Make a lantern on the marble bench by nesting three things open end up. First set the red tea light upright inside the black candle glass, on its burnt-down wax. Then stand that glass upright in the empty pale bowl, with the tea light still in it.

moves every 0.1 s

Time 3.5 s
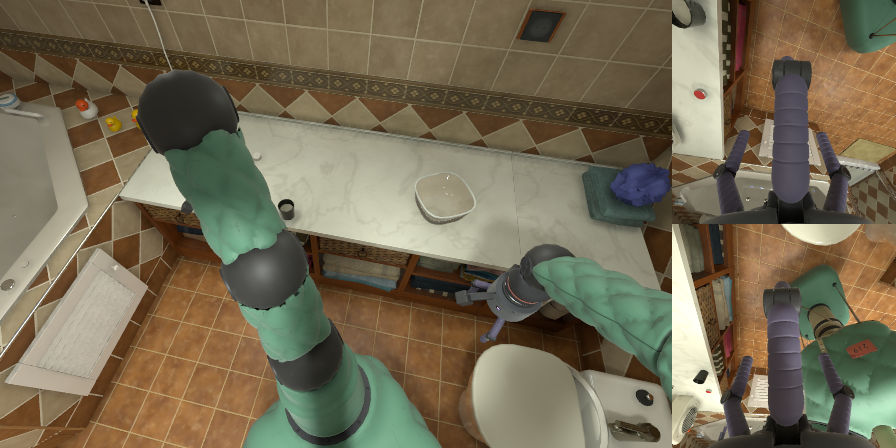C557 R586680304500600500554500416102e577563237 L434692368500600500554500416102e461561322

R500499499 L500498499
R500501499 L500501499
R500506499e500509501 L500506499e499509501
R500515499e500517501 L500515499e500517501
R499524498e500525501 L500524498e499525502
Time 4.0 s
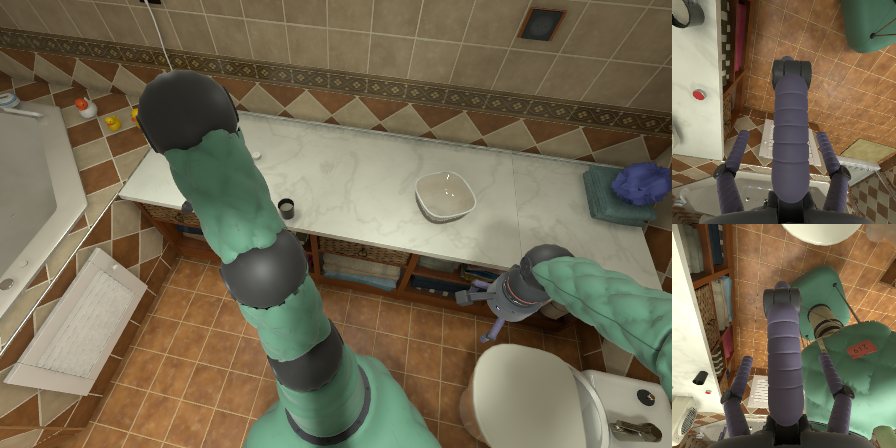C557 R586680304500600500554500416102e577564238 L434692369500600500554500416102e461562323

R499530499e501529503 L500530499e498530504
R500530499e501530503 L500530499e498531503
R500529499e501530502 L499529499e499530502
R500527499e500529501 L499526499e500529501
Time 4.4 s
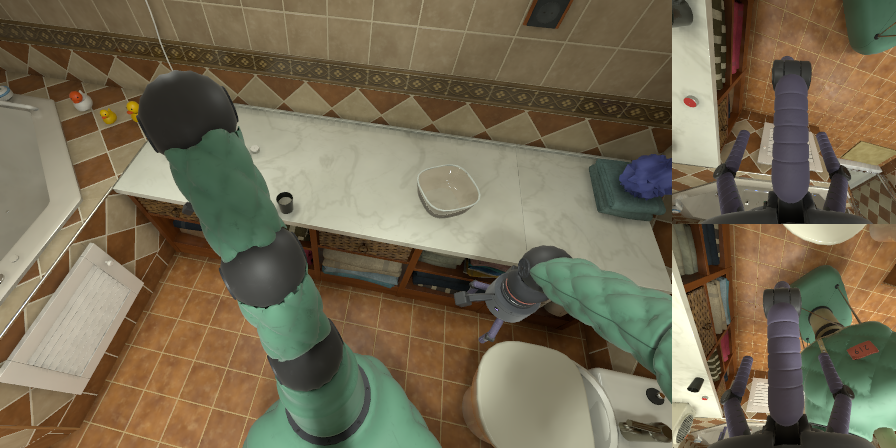C557 R586682304500600500554500416102e577564238 L434693369500600500554500416102e460562323

R500526498e500528501 L500526498e500529501
R500525499e500526501 L500525499e500527501
R500522499e500524501 L500521499e500524501
R500520499e500522501 L500520499e500522501
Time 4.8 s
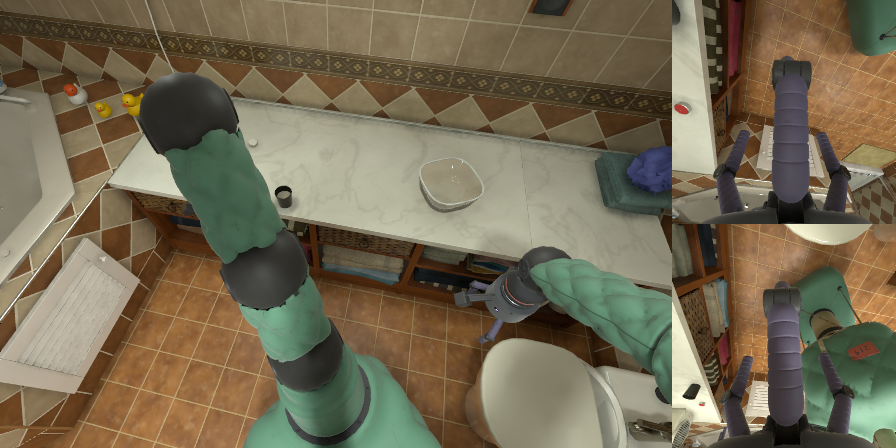C557 R586682304500600500554500416102e577564238 L434694368500600500554500416102e460563324

R499518499e500521500 L499517499e500521500
R499513499e499519498 L500513499e502519497
L500507499
R500501499
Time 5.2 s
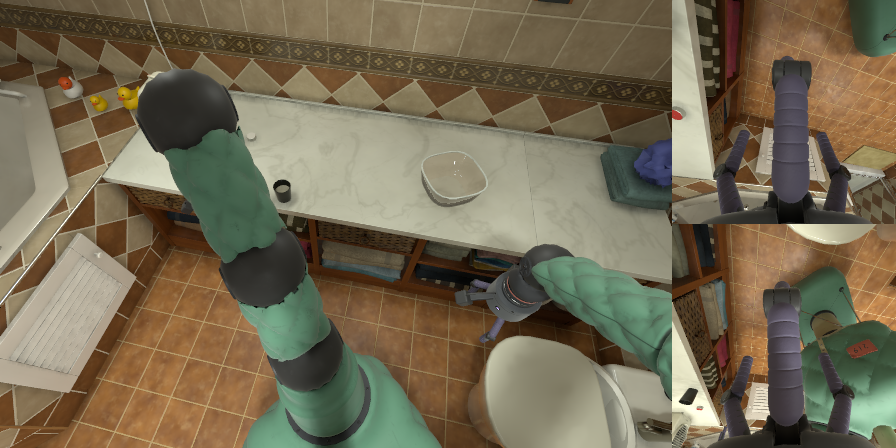C557 R585680304500600500554500416102e577563238 L434691368500600500554500416102e461561322

hold
hold
hold
hold
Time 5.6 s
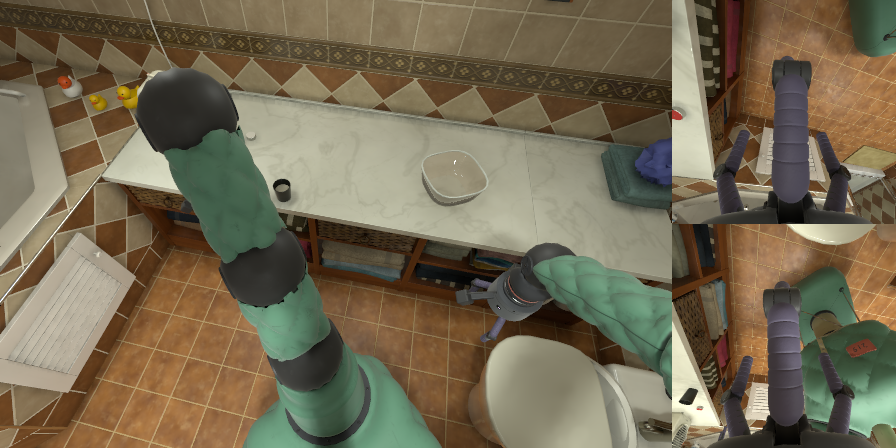C557 R586679304500600500554500416102e577562237 L434691369500600500554500416102e461561323

L494502510501495500494
L489506521501489500487
L484509532501483500500
L482511538502480499482
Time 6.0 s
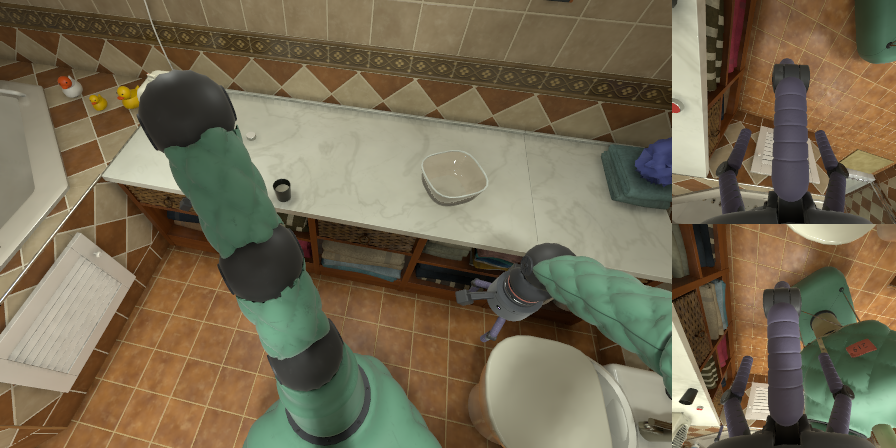C557 R586679304500600500554500416102e577562238 L431693375500600500562500422091e458564327

L480512541502479499500
L479512542502478500494
L480512543502478500500
L480512543502478500493
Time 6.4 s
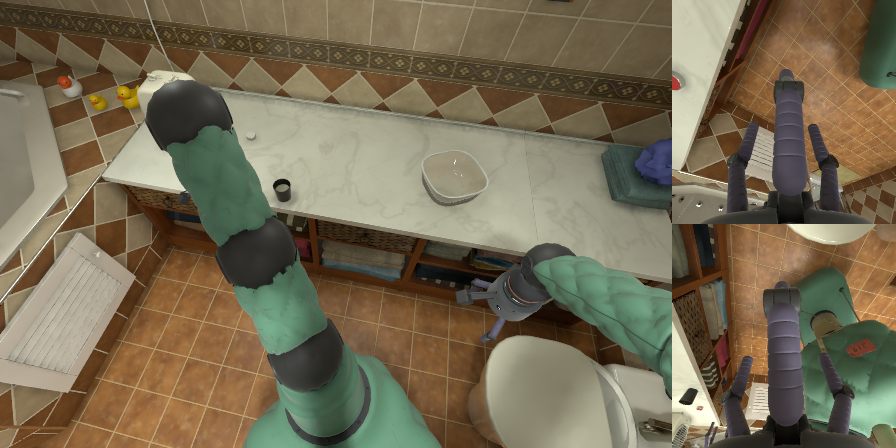C557 R586679304500600500554500416102e577562237 L424698389500600502580501440077e454573335

L480512542503478500500
L479512542503478500494
L479512542503478500500
L479512543502478500493
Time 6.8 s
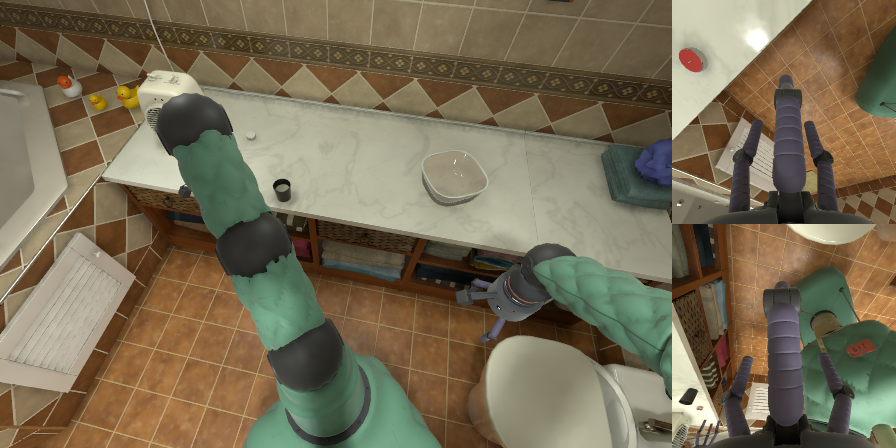C557 R586679304500600500554500416102e577562237 L417702404500600504593502463064e450584343

L480513543502478500500
L480512543502478500500
L480512542503478500500
L479512542503478500500
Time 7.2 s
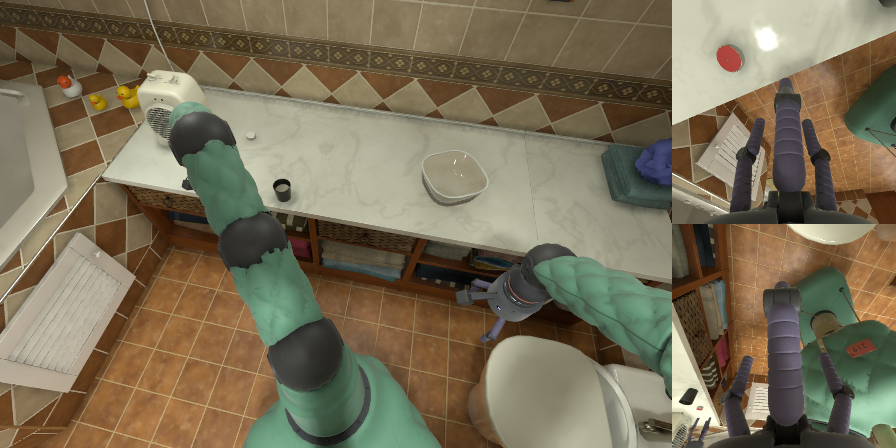C557 R586679304500600500554500416102e577562237 L410707419499600506599502489057e446598351

L479512542503478500500
L480512541502479500500
L484510535502482500500
L488508526502486500500
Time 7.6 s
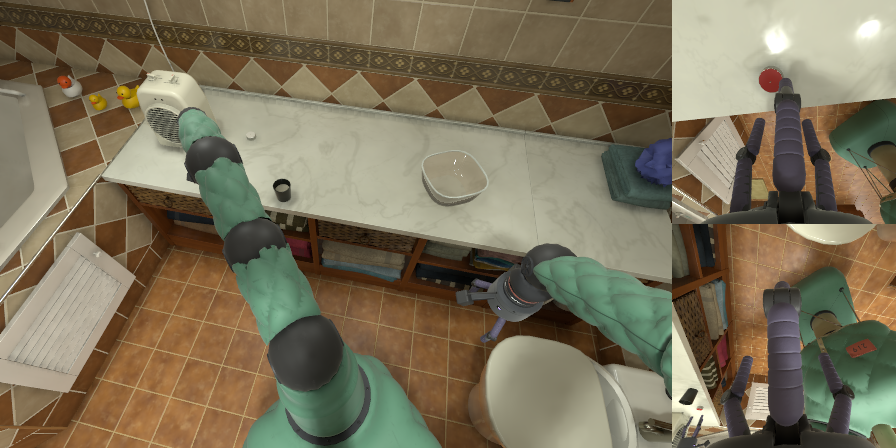C557 R586679304500600500554500416102e577562237 L404711432498600507599501512057e444618357

L492504515
L495501507501496501500
hold
hold
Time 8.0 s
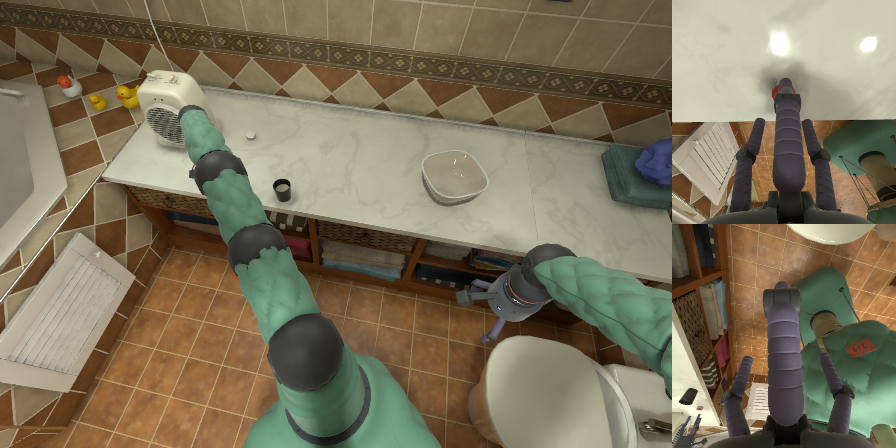C557 R586679304500600500554500416102e577562237 L402713437497600508598501521057e444627359

hold
hold
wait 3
L500496497
hold
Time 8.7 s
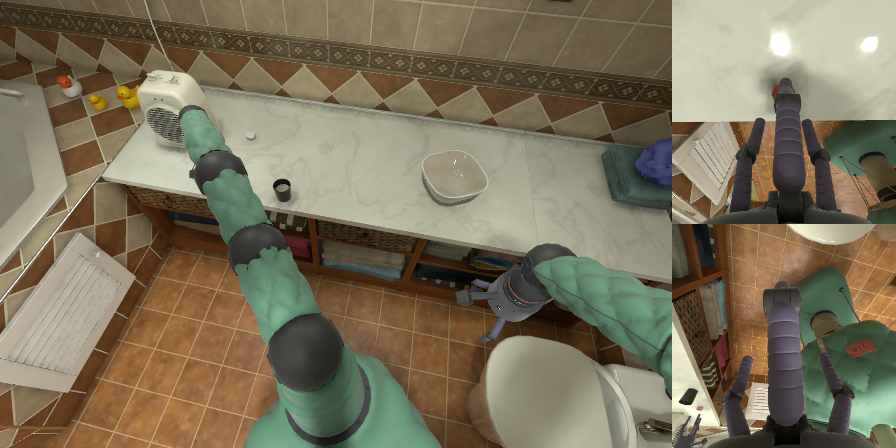C557 R586679304500600500554500416102e577562237 L402713437497600508598502521057e444627359

hold
hold
hold
L501509500
L500520502
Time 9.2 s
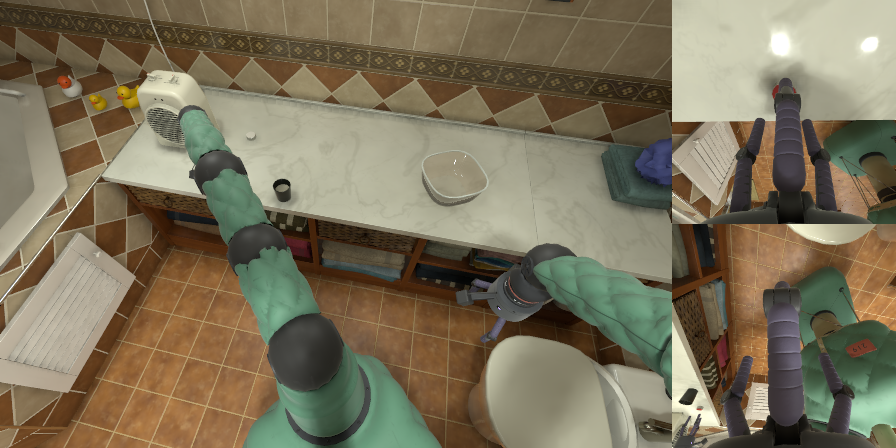C557 R586679304500600500554500416102e577562237 L401714437497600508598502521057e443626359

L500527502
L500525502
L500515501
hold
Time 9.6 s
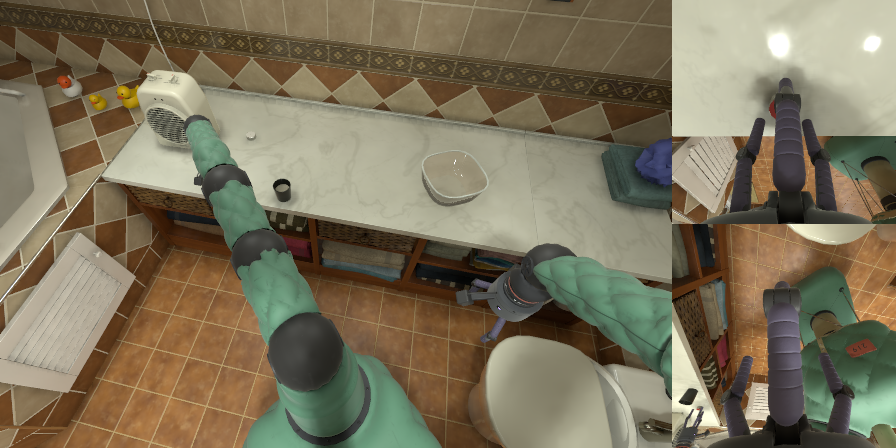C557 R586679304500600500554500416102e577562237 L402723438497600508598502521057e444637359

hold
L500499498
hold
hold
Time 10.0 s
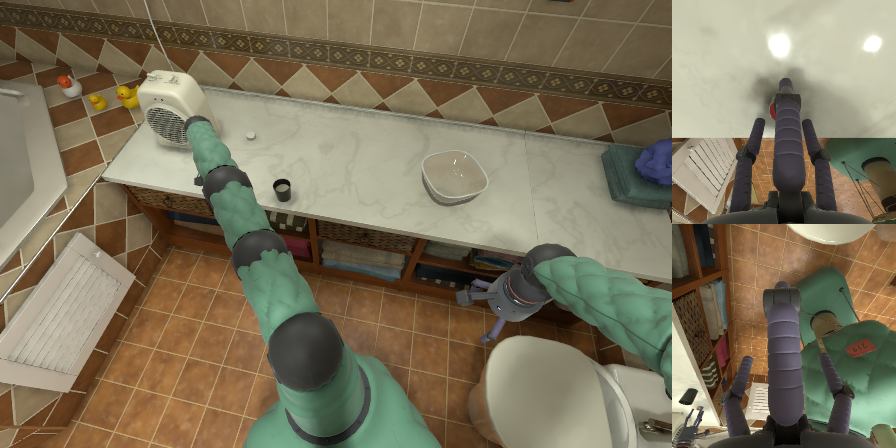C557 R586679304500600500554500416102e577562237 L401723439497600508598502521057e444638359

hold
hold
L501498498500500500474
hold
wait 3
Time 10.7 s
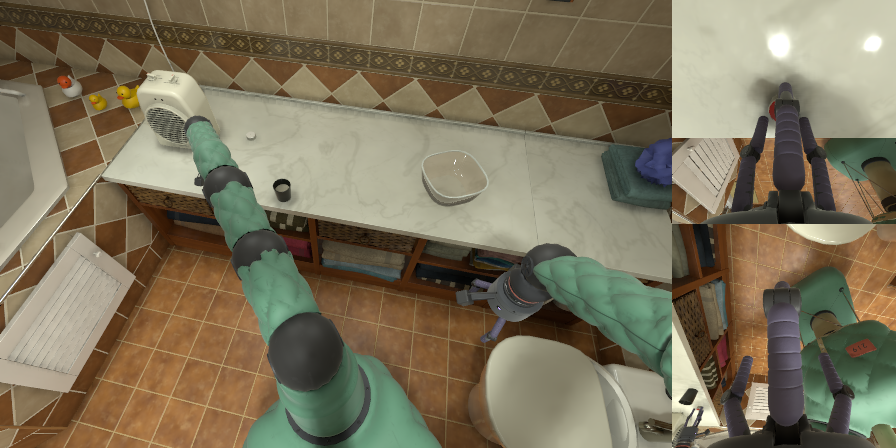C557 R586679304500600500554500416102e577562237 L401723438497600508598502521039e444639359

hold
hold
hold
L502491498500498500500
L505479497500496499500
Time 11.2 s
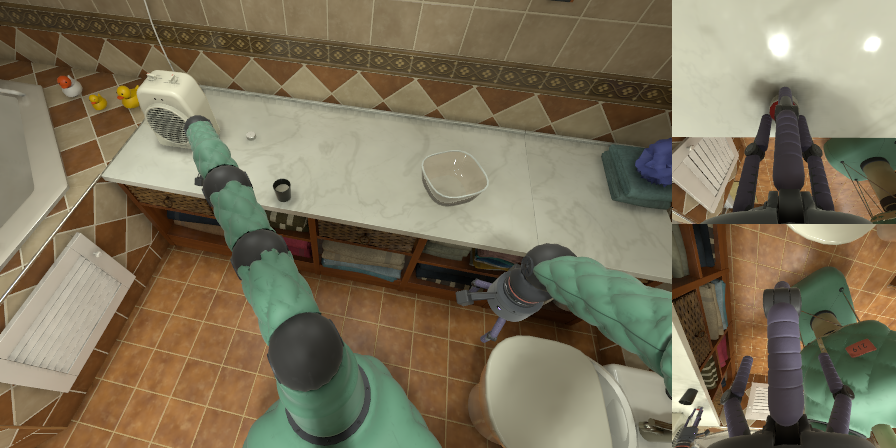C557 R586679304500600500554500416102e577562237 L402722438497600508597502523036e444638359

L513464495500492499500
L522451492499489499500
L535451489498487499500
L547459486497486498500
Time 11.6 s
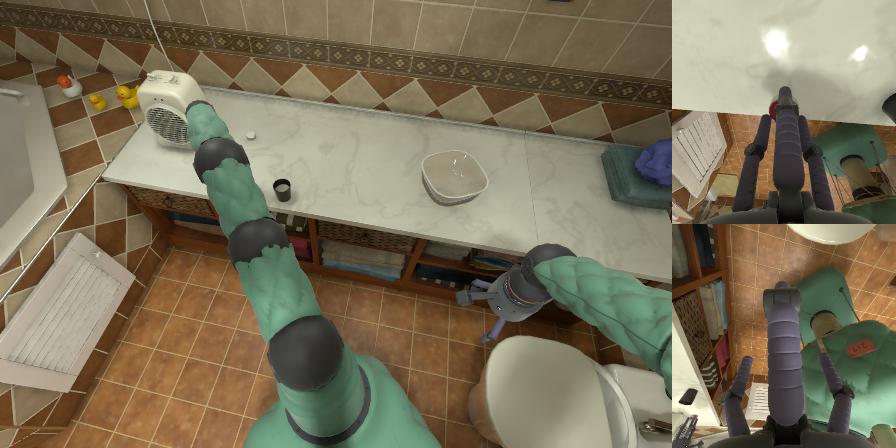C557 R586679304500600500554500416102e577562237 L410708436497600507594501535038e446618359

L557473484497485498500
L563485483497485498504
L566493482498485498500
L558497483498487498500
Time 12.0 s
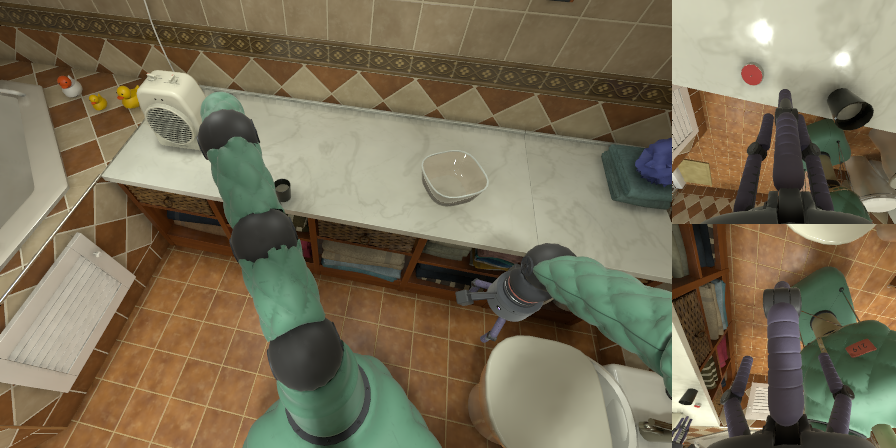C557 R586679304500600500554500416102e577562237 L431703431498600503586500551031e455600356

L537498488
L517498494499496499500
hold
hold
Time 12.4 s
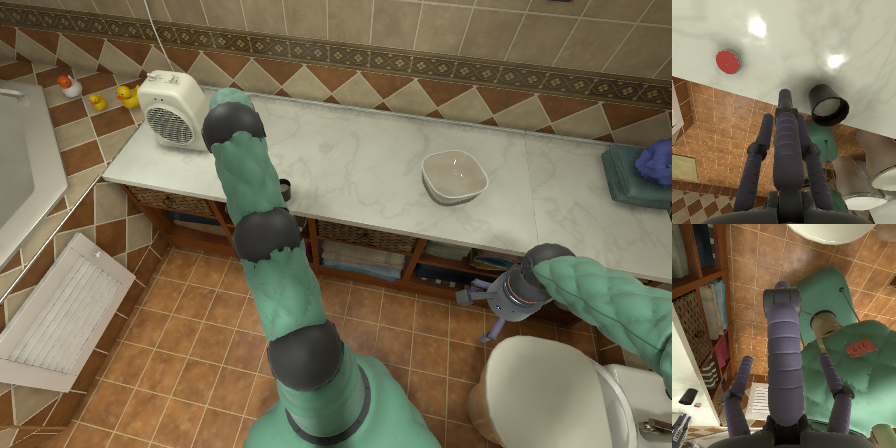C557 R586679304500600500554500416102e577562237 L438703429498600502583500556032e459596355

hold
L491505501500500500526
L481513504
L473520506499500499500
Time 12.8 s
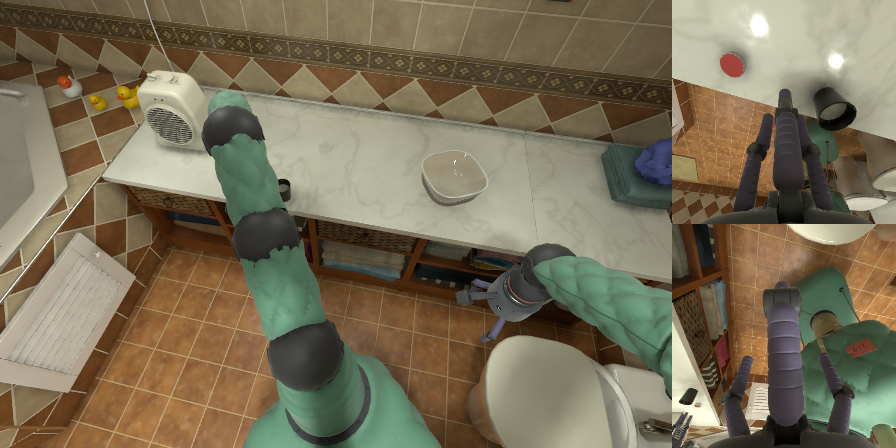C557 R586679304500600500554500416102e577562237 L434706430498600502583500556036e457598356

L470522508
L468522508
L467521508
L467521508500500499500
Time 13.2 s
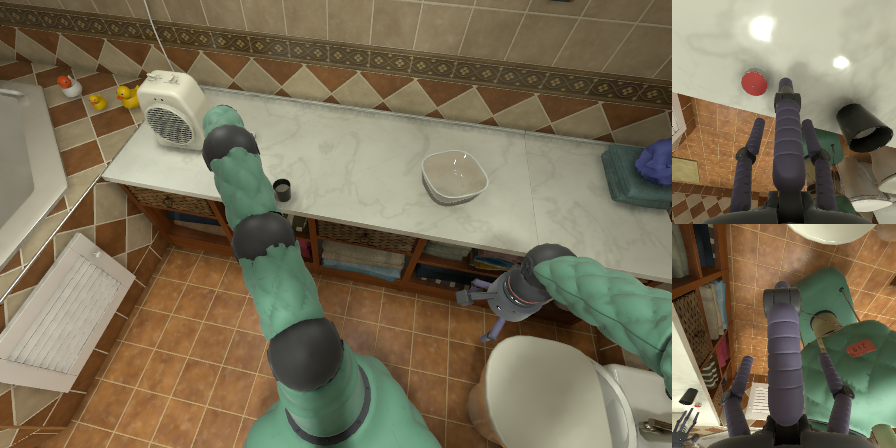C557 R586679304500600500554500416102e577562237 L423714433499600501583500556058e453611359

L467519509
L474520507
L482519504500500500500
L491513501
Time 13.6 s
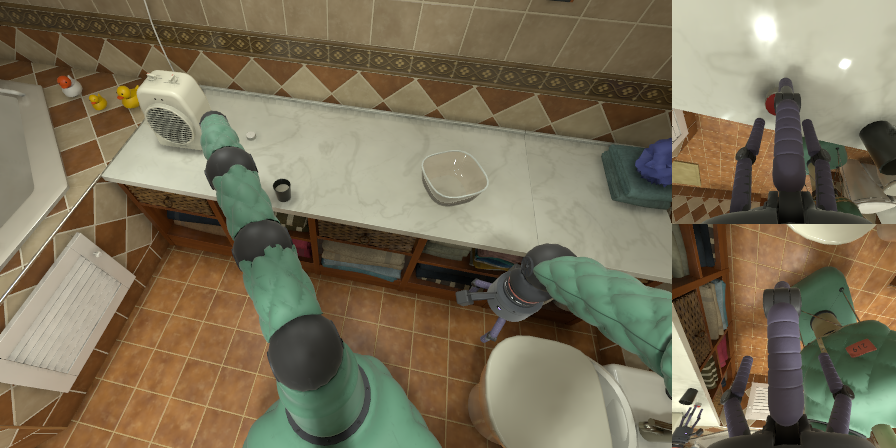C557 R586679304500600500554500416102e577562237 L415721435501600500583500556058e449626361

L496507500
hold
L500499499
hold
hold
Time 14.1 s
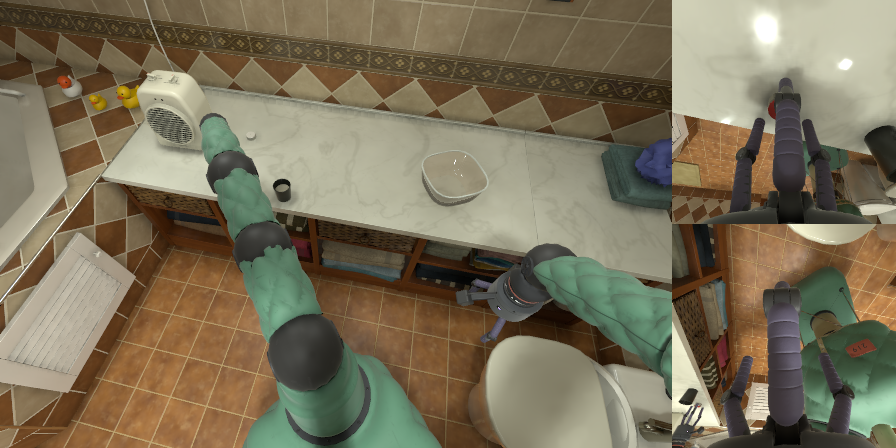C557 R586679304500600500554500416102e577562237 L415723436500600500583500556058e448630361

hold
L500498498500500500474
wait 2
L500498499
hold
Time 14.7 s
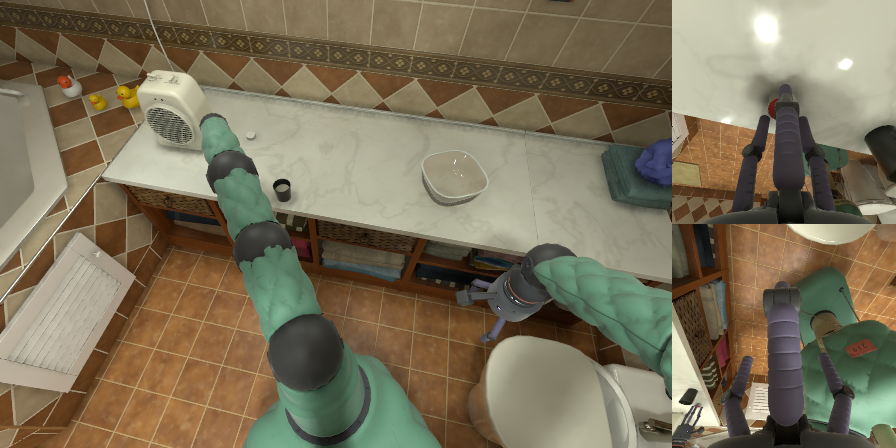C557 R586679304500600500554500416102e577562237 L414723436500600500583500556036e448629361

hold
hold
L500498499500500500496
L502492498
L504480497500499500500
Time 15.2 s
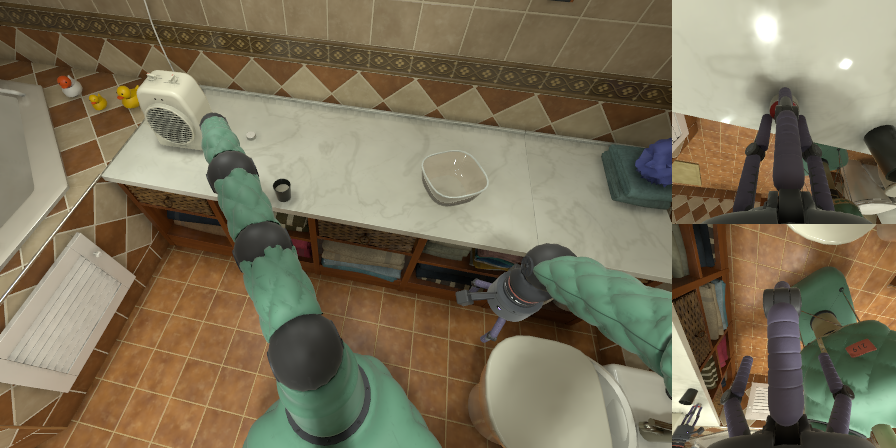C557 R586679304500600500554500416102e577562237 L415722436500600500583500556035e448629361

L511464496500497500500
L519452494500496500500
L532451490500495500500
L545460486500495500500
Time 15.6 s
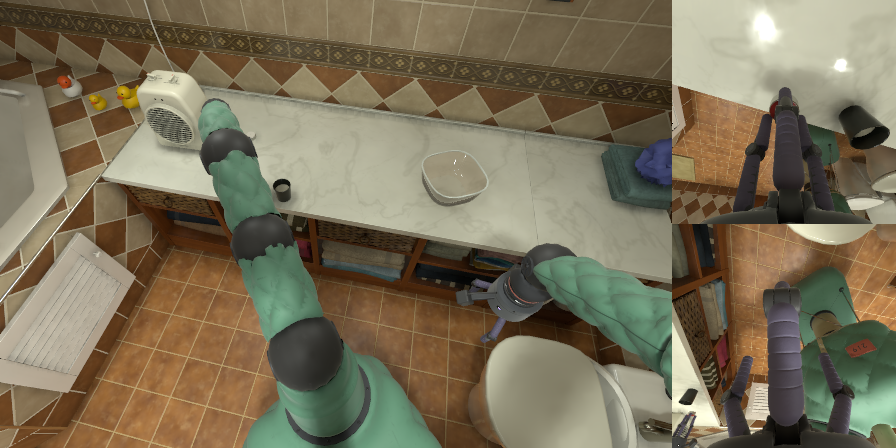C557 R586679304500600500554500416102e577562237 L422708434500600501580500560035e451613359

L555473483500495500500
L561485482500495499500
L562493482500495499500
L560498482499495499500
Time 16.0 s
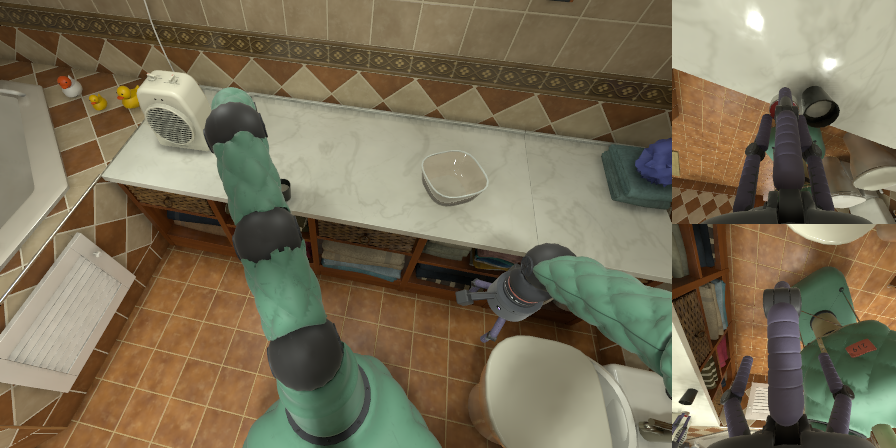C557 R586679304500600500554500416102e577562237 L442703428500600501577500564035e459596356

L552500484499495500500
L541501487
L527500492500498500500
L515499495500499499500
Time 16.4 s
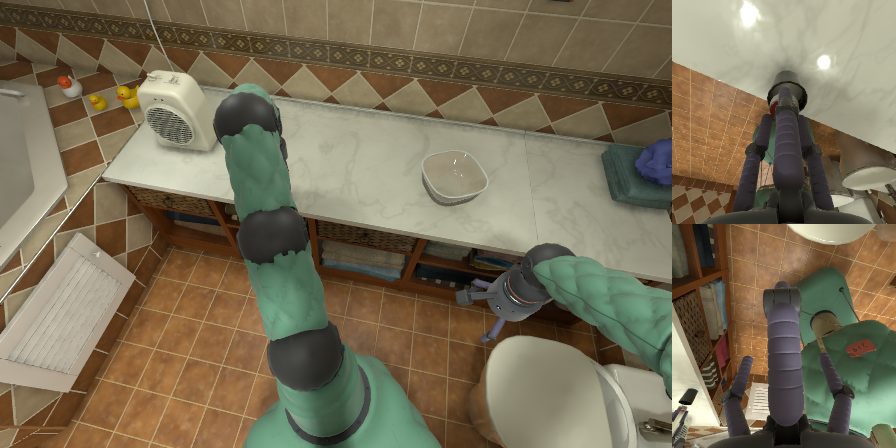C557 R585679304500600500554500416102e577562237 L456704424499600500574500567035e465591354

hold
hold
hold
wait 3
L499507499
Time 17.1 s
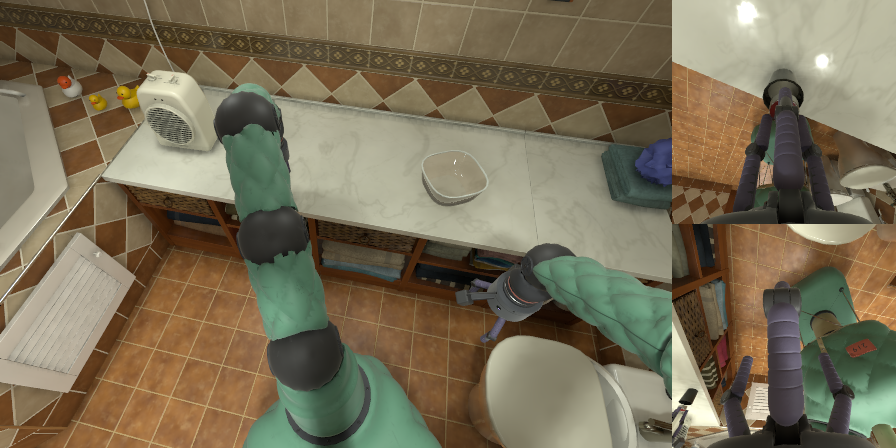C557 R585679304500600500554500416102e577562237 L457704424500600500574500567035e466590354

L499514499
L499518498
L500514498
L500508499
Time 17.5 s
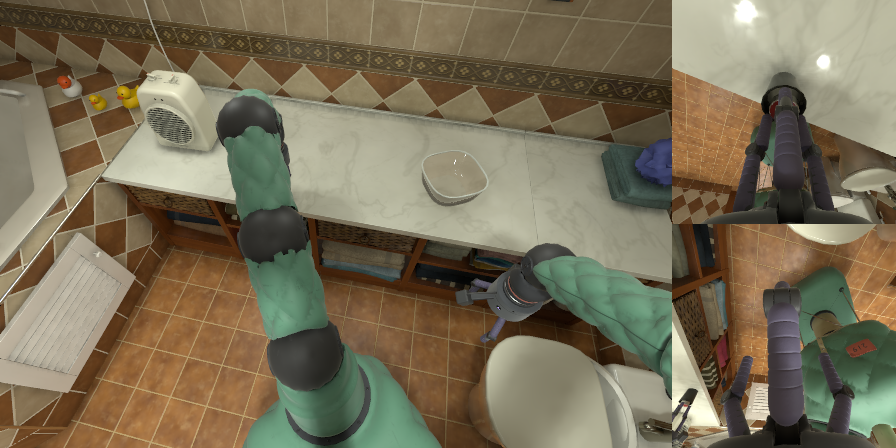C557 R585679304500600500554500416102e577562237 L457709424500600500574500567035e465593356

hold
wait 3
L500498498500500500540
L500498498500500500540
L499498499500500500540
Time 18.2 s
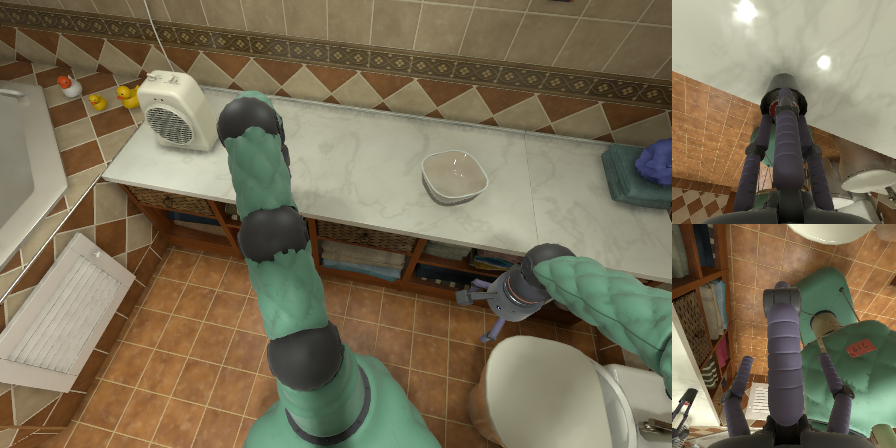C557 R585679304500600500554500416102e577562237 L457710424500600500574500567035e465594356

L499498499500500500540
L500498499500500500540
L500498499500500500540
L500498499501500500528
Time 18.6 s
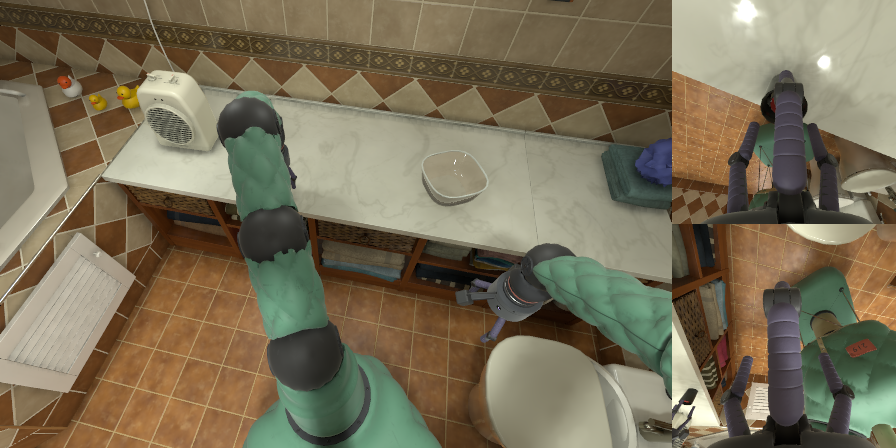C557 R585679304500600500554500416102e577562237 L456710424500600500574500567076e465594356

hold
hold
L500498499500500500500
hold
hold
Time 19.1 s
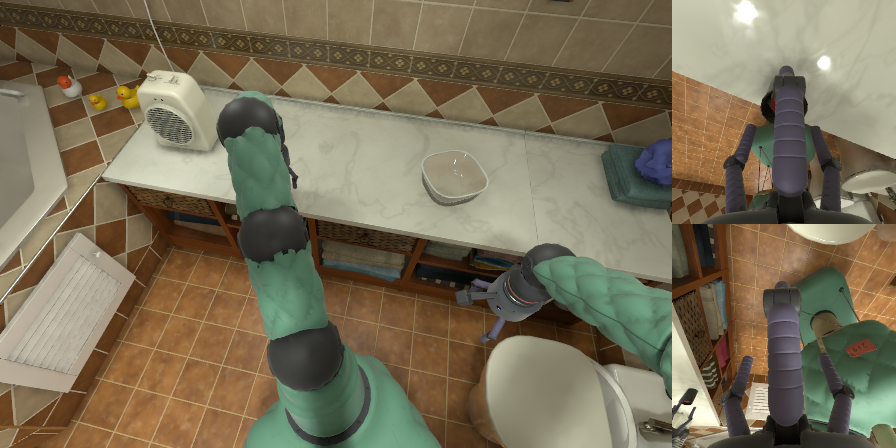C557 R585679304500600500554500416102e577562237 L456710424500600500574500567084e465594356

hold
hold
L499502499506500502500
L499505500513500503500
L500508499518500504500
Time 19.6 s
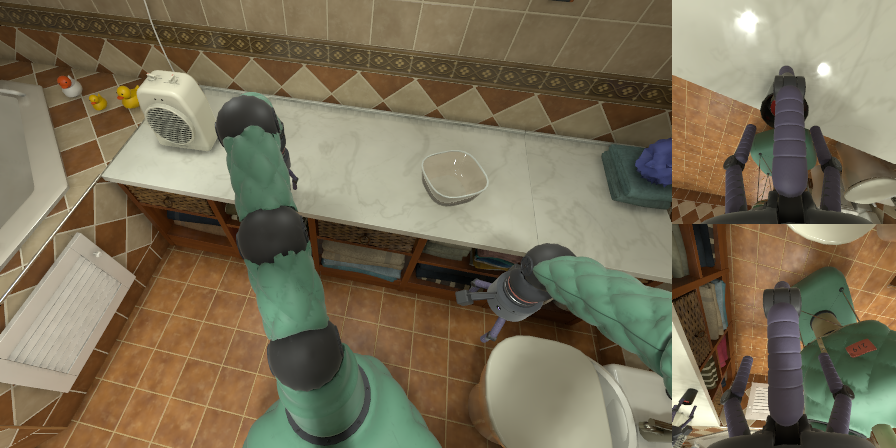C557 R585679304500600500554500416102e577562237 L456712424498600509574496567084e465593355

L500508500520500504500
L499509499519500504500
L500508500518500504500
L501504499513500502500
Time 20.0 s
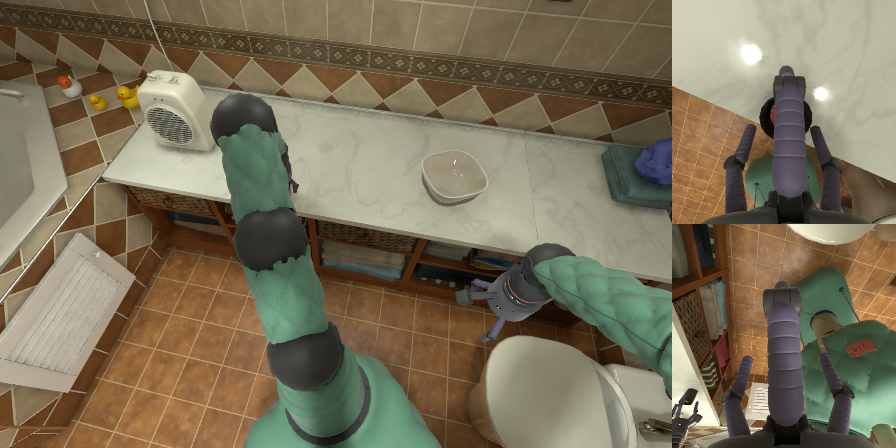C557 R585679304500600500554500416102e577562237 L456716425493595530574485565084e465589352

hold
hold
hold
L500499499
hold
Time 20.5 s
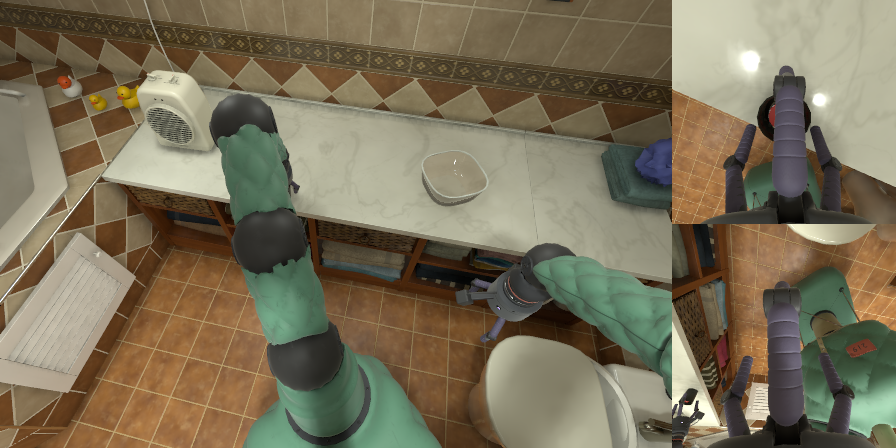C557 R585679304500600500554500416102e577562237 L456716425493594534574483565084e465589351

hold
L500498499500500500467
hold
hold
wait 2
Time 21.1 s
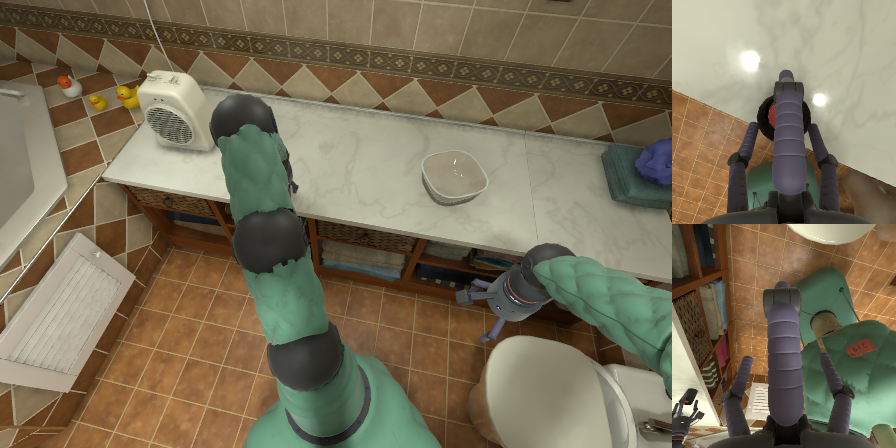C557 R585679304500600500554500416102e577562237 L456716425493594534574483565067e465589351

hold
hold
hold
L500496499
L503485499500501500500
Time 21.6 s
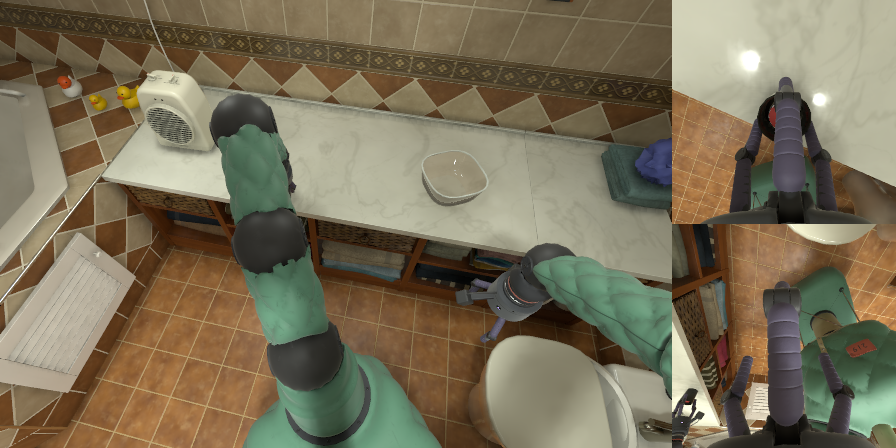C557 R585679304500600500554500416102e577562237 L456716424493594533574483565059e465589351

L506471500500503500500
L511454501500504500500
L517443500500506500500
L529443501500506500500
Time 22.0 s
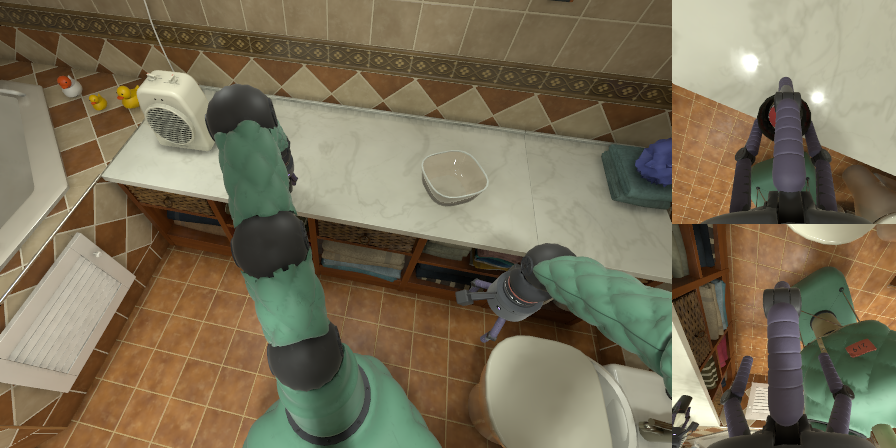C557 R586679304500600500554500416102e577562237 L460704425494594534577483561059e467580346

L542450501500507500500
L554465502500507500500
L562479502500507500500
L567490502500507500500
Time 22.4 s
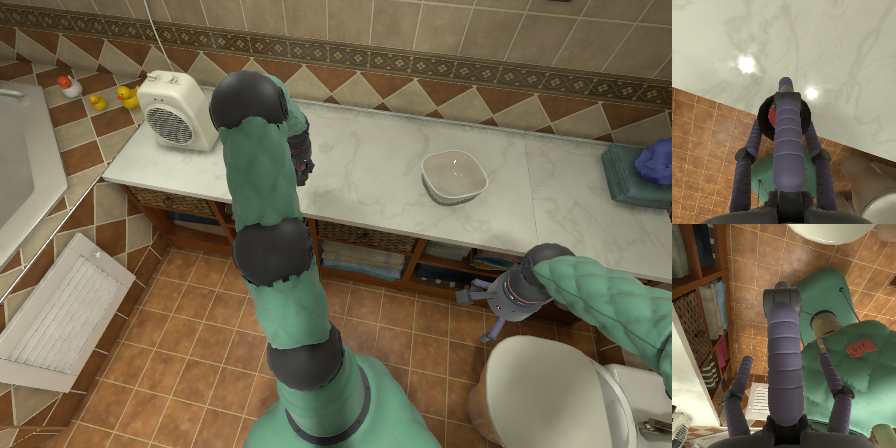C557 R585679304500600500554500416102e577562237 L476691426496594534582483555059e473573341

L569495503500507499500
L569497503501507499500
L569497503501506499500
L569498502500506500500
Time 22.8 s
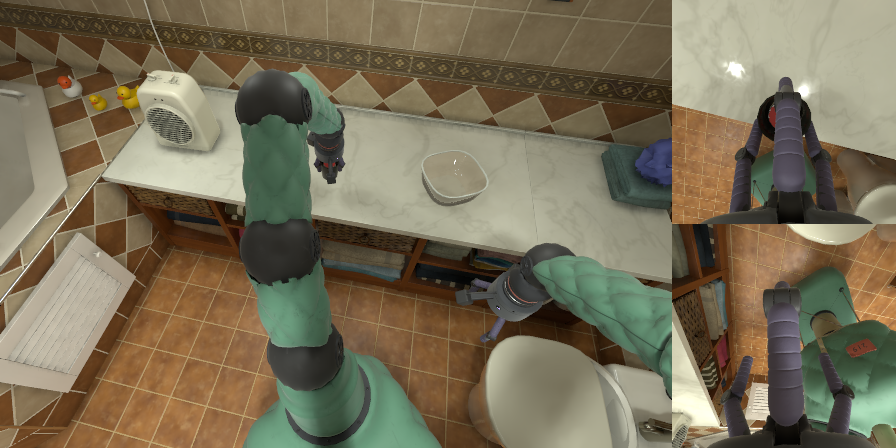C557 R585679304500600500554500416102e576562237 L500690427499594534586483548059e481574343

L569497502500507500500
L569498502500507500500
L568498502501507499500
L569498502501507499500
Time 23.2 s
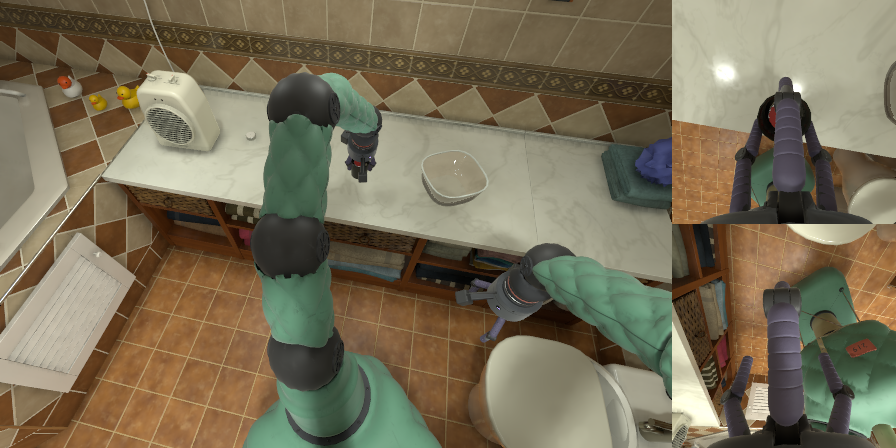C557 R585679304500600500554500416102e576562237 L523690428502594534589483542059e491578346

L569497502500507499500
L569497503500507500500
L568497503500507500500
L568498502501507500500
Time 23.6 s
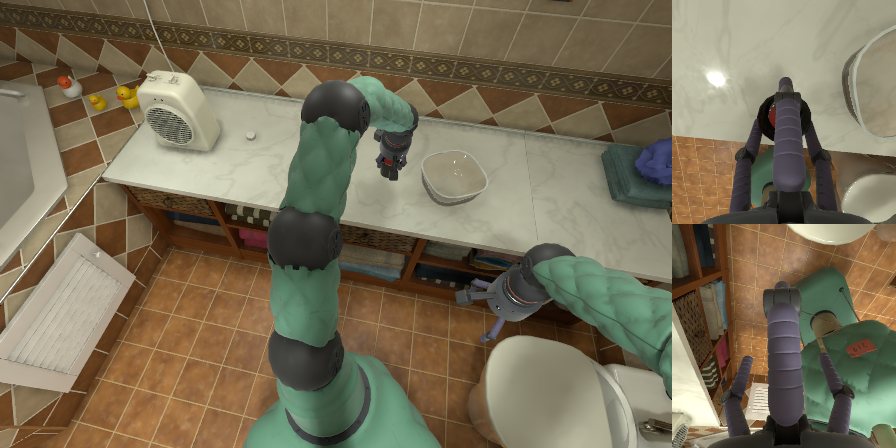C557 R585679304500600500554500416102e576562237 L547690429504594533592484534059e502583350

L569497502501507499500
L569497502501507499500
L569497502500507499500
L569498502500506499500
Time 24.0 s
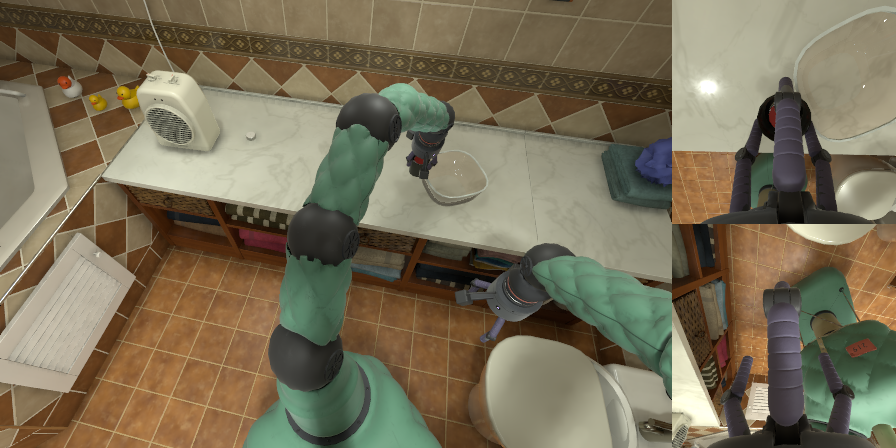C557 R585679304500600500554500416102e576562237 L570690430507594533595483527059e515590352

L568498502501506499500
L563501502501506500500
L556503501501506500500
L544505501501505500500
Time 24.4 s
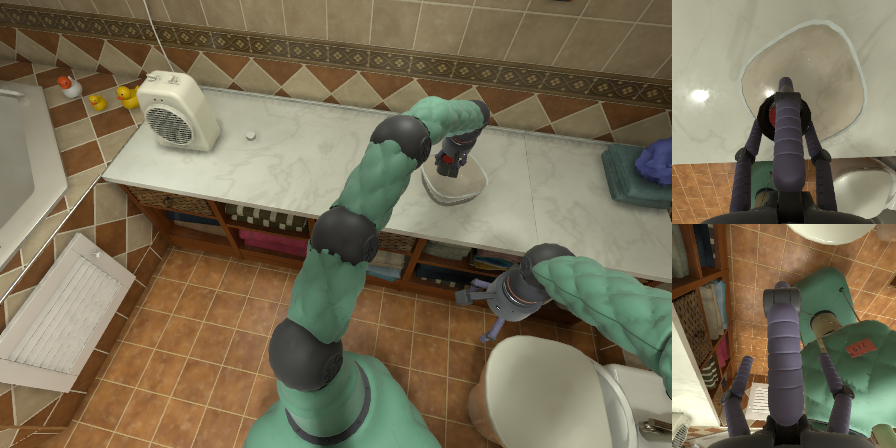C557 R585679304500600500554500416102e576562237 L592691431509594532597484520059e530602353

L533505500501504499500
L519503500
hold
hold
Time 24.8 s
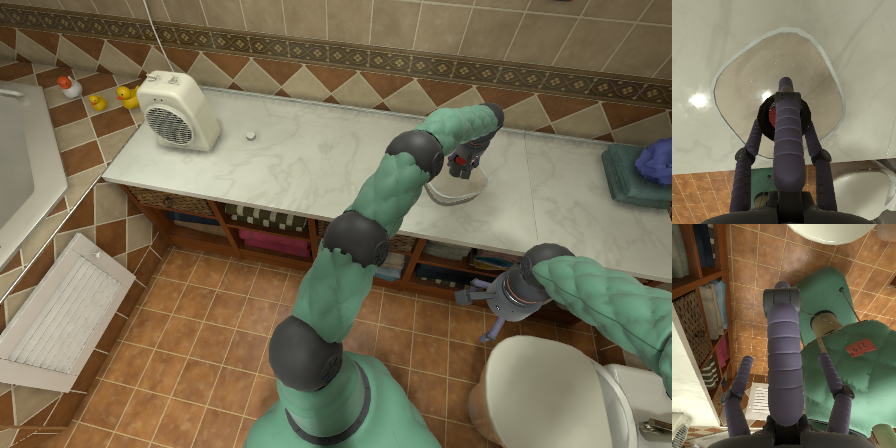C557 R585679304500600500554500416102e576562237 L601693432511594532597483517059e535608352

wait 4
L499497499
hold
hold
L498508499
L498519499
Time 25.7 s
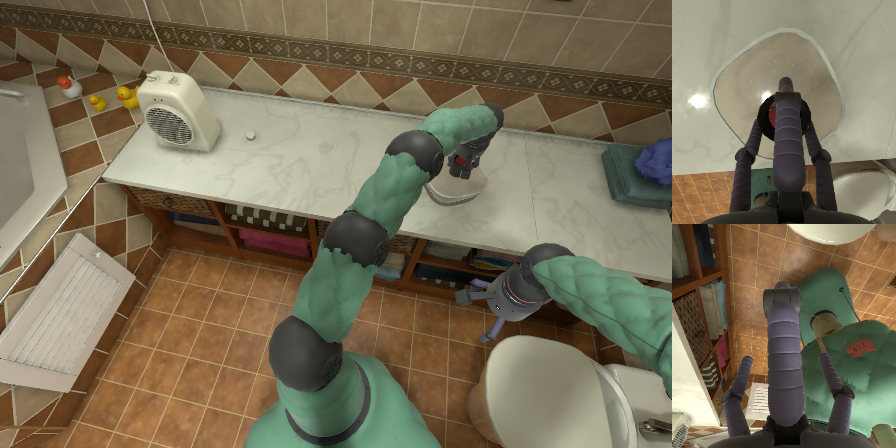C557 R585679304500600500554500416102e576562237 L601693432511594533597483517059e535609352

L497531498
L498534498
L498533498
L498529499
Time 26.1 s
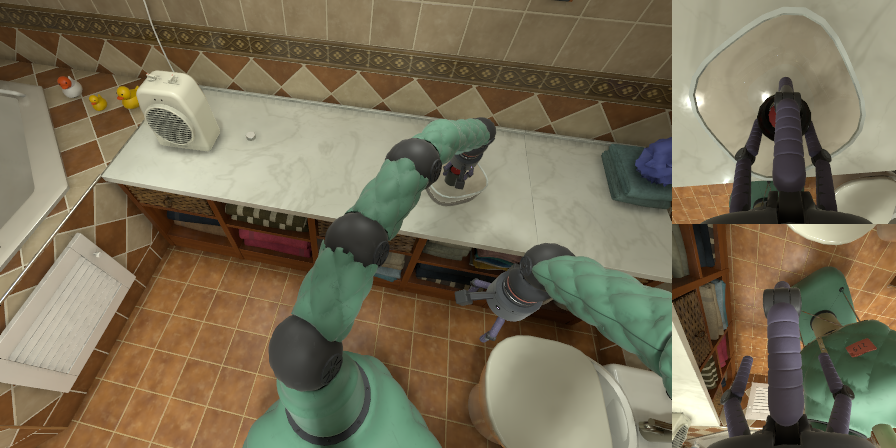C557 R585679304500600500554500416102e576562237 L600705432511594532597483517059e536615354

L497523499
L498519498
L499513498
L499509498
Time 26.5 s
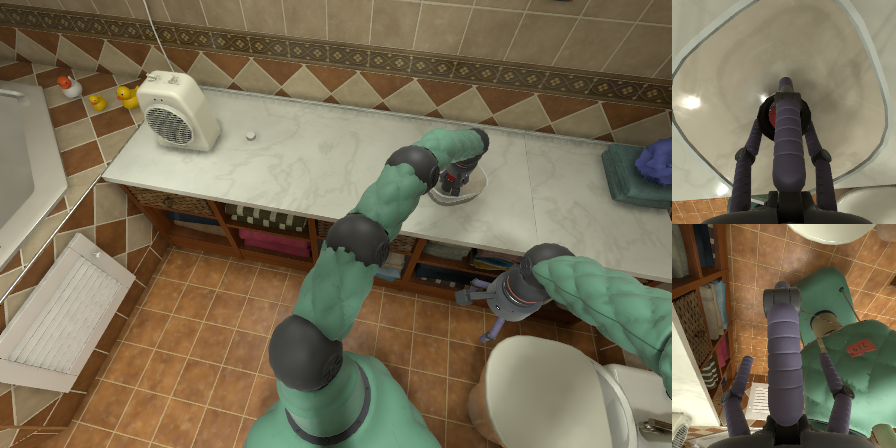C557 R585679304500600500554500416102e576562237 L600713432511594532597483517059e537620354

L499503499
hold
hold
L500499499500499500520
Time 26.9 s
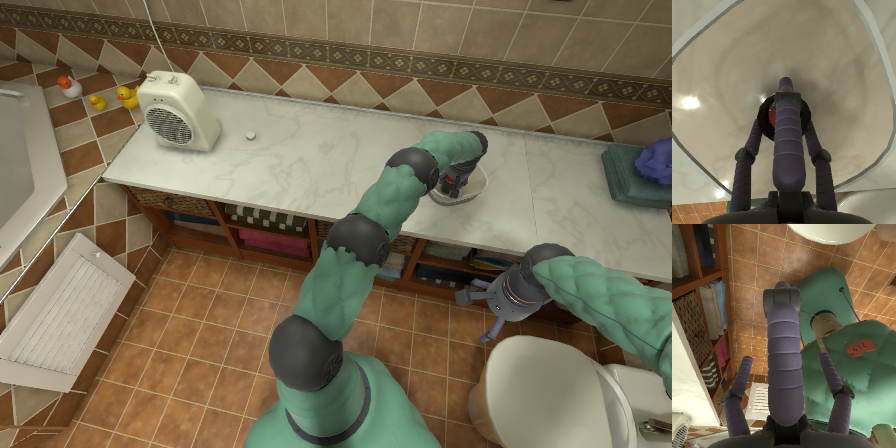C557 R585679304500600500554500416102e576562237 L599715432511594533597483517059e537621355

hold
hold
hold
L499498498
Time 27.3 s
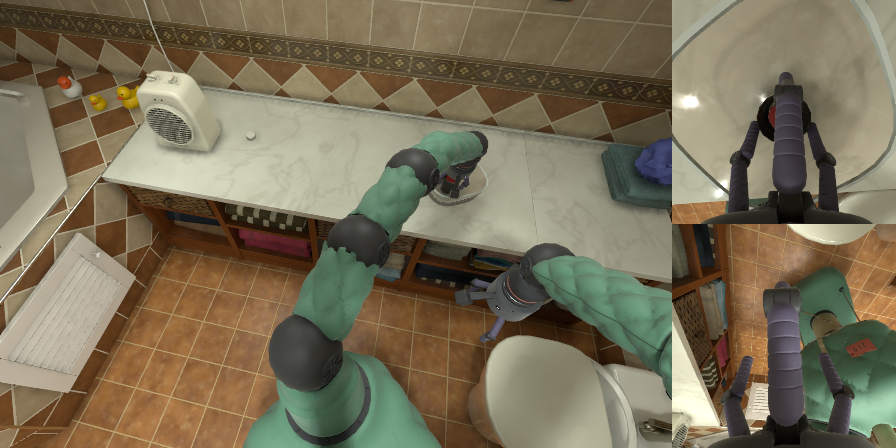C557 R585679304500600500554500416102e576562237 L600715432511594532597483517078e537621355

hold
L499496498
L499487498
L499475497
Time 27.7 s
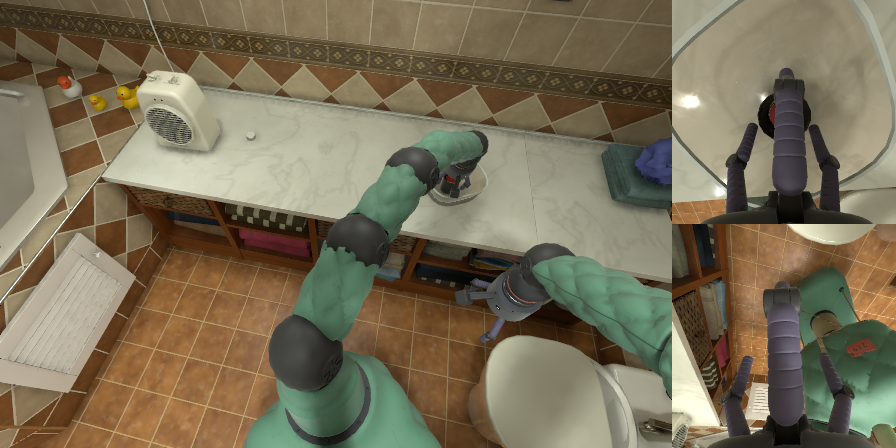C557 R585679304500600500554500416102e576562237 L599713431511594532597483517079e537620354

L499459496
L498449493
L495442490e489457493
L491441486e486453492
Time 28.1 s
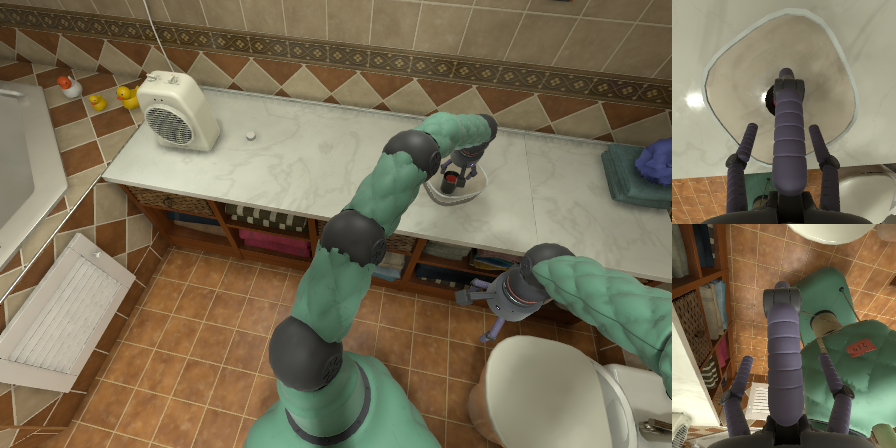C557 R585679304500600500554500416102e576562237 L599699430511594533597482517079e534608353

L486444482
L484449479
L484458480
L487468484
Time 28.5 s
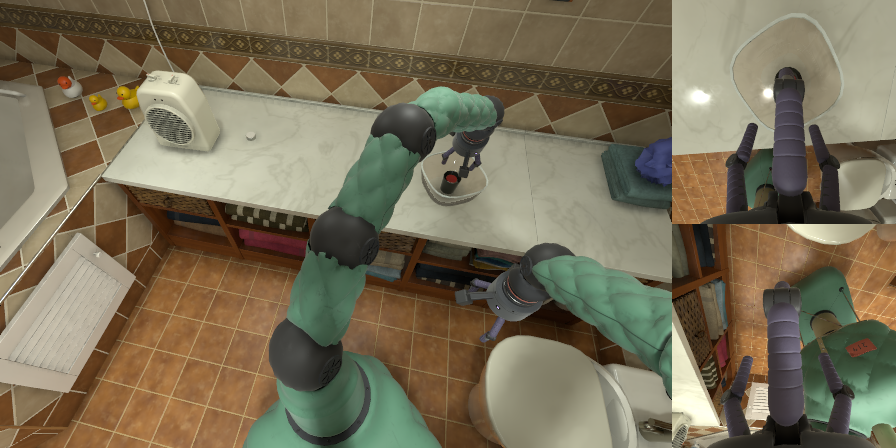C557 R585679304500600500554500416102e576562237 L594680423511594533597482517079e527591349

L492481489
hold
hold
L500497499
hold
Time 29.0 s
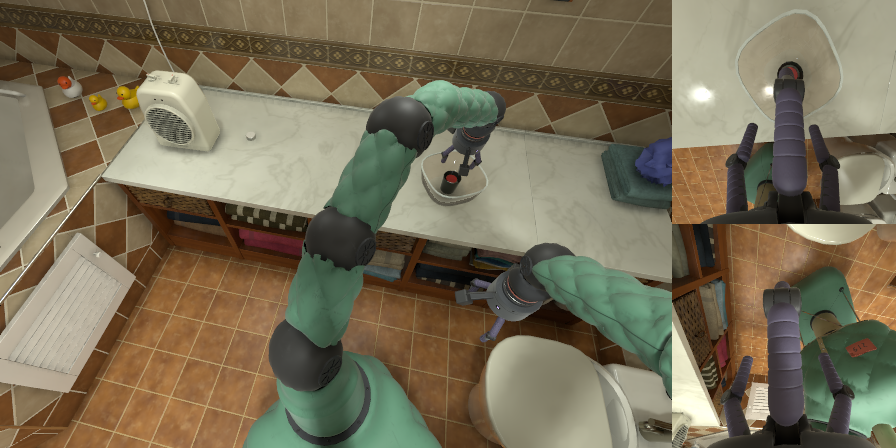C557 R585679304500600500554500416102e576562237 L592678422511594533597483517079e525587347

hold
hold
hold
hold
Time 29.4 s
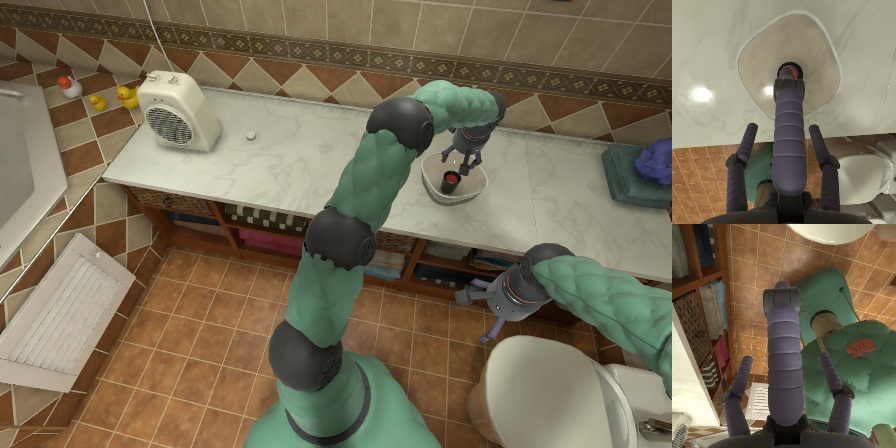C557 R585679304500600500554500416102e576562237 L592677422511594532597483517079e525587347

hold
hold
hold
hold
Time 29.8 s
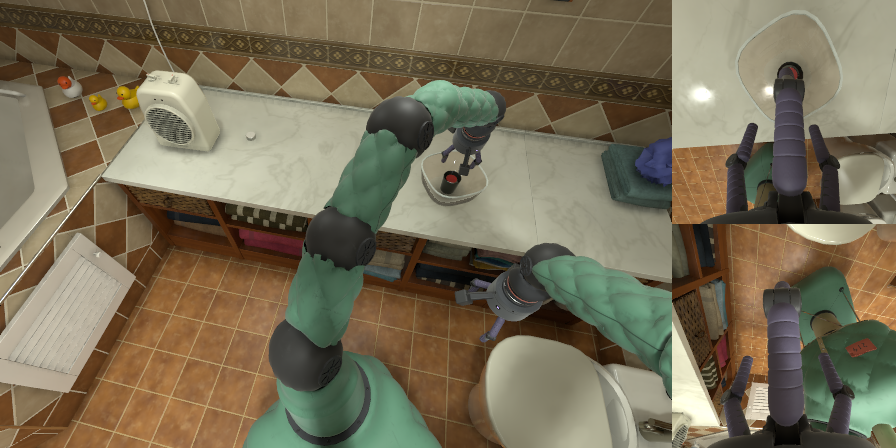C557 R585679304500600500554500416102e576562237 L592677422511594532597483517079e525587347

done
